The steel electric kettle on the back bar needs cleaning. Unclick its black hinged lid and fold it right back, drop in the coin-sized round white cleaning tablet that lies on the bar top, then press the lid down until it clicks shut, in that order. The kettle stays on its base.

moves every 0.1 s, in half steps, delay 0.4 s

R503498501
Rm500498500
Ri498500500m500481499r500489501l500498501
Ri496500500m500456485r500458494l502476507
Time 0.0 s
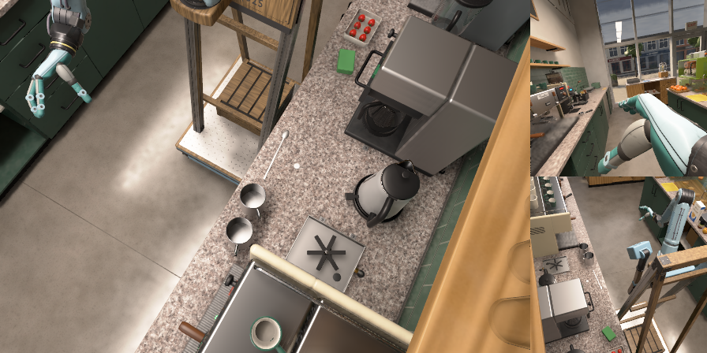C571 R378711372532554422428461443096t515488623i521606624m504606625r487607622l472604602e407611459

Ri495500500m502446462r502437467l506446496
Rm502460457r503451448l507440468
Ri498500500m502484470l505463455
Rl501490466
Rm500499494l500500486
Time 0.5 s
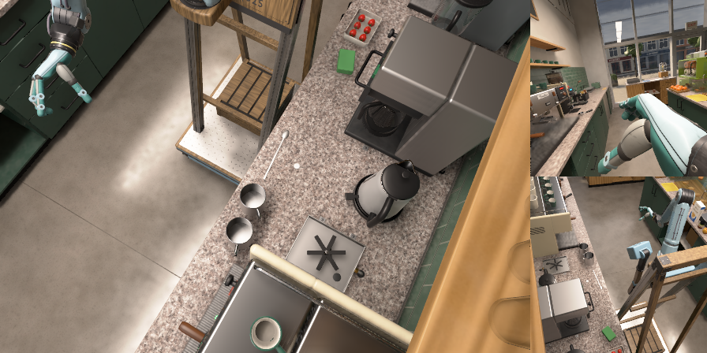C571 R378711372532554422428461443085t515488623i518605624m504571616r487575619l473588608e407611459

Ri500499500m500500496r500501495l500501494
R514500493501498502500t500503501i500496501
R536502478503494501500t500507501i500493501
R567506459507488500500t500510501i500492501r500500499
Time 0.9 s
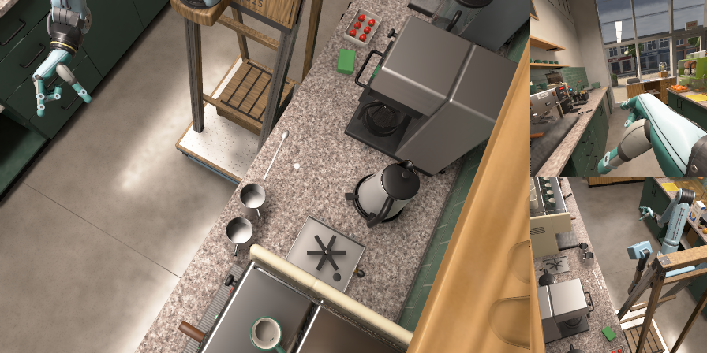C571 R378711372532554422428461443072t515488623i515605624m506544579r490540571l479538566e407611459

R590508443510482500500t500511500i500491500
R607510433513478501500t500510500i500490500
R615510428514478503500t500510500i500490500
R619512430514478503500t500510500i500490500
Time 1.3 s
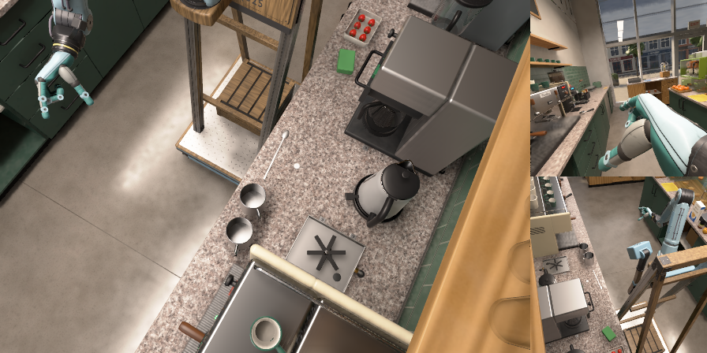C571 R381712369534555424429461441063t515493624i515599625m506544575r490540566l479539560e408611458

R623512435513478501500t500511500i500489500
R626512443513480501500t500511500i500489500
R629512450513480501500t500510500i500493500
R630512456511482502500t500508500i500496500
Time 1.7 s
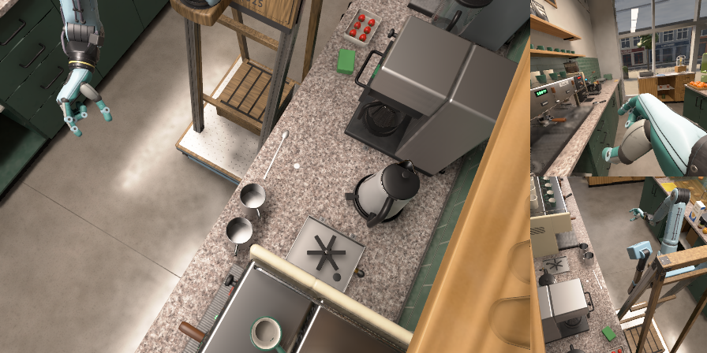C571 R399714358542561433437466430044t515506624i516586625m506544575r490540566l479539560e412611453

R632514463510482500500t500502500i500496500
R635514467510484500500t500499500i499500500
R636514472510484500500t500508499i500491499m500500498r500500499l500500499
R637514476508484502500t500501500i500499500m500500499r499500500l501500500
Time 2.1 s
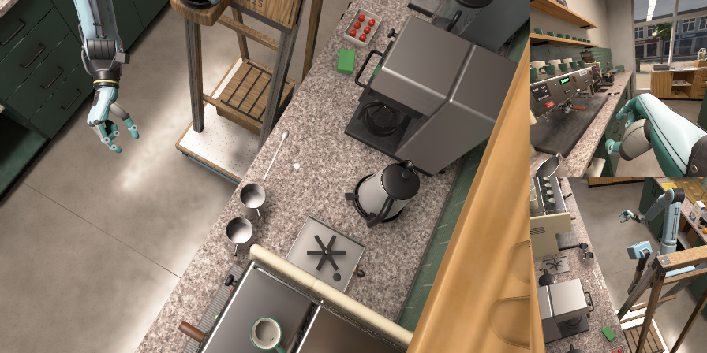C571 R418716349549565442445471421027t515518624i516575625m506544575r490540566l479539560e418611447

R637514481508484502500t500506499i500494499r500500499
R637514484508486502500t500498500i500502500m500500501r500500501
R637514488508486502500
R639514490507486500500
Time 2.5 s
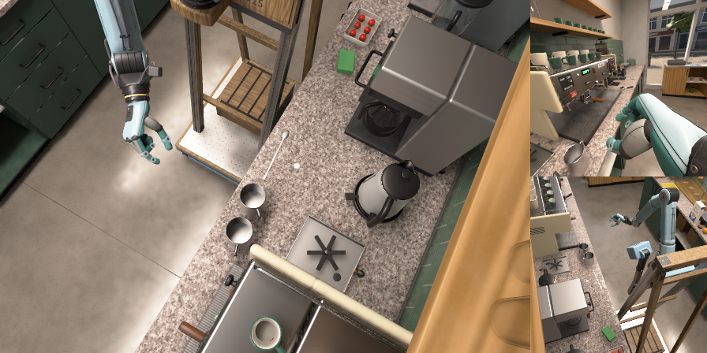C571 R444719343555569452455476414018t515524624i515569625m506544573r490540566l478539559e425611440

R638514492507486500500
R639514494507486500500
R638514495508488502500
R637514498508488502500
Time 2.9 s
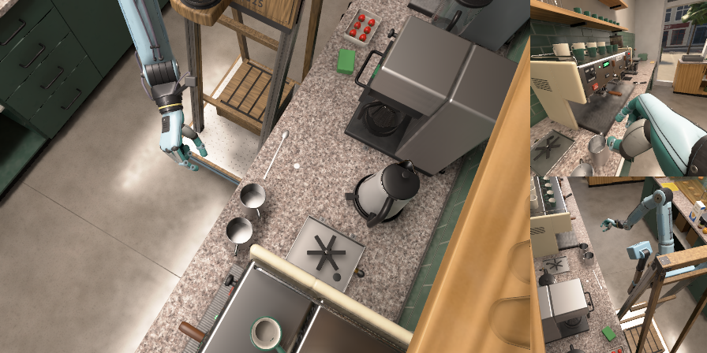C571 R464722340558571460462480410018t515524624i516570625m506544574r490540566l479539560e433612434

R638514500508486502500
R638516502507486500500
R637516505507488500500
R637514508506490501500
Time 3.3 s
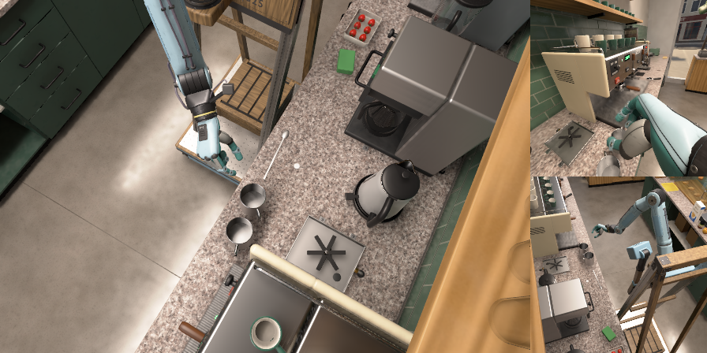C571 R488725338560573468469484406019t515523624i516571625m506544574r490540567l479539560e442614428

R638514510506490501500
R639514511506490501500e589518485
R638514514506490501500
R638514517506490501500
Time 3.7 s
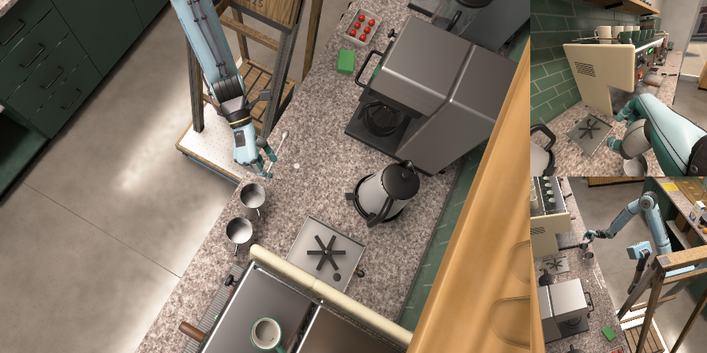C571 R512728338562574476477488403019t515523624i516571625m506544574r490540567l479539560e453617422

R636512518506490501500
R635514519506490501500
R637514520504490499500
R636514521504490499500
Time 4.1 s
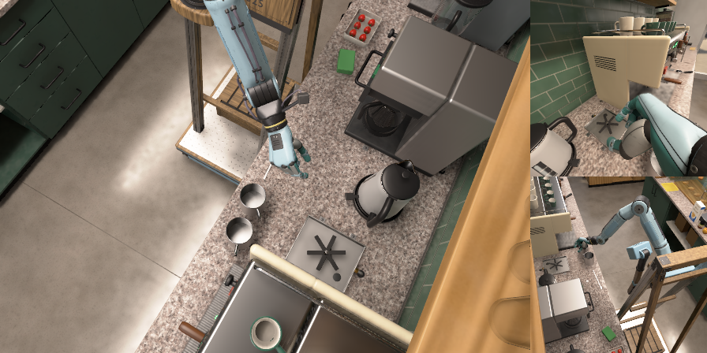C571 R535731340563576483483492402019t515523624i516571625m506544574r490540567l479539560e468620419

R637514520506490498500
R627512519506490501500
R617512519506492501500
R593508516503494501500
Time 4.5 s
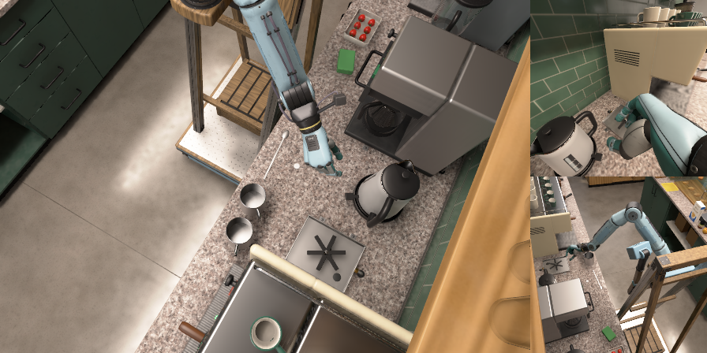C571 R559733343564576489489495401019t515523624i516571625m506544574r490540567l479539560e483624418

R564506512503496501500
R535500505
R515498504
hold
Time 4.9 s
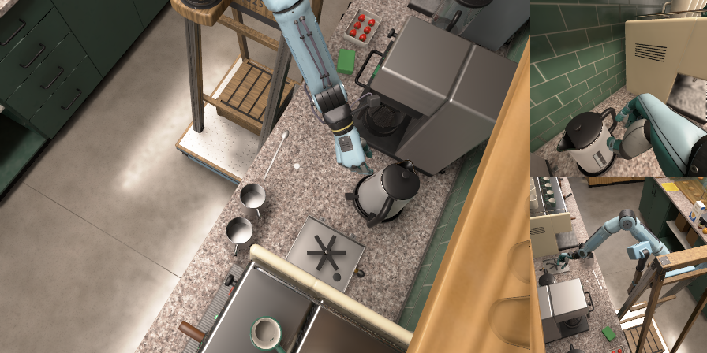C571 R584736346564577496495499400019t515523624i516571625m506544574r490540567l479539560e497630419

hold
hold
hold
hold
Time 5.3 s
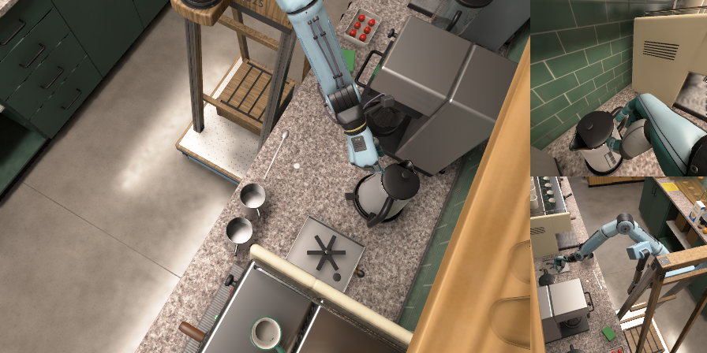C571 R590737347564577498496500400019t515523624i516571625m506544574r490540567l479539560e504633420

R495496503
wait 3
R503500501
R520508498
R540520494
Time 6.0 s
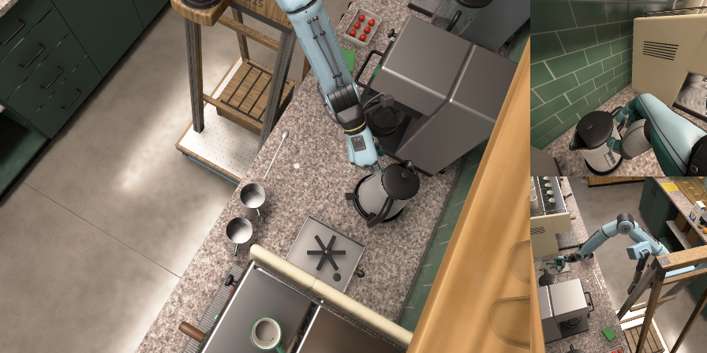C571 R590737347564577498496500400019t515523624i516571625m506544574r490540567l479539560e504633420

R562530491
R573534489
R580536489499498498500
R577536488
R562536491
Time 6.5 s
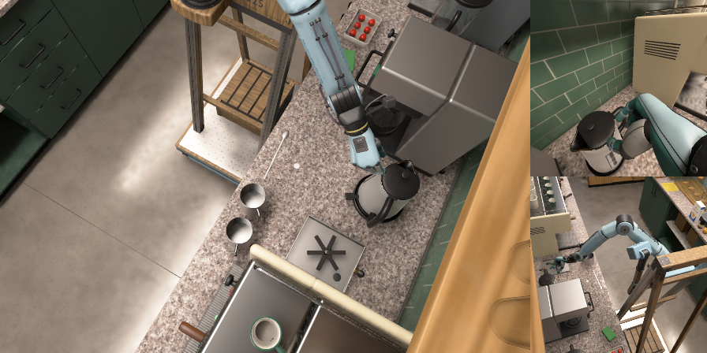C571 R592738346564577498496500400019t515523624i516571625m506544574r490540567l479539560e507635420

R544534494t500501500
R527534496t500504500i499497500
R516532499
R506524501t500504500
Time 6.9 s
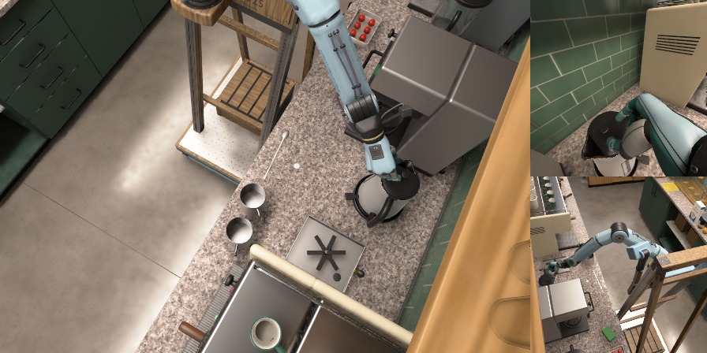C571 R606745344564577498497500400019t515523624i516571625m506544574r490540567l479539560e518644420

R501510502t500503500i500496500
Rt500503500
Rt500503500i500496500
Rt500498500i500496500
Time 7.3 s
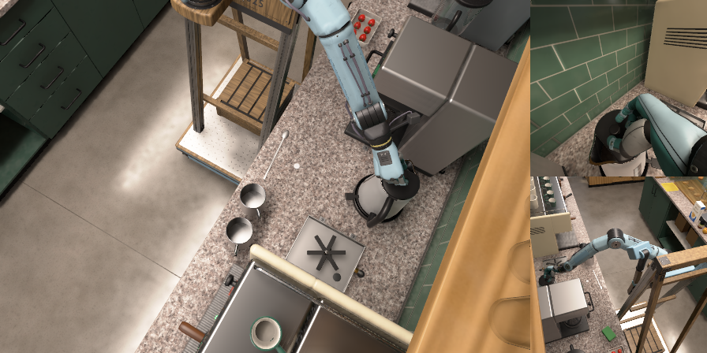C571 R612750343564577498497500400016t515525624i515569625m506544574r490540567l479539560e523652420

R498496501i500496500
Ri501496500
Rt500507499i501495499m500500499r500500499l500500499
R501496504t501513497i502490496m500500497r500500497l500500497
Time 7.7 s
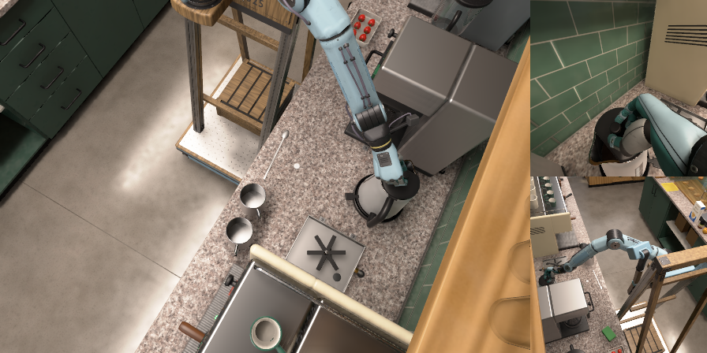C571 R613753342564577498497500400011t515528624i515566625m506544574r490540567l479539560e524653419

Rt501510498i501492497
Rt501509498i501491497m500500497r500500497l501500497
R498494501500500500500m500500497r500500497l501501497
Rm500500497r500500497
Rm500500497r500500497l500500498
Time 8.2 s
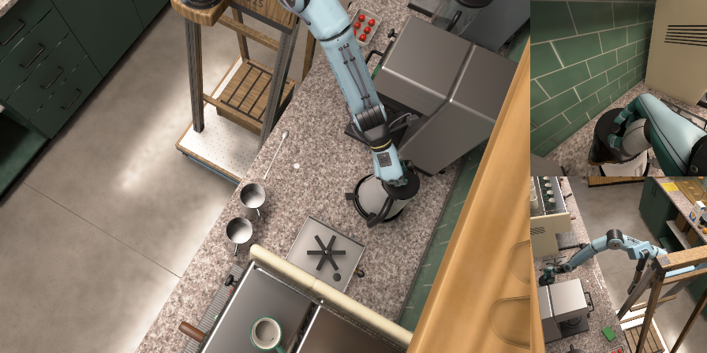C571 R613753342564577498497500400009t515529624i516562625m506544573r490540565l479539559e524653419

Rm500500497r500500497l500500498
R498494501502500499500
R497490499507500495500m500500497r500501497l500501498
R496486498514500493500
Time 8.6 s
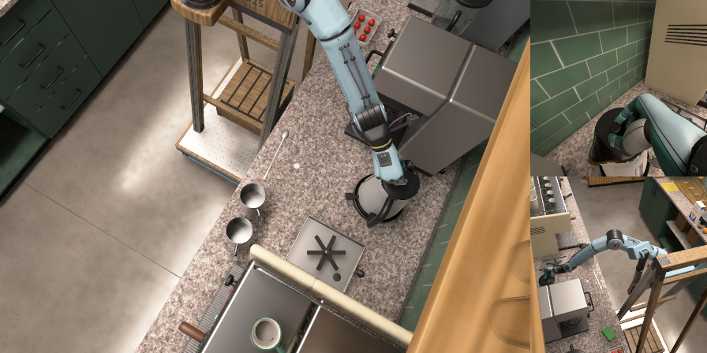C571 R613753342564577498497500400009t515530624i515562625m506544569r490540561l479540555e524653420

R494482495521500488500
R494482495527500486500t501509498m500501498r499501499l500501499
R492480491534500482500i501491498
R489476488537500479500t501507498i501492498r500502499l500501499
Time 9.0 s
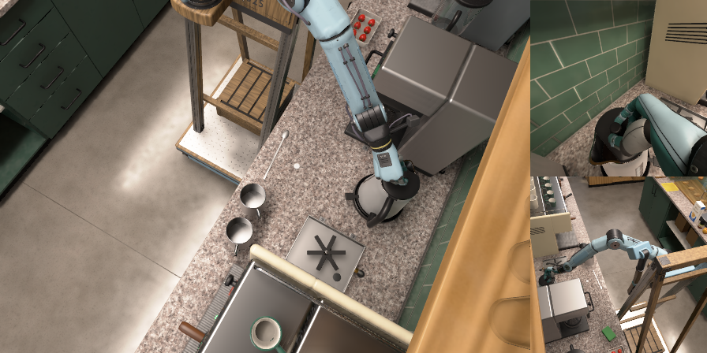C571 R613752342565576500497502400008t515530624i515562625m506544565r490541558l479540552e524653419

R487474485540500477500
R486474483540500477500
R486476480542500476500t502509498i502490497
R486478480542498476500t502508498i502491497
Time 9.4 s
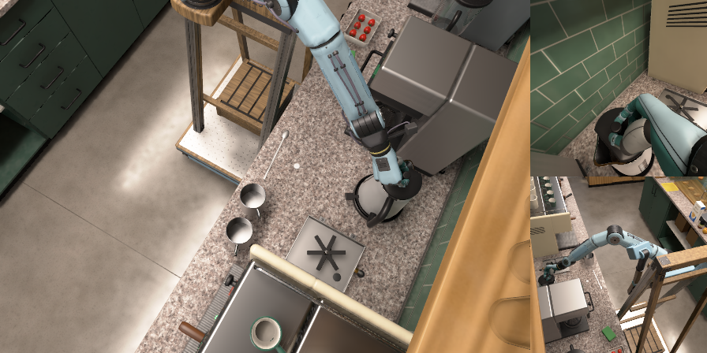C571 R612749341572569511498519402007t514531624i515562625m506545563r490542556l478541551e517653413

R485480479542498476500t502507499i501492498
R484480477542500476500
R484484477542500476500
R483486475542500476500
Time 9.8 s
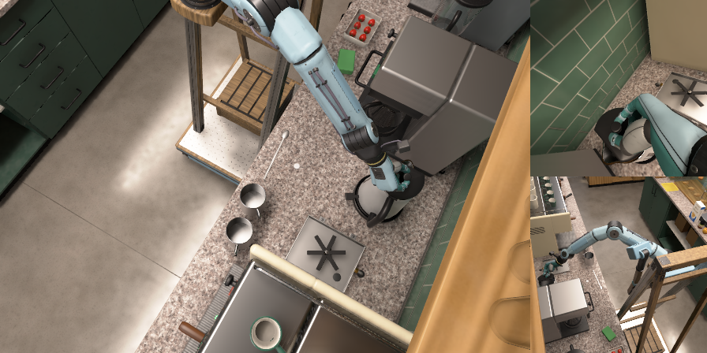C571 R610745338580554526501542409007t514532624i516562625m506545563r490543556l478542551e507655404

R484490477542498476500
R483490475542500476500
R483492475542500476500
R483496475542500476500
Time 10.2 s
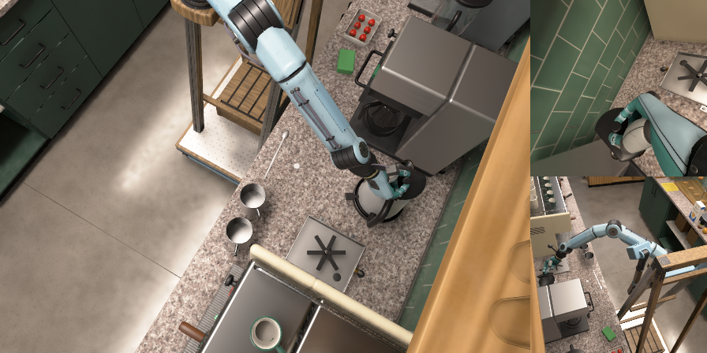C571 R608742334587534537509562422007t514532624i515563625m506545563r490543556l478542551e500662397

R484498477539500476500t502507498i502489497
R485500479537500477500
R485500481532500480500t502506498i502490497
R488498486526498485500t502507498
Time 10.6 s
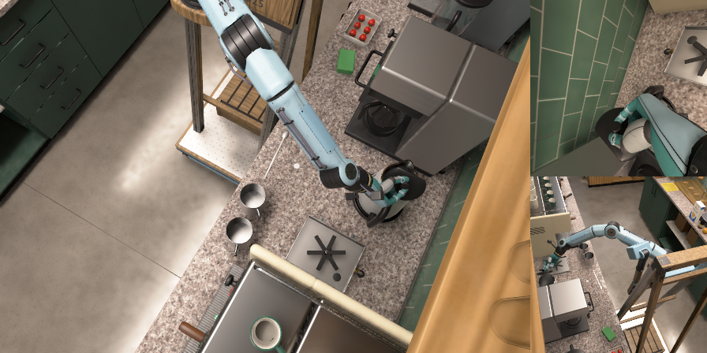C571 R606740330590512542519577439007t514532624i515563625m506545563r490543556l478542551e496671391

R493498493t502509497i502487496
Rt502511497i502485495
Rt502513496i502483494
Rt502515495i503481493
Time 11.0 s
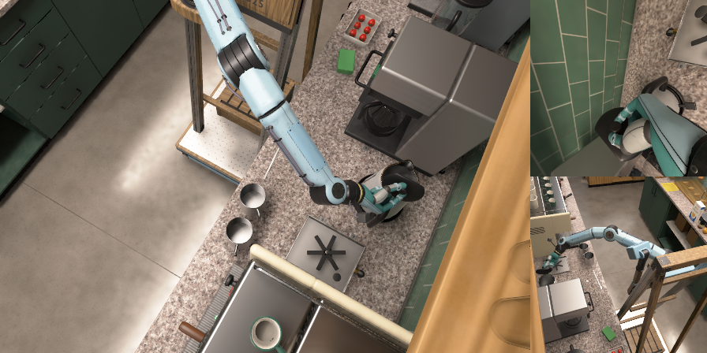C571 R604740326590493543528585455007t515532624i516563625m506545563r490543556l478542551e493683387

R498494504500500500500t502517494i503480493
Rt503516495i503482494r499500500
Rt502510497i501489497m500500501
Rt501493502i499509502m500499503r500500501l500500501
Rt500474503i499526502m500499504r500498503l501499502
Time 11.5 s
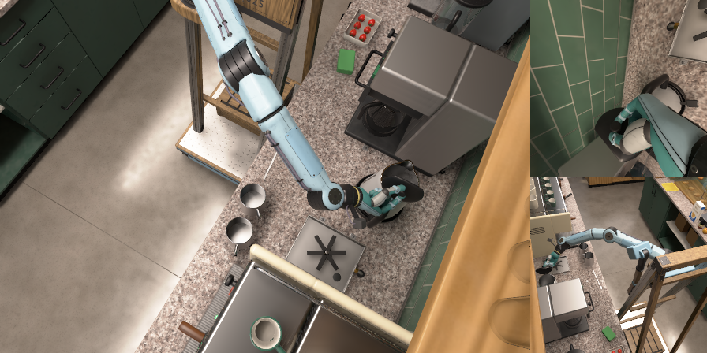C571 R603740325589487543532586461006t514533624i516562625m506545563r490543556l478542551e493687387

Rt498460500i498538499m500499505r500499505l501498505
Rt500465498i500529498m500499508r500498507l501498507
Rt501480497i501516497m500500507r500499506
Rt501490498i501507498r500499505l500500503
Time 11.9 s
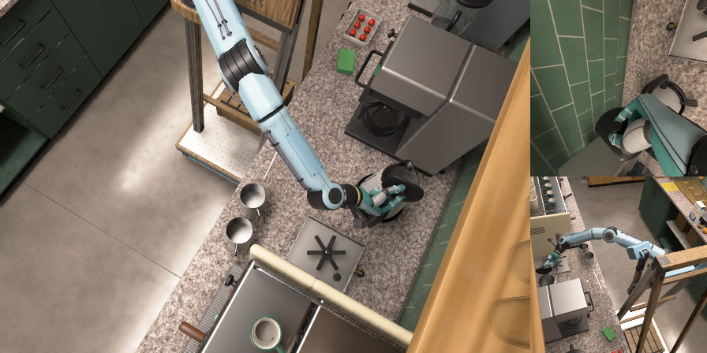C571 R603739325590487542531586461011t515530625i515567626m506544565r490543557l478542551e493687387

Rt501496499r500500502l500500502
R499498503r500500501
R495498503t500502501i500498501
R474496498t500506501i500494501
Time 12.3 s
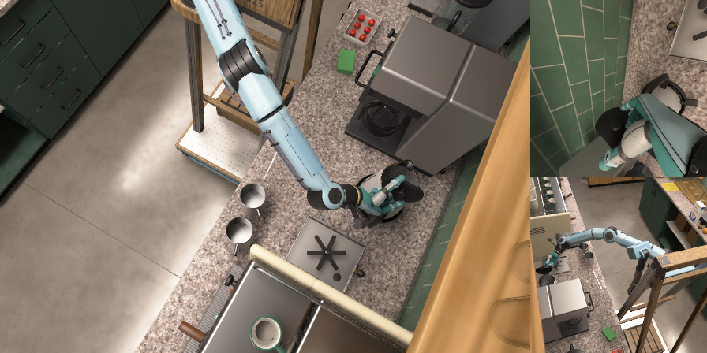C571 R603739325589487543532586461067t515491624i515602625m506543573r490540564l479539558e493687387

R448494495t500509501i500491501
R423504502493502505500t500511501i500490500
R413516514486504512500t500510500i500490495
R415532535478504520500t500506499i500490490
R423546551470504528500t500503497i500491486
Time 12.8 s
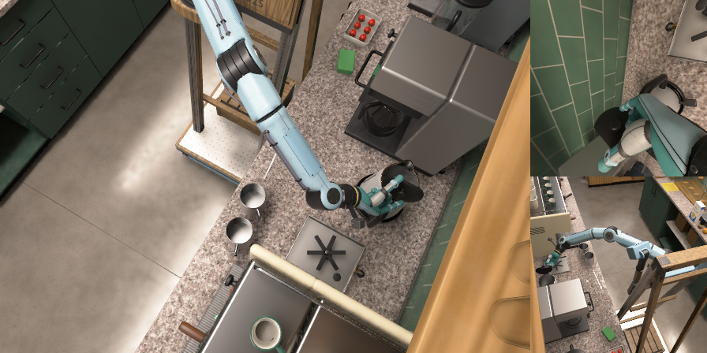C571 R601739325589487543532586461065t515491624i515598626m506544574r490540566l479539560e492686387

R430554560467506530500t500505493i501492487
R432556564466506531500t500509486i502492492
R432558564466506531500t501510485i501497497
R433558565466504531500t500510489i500497500
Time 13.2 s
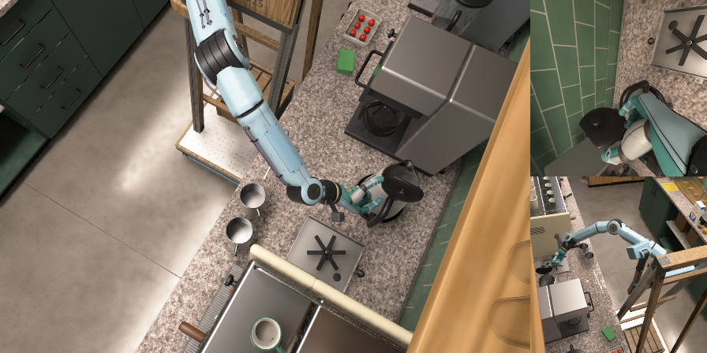C571 R587743327591497541524585453045t515503625i515583618m506544574r490540566l479539560e481677385

R434560567466506531500t501510495i500496500
R434560567466506531500t499501501i500496499
R434560567466506531500t500500499i500499499
R434560567466506531500t500502499i500499500
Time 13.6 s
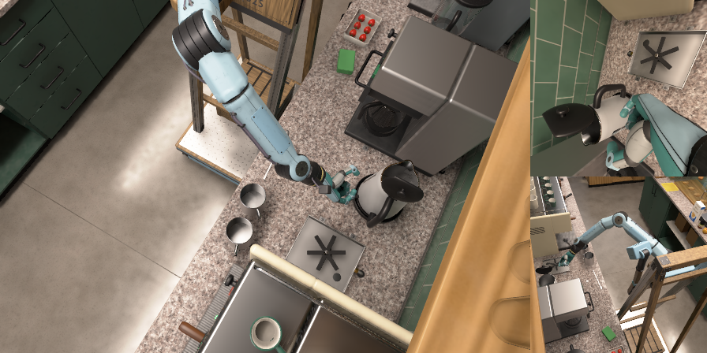C571 R575754337591521536507577436030t516515610i517575608m506544574r490540566l479539560e471664387

R436558566466506531500t500502498i500497500e436538488
R436558566466506531500t500506498i501493498m500500497r500500497l500500498e460534491
R438558565466506531500t501501500i500500501m500500501r500500501l501500500
R437560563466506531500i500503501m500500501r500500501l500500501
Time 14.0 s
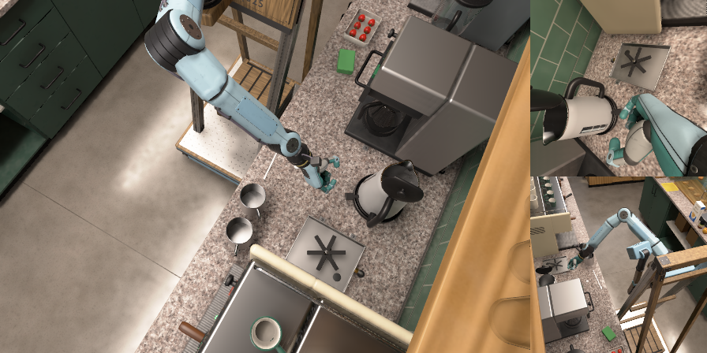C571 R564766348586544526492562422024t516519607i517572607m506544574r490540566l479539560e457664386

R438560565464506529500l500500501
R439562566464506529500
R439562566464506529500
R441560565467508530500
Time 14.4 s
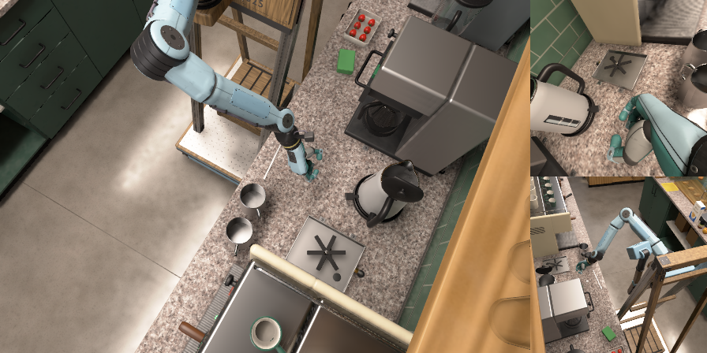C571 R553777359577563512479542412018t517523606i517569607m506544573r490540565l479539559e447670384

R448554558470506528500
R455546548474506523500
R468532534481504515500
R479520522488502511500
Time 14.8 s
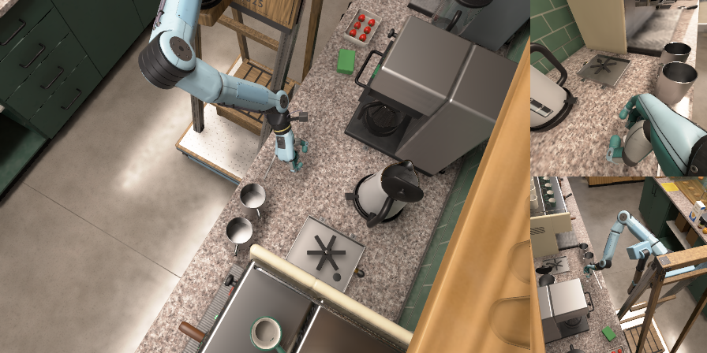C571 R542788369564576496471519406020t517522606i517571608m506544574r490540566l479539560e450676382

hold
hold
R499500503
hold
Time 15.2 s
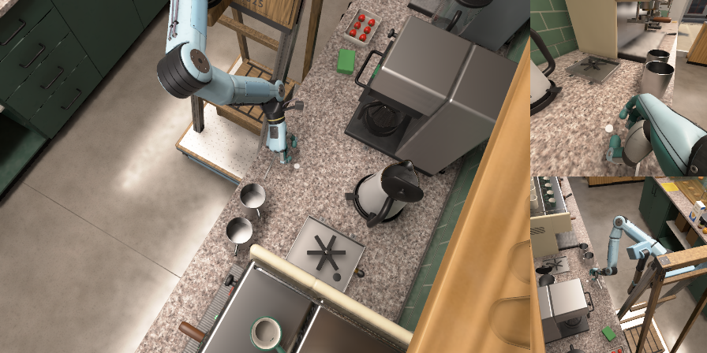C571 R534796376554582483467502406020t517522606i517571608m506544574r490540566l479539560e459684381

hold
hold
hold
R501500502
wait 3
R513518486
R525536473e512538496
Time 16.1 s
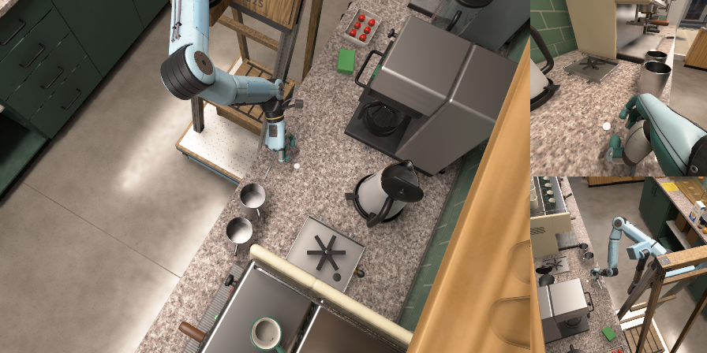C571 R533797377553583481467500406020t517522606i517571608m506544574r490540566l479539560e461685381

R534552462
R534556462
R528552471
R518544480t500502500i500498500
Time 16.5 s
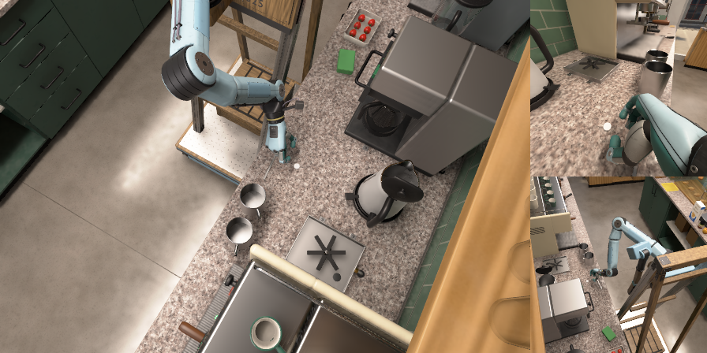C571 R534799376553583481467500406020t517522606i517571608m506544574r490540566l479539560e461686380

R510536493t500505500i500495500
R505532497i500495500
R503522501i500495500
Rt500502500i500495500
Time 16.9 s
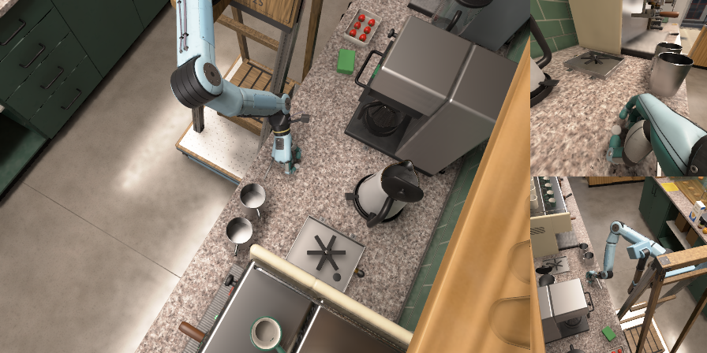C571 R540808370553583481467500406020t517522606i517571608m506544574r490540566l479539560e465694380

Ri501495500
Rt500502500i501495500
Rt500504500i501495500
Rt500502500i500499500
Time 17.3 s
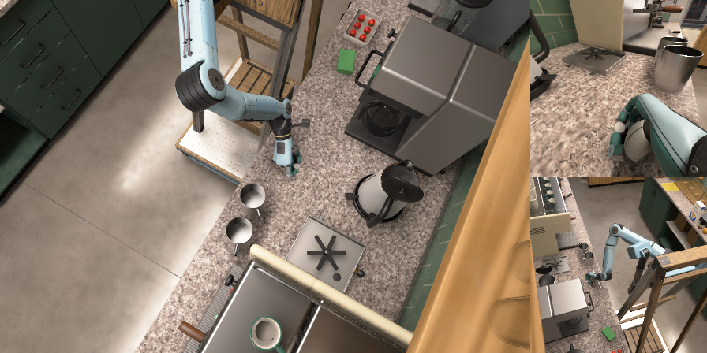C571 R541813369553583481467500406012t517527606i517565608m506544574r490540566l479539560e467699380

R499494503t500502499i500498499r500500499
R501474502t500504498i501496497m500500497r500500497l501500497
R507452500
R519434499499498498500i501495498m500500497r500500497
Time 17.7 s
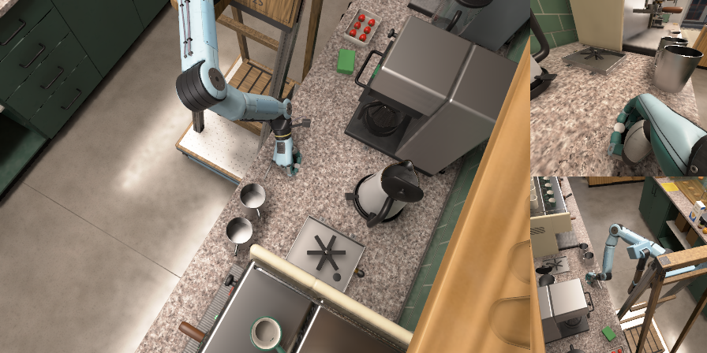C571 R541813369552583481467500406008t518529607i518561608m506544574r490540566l479539560e467699380

R537422497499494496500t500501500i500496499m500500497r500500497l500500498
R559412494499490496500m500500497
R574402491499488496500r500501498l500501498
R584398491499488496500t499501499
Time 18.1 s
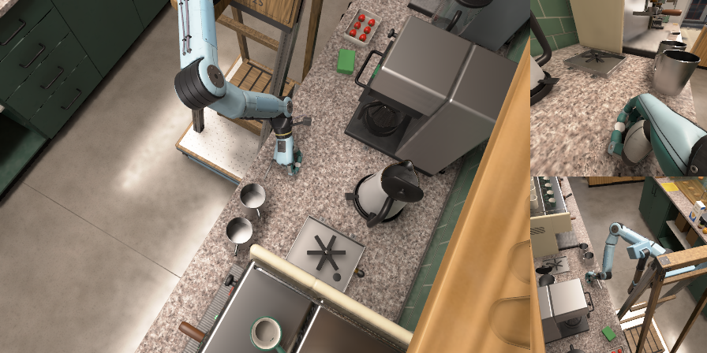C571 R542808369553583481467500406007t518531606i519561608m506544571r490540563l479539557e467696380

R586396491498488494500e521428517
R586396491498488494500
R584396491498488494500
R586396491498486494500
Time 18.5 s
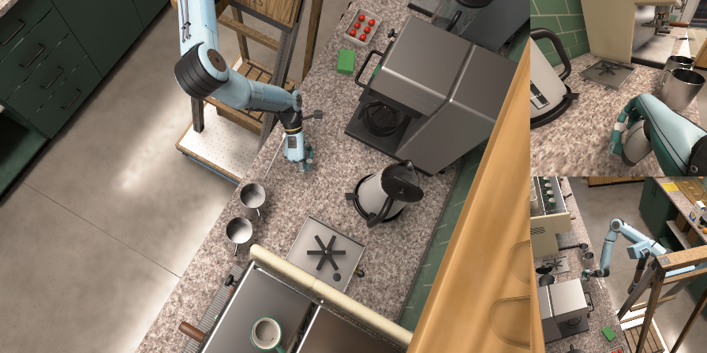C571 R552794367555582484472500404007t518530607i518562608m507544568r490540560l479540555e469684381

R586394491498486494500
R587396489498486494500
R589402485498486494500
R595416479498488494500e532468522
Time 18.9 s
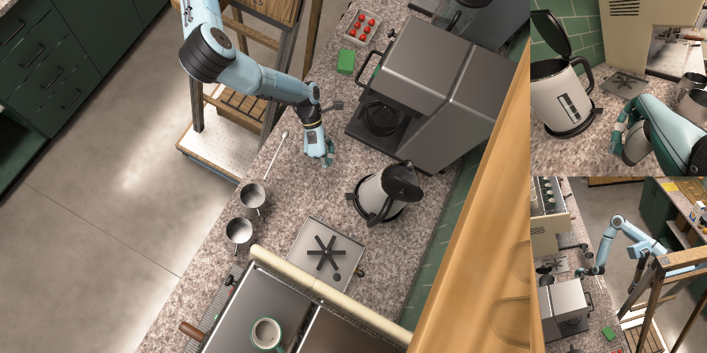C571 R567776365559580487479500402007t518530607i518561608m507544568r490541560l479540554e473672385

R598438469499490496500e543490517
R599462461e555508513
R598482455e566524511
R595498451e571540507
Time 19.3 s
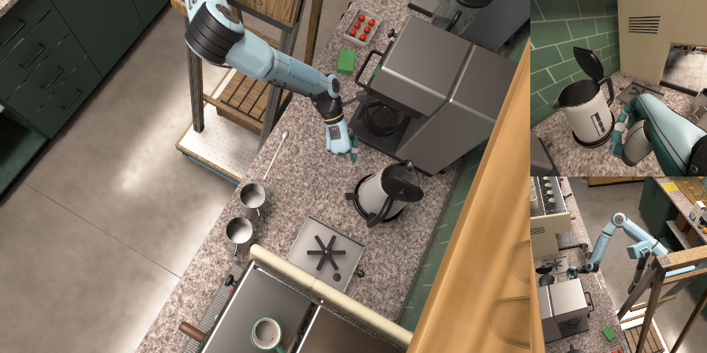C571 R582759363562578492487500401007t518530607i518561608m507544568r490541560l479540554e478661389

R591508449
R589512449t500502499i501494498m500500499r500501499
R579512456499500498500i501494497m500500498l500500499
R561510465t500503498m500501498r500501498l500501498
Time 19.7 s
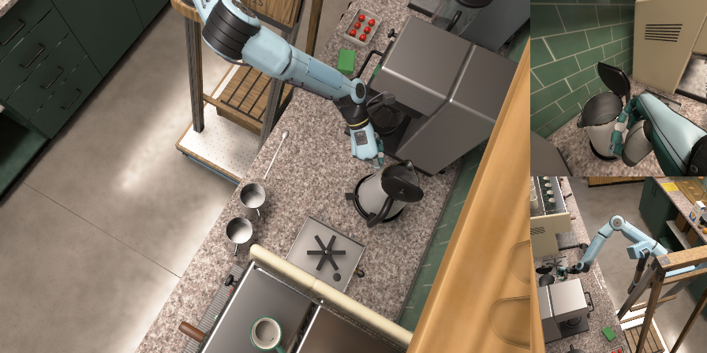C571 R599753356564577494490500400007t518530607i518561608m507544568r490541560l479540554e487661392

R537506477i501493497m500500497
R518502490i501494497m500501498r500501498l500501498
Rt500501499i501496498m500500499l500500499
Rm500500501r500500501l500499501
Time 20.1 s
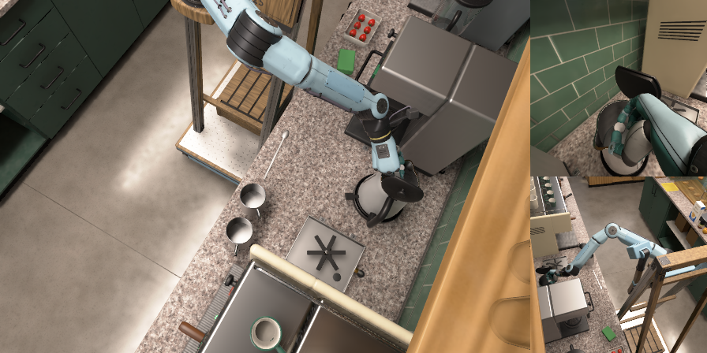C571 R614755347564577494491500400007t518530607i518561609m507544567r490541559l479540554e499669393

Rm500499502l501499502
Rt499501499m500499503r500499502
hold
hold
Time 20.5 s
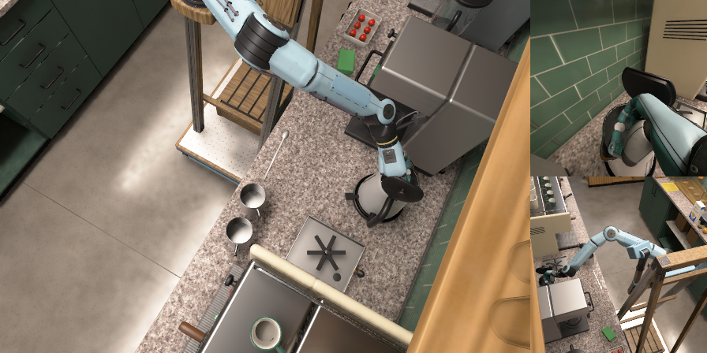C571 R617756345564577494490500400007t518531607i518561609m507545564r490542557l478541552e503673394

hold
R497496502
hold
hold
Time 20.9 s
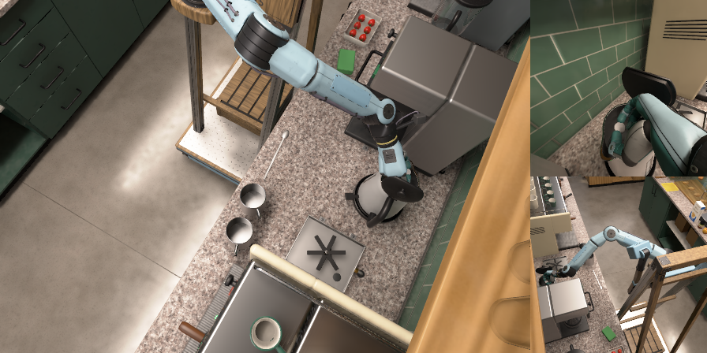C571 R617756345564577494490500400007t517530607i518561608m507543568r490541559l479540554e503673394

hold
Rt500501499i500497498r500500501l500500501
Rt500501500i500499500r500500501
Rt500499500i500501500r500500499l500500499
Rr500500499l500500499
Rt500498500i500501500
hold
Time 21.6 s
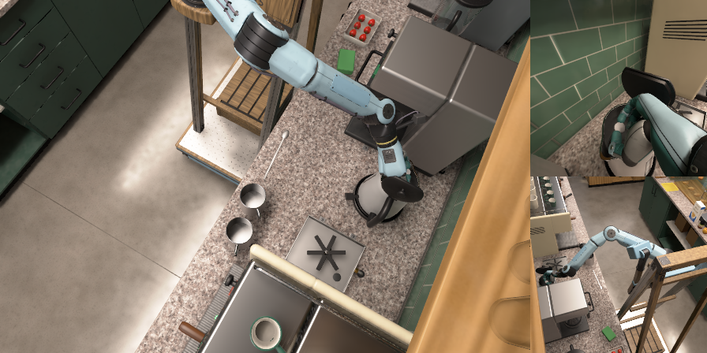C571 R617756345564577494490500400007t517530607i518561608m507543568r490541560l479540554e503672394

Rt500497500i500503500
Rt499494499i499507499m500500502r500500502l500500502
Rt499496500m500500504r500499504l501499503
Rt500499500m500500505r500499505l501498503
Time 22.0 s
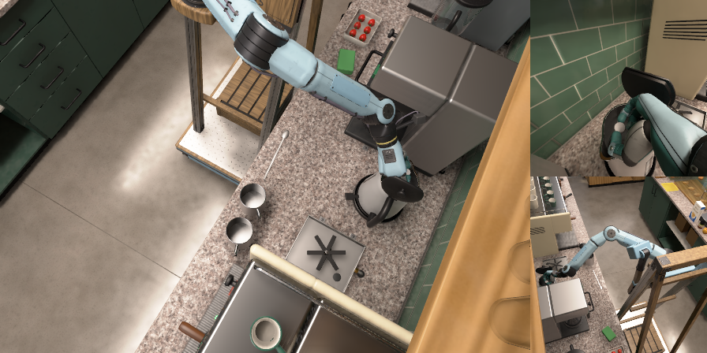C571 R617756345564577494490500400009t517529607i518563609m507543568r491541559l478540554e503672394

R498494504t500502500i500497500m500500505r499499505l500499504
R491474508t501505500i501495500l500500503
R484448516t501505500i501495500
R474414523i501495500
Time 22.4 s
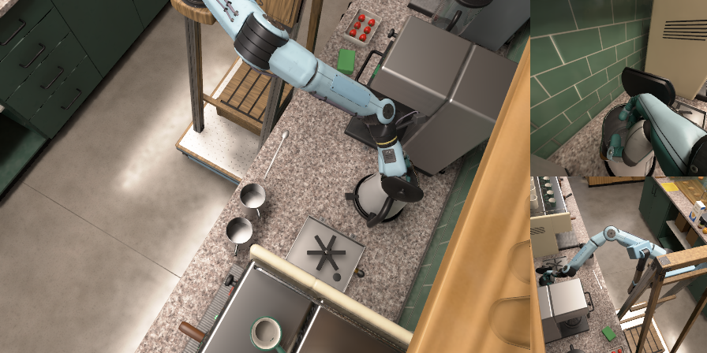C571 R617756345564577494490500400018t517524606i517569608m507543570r491541561l479540555e503672394

R465392524t500502500i500495500
R455386505498496501500t500502500i500495500e442416511
R445394477496490501500t500502500i501495500e431428506
R441422436493482500500t500503500i501495500
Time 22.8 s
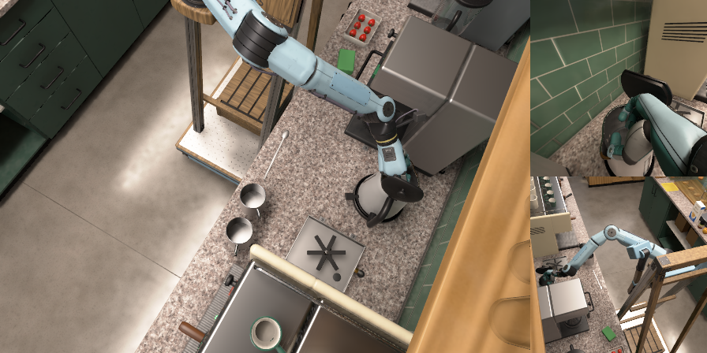C571 R617754346564577494490500400013t517527607i518566608m507543574r490540566l479539559e502669395

R441450407490474500500t500504500i501495500
R443480386487470499500t500504500i500495500
R446500382486468500500t500504500i500495500
R458530400489476498500t500503500
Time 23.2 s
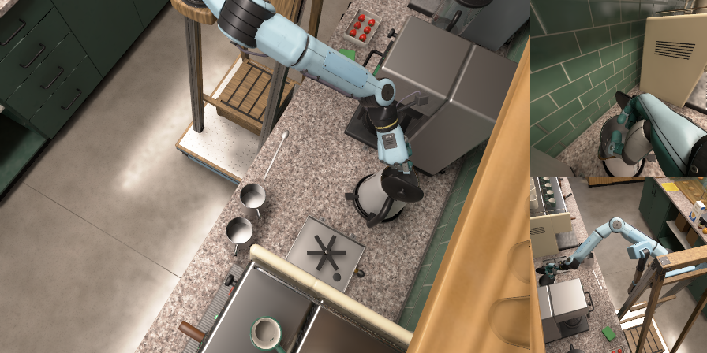C571 R609735347564577494492499400005t518531607i518559608m507543575r490540566l479539559e493655397

R471558426t500503499
R485568457t500503499
R492558478t500504500
R498534494t500504500
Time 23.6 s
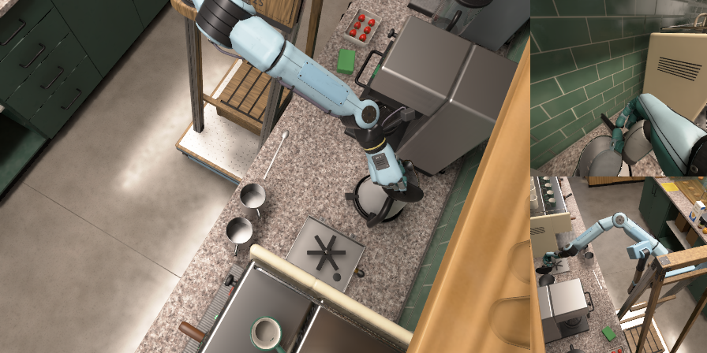C571 R600729330564577500508493401000t518535607i519553608m507543575r490540566l479539559e483655394

Rt500505500
Rt500502498i501497498m500500498r500500498l500500499
Rm500500497r500500497l500500498
Rm500500497l501500497
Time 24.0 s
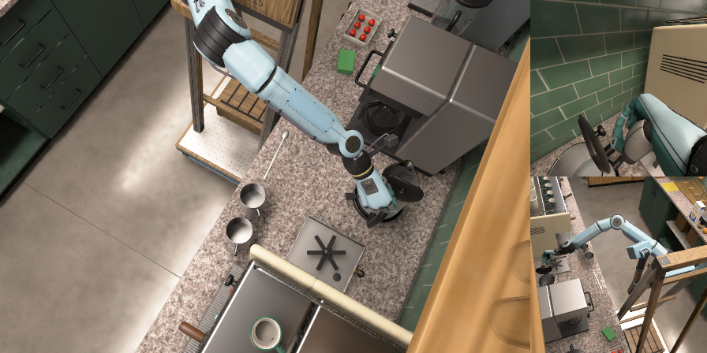C571 R596740320565576502514490402000t518539606i519551608m507543575r490540566l479539559e482665389

R499498503t500502499m500500497r500500497l501501498
Rm500500497r500501498l500501498
Rr500501498
hold
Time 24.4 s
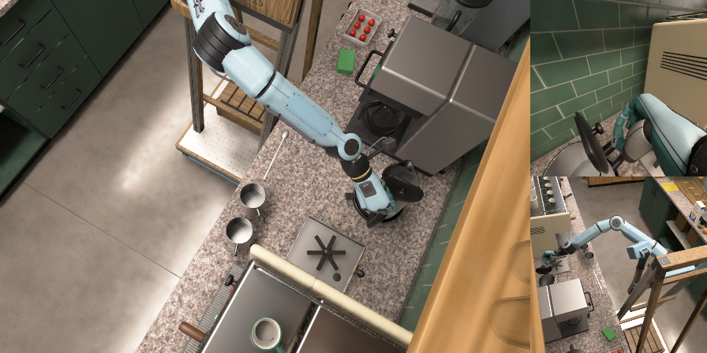C571 R596742319565576501514490401000t517540606i520551608m507543573r490540565l478539558e481667388

Rm500500499r500501499
hold
R499498503
hold
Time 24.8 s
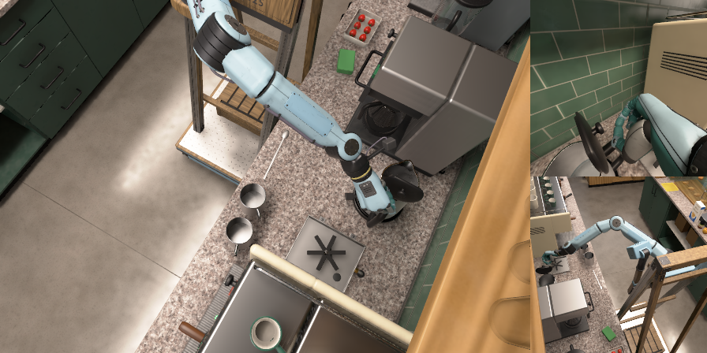C571 R596742319565576501514490401000t517540606i520551608m507543569r490541562l478540556e482667388

hold
R513498523e501506497
R529500543t500502499e507506500
R542502561e513508501
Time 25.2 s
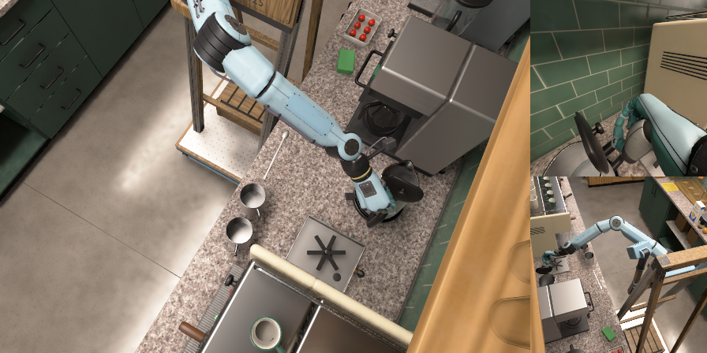C571 R596742319565576501514490401000t517540606i520551608m507543568r490541561l478540555e482667388

R548502569e519506504
R549504571503502501500i500498499e529504507
R550508570506506501500t500501499e538504510
R553516566511512502500e550502516
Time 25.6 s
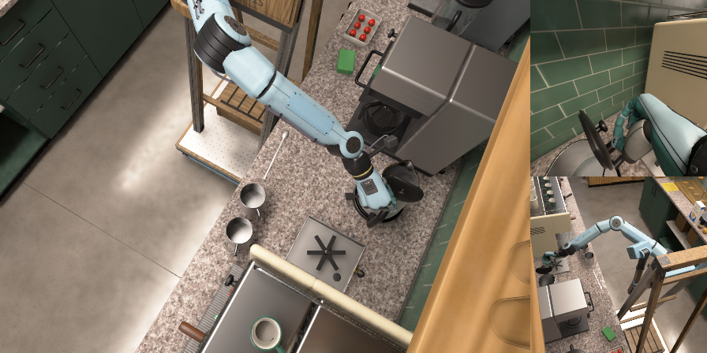C571 R598742322565576501514490401000t517540606i520551608m507543568r490541561l478540555e482667388

R553522563514514503500e556508517
R541526549514514503500
R528528534510510500500
R512530518
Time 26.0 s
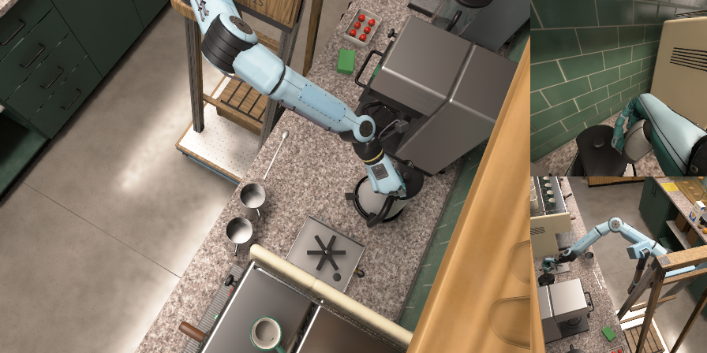C571 R605743332565576501513491401000t517540606i519551608m507543568r490541561l478540555e486668389

R506534508503502501500
R501534504
R499536503
R497536502t500505498i501495497
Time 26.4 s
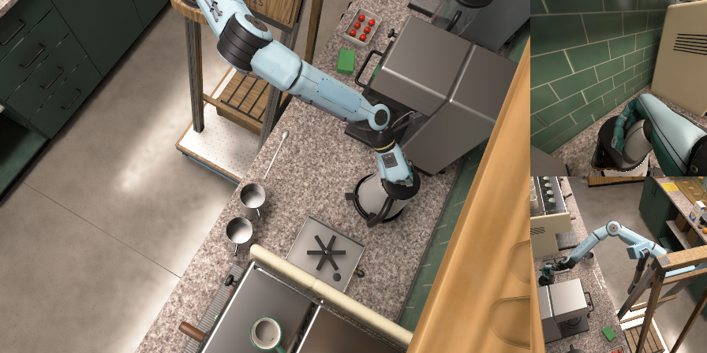C571 R614747341564577502506498400000t517539606i519551608m507543568r490541561l478540555e494670391

R497542502t502514492i503488491
R497540502t503521487i504482486m500501498r500500498l501501498
R497540502t503521487i504481486m500500497r500501497
Rt503522487m500500497l501501498
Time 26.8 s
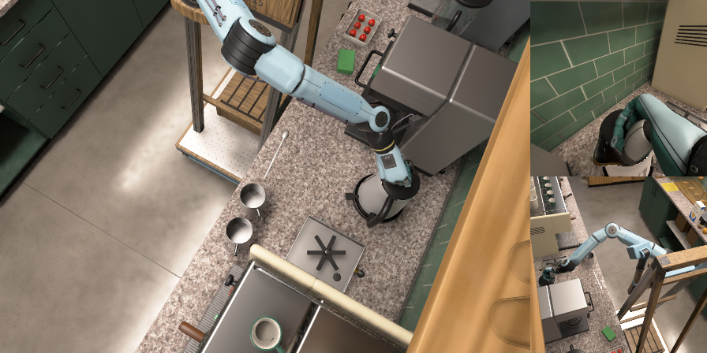C571 R615752342564577503504500400000t518540605i519551608m507543568r490541561l478540555e496673391

Rm500500497r500501497l500501498
Rm500501498
Rm500501498l500500498
R495524503t503518494i503483493m500501500l501500500
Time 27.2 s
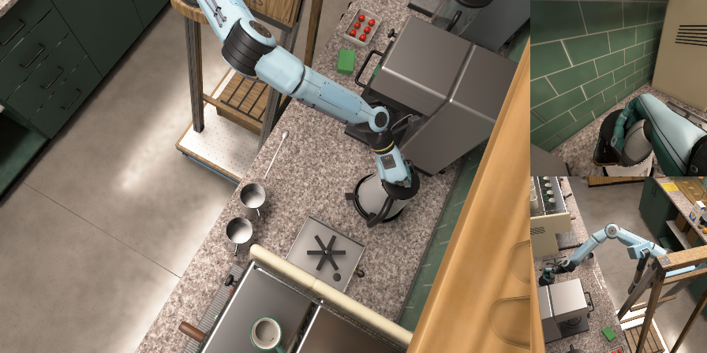C571 R616753342565576502504499400000t518540604i520550606m507544566r490542559l479541554e496674391

R491498504t501499514i497505514m500499504r500498502l501498502
R476468507t498465522i495542521m500500506r500498506l500499504
R455438512502502499500t497451516i496555514m500498506r500498508l500499505e451442500
R428430516501506497500t497457505i497560503m500500502l500499503e426430498
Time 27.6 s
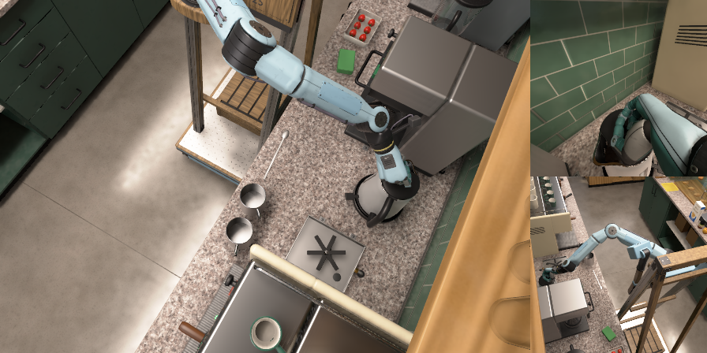C571 R616753342564576502504499400000t519540604i520550606m507545563r490543557l478542551e497674391

R399432523501508497500t498476497i500528494m499500505r500501503l500500502e403426496
R378444531501510497500i500507498r500500502l500500502
R367458533501510497500i500499500r500500501
R370462534501510497500
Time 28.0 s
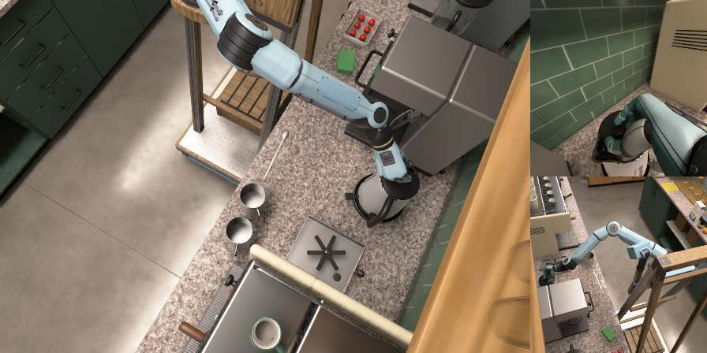C571 R613749343564577503504500400016t518522624i517562626m507544568r490540561l478540554e493668391

R376464535501510497500l500500501e393444513
R394468529501508497500
R420478521499506498500
R450486515500504500500l501499501
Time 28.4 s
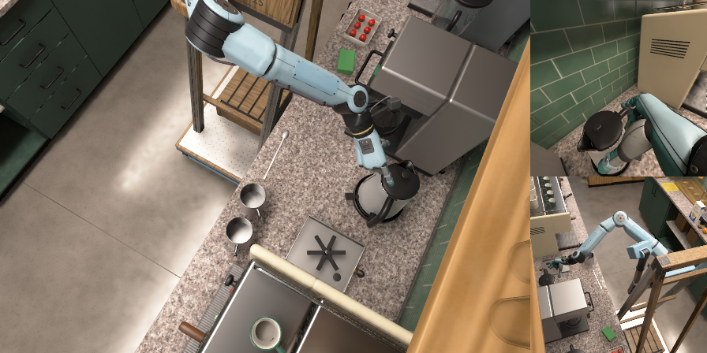C571 R594738347566576499498500400073t515488623i515607623m506544574r490540566l478540558e476656391

hold
hold
hold
R498498501
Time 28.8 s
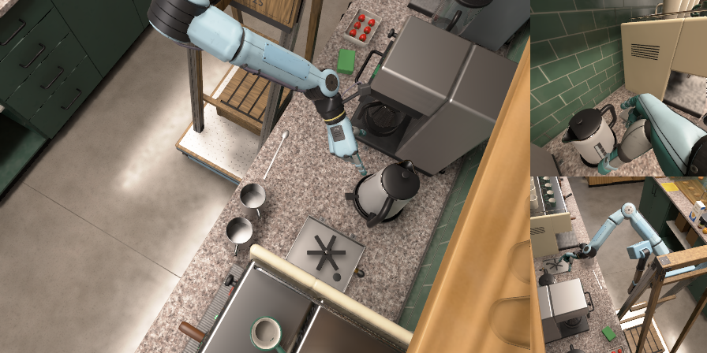C571 R575733352567574495493500400072t515488623i515605623m506544574r490540566l478540559e460648393

hold
hold
hold
hold
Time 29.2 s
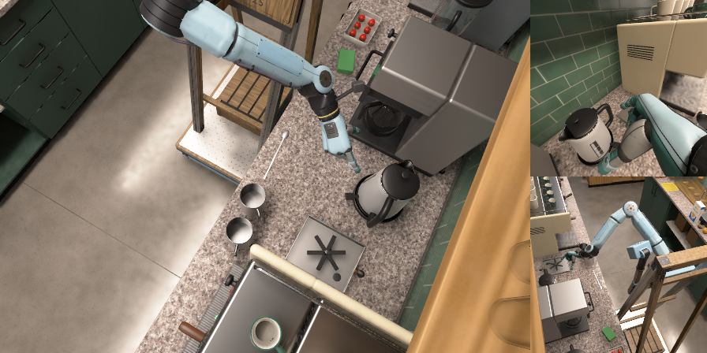C571 R572732353566575495492500400072t515488623i515605623m506544574r490540566l479539560e458646394

hold
hold
hold
hold
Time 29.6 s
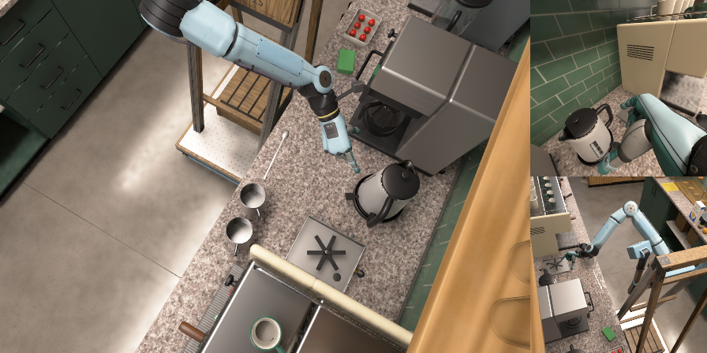C571 R572732353566575495492500400072t515488623i515605623m506544574r490540566l479539560e457646394

hold
hold
hold
hold
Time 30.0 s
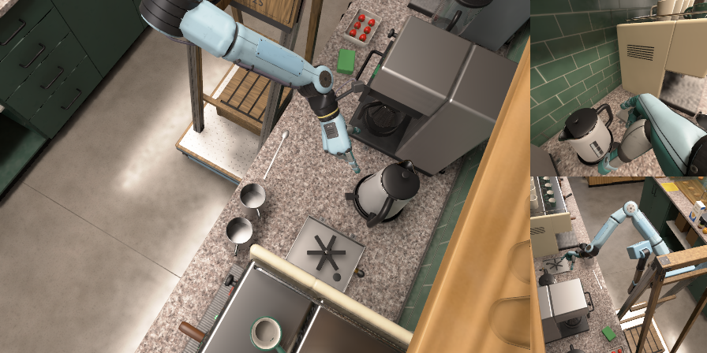C571 R572732353566575495492500400072t515488623i515605623m506544574r490540566l479539560e458646394

hold
hold
hold
hold
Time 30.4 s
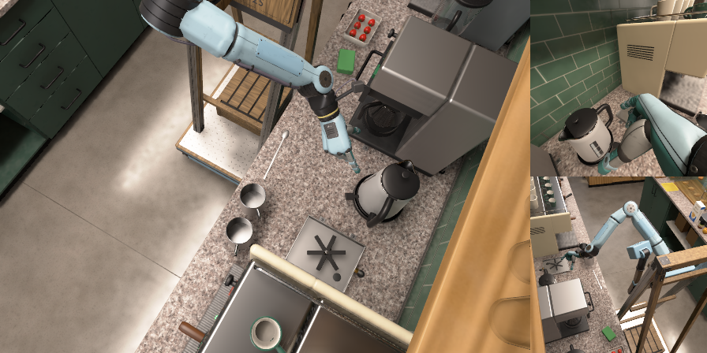C571 R572732353566575495492500400072t515488623i515605623m506544574r490540566l479539560e458646394

hold
hold
hold
hold
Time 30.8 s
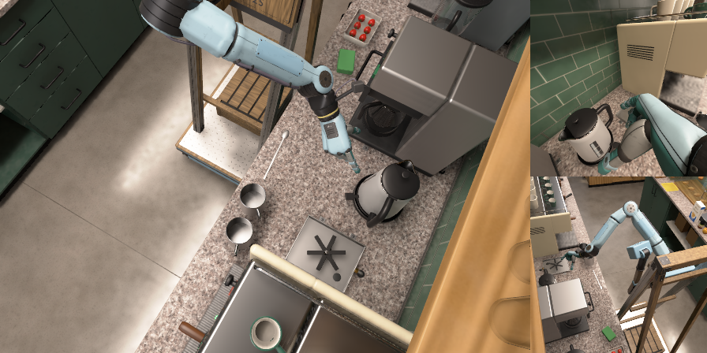C571 R572732353566575495492500400072t515488623i515605623m506544574r490540566l479539560e458646394

hold
hold
hold
hold
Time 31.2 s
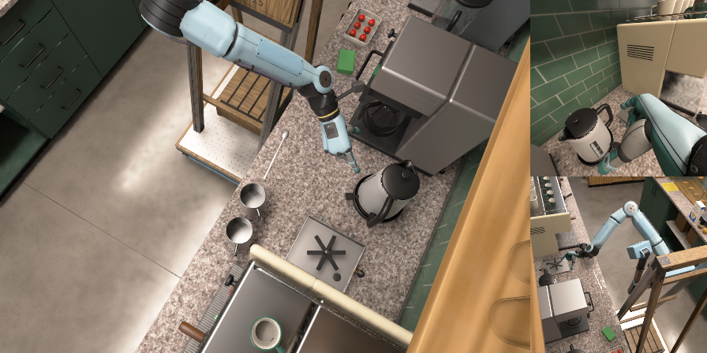C571 R572732353566575495492500400072t515488623i515605623m506544574r490540566l479539560e458646394

hold
hold
hold
hold
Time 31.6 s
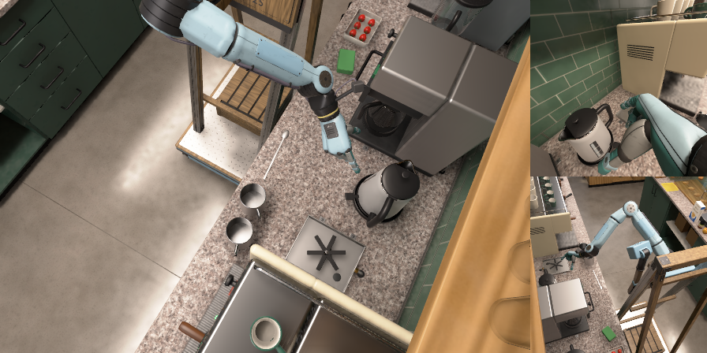C571 R572732353566575495492500400072t515488623i515605623m506544574r490540566l479539560e458646394

hold
hold
hold
hold
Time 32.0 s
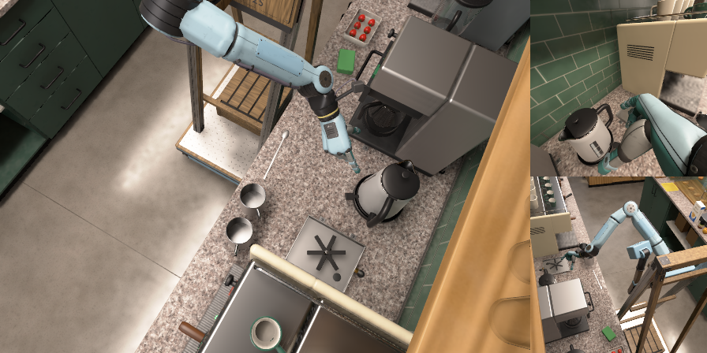C571 R572732353566575495492500400072t515488623i515605623m506544574r490540566l479539560e458646394

hold
hold
hold
hold
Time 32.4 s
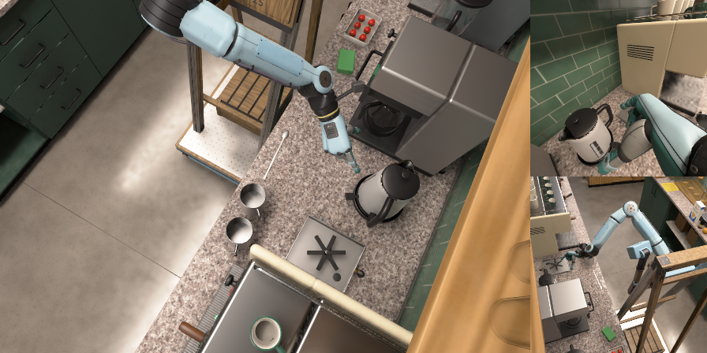C571 R572732353566575495492500400072t515488623i515605623m506544574r490540566l479539560e458646394

hold
hold
hold
hold
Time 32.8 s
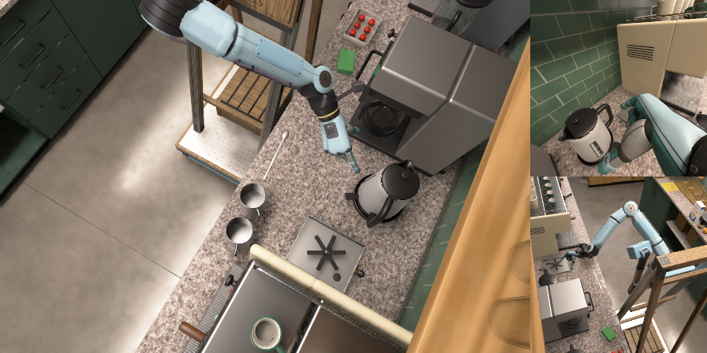C571 R572732353566575495492500400072t515488623i515605623m506544574r490540566l479539560e458646394

hold
hold
hold
hold
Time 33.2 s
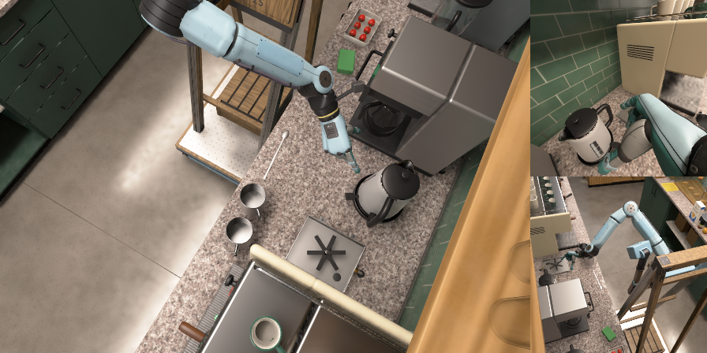C571 R572732353566575495492500400072t515488623i515605623m506544574r490540566l479539560e458646394

hold
hold
hold
hold
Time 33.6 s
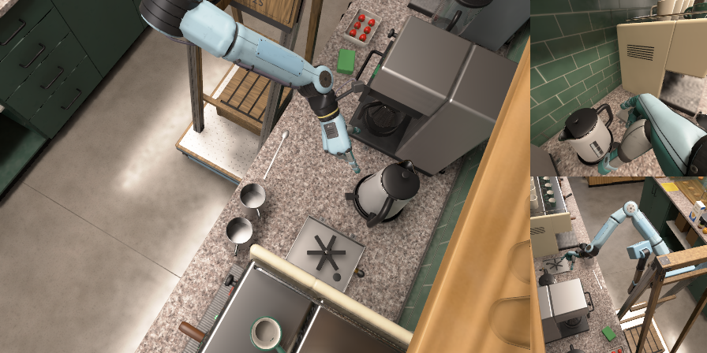C571 R572732353566575495492500400072t515488623i515605623m506544574r490540566l479539560e458646394

done
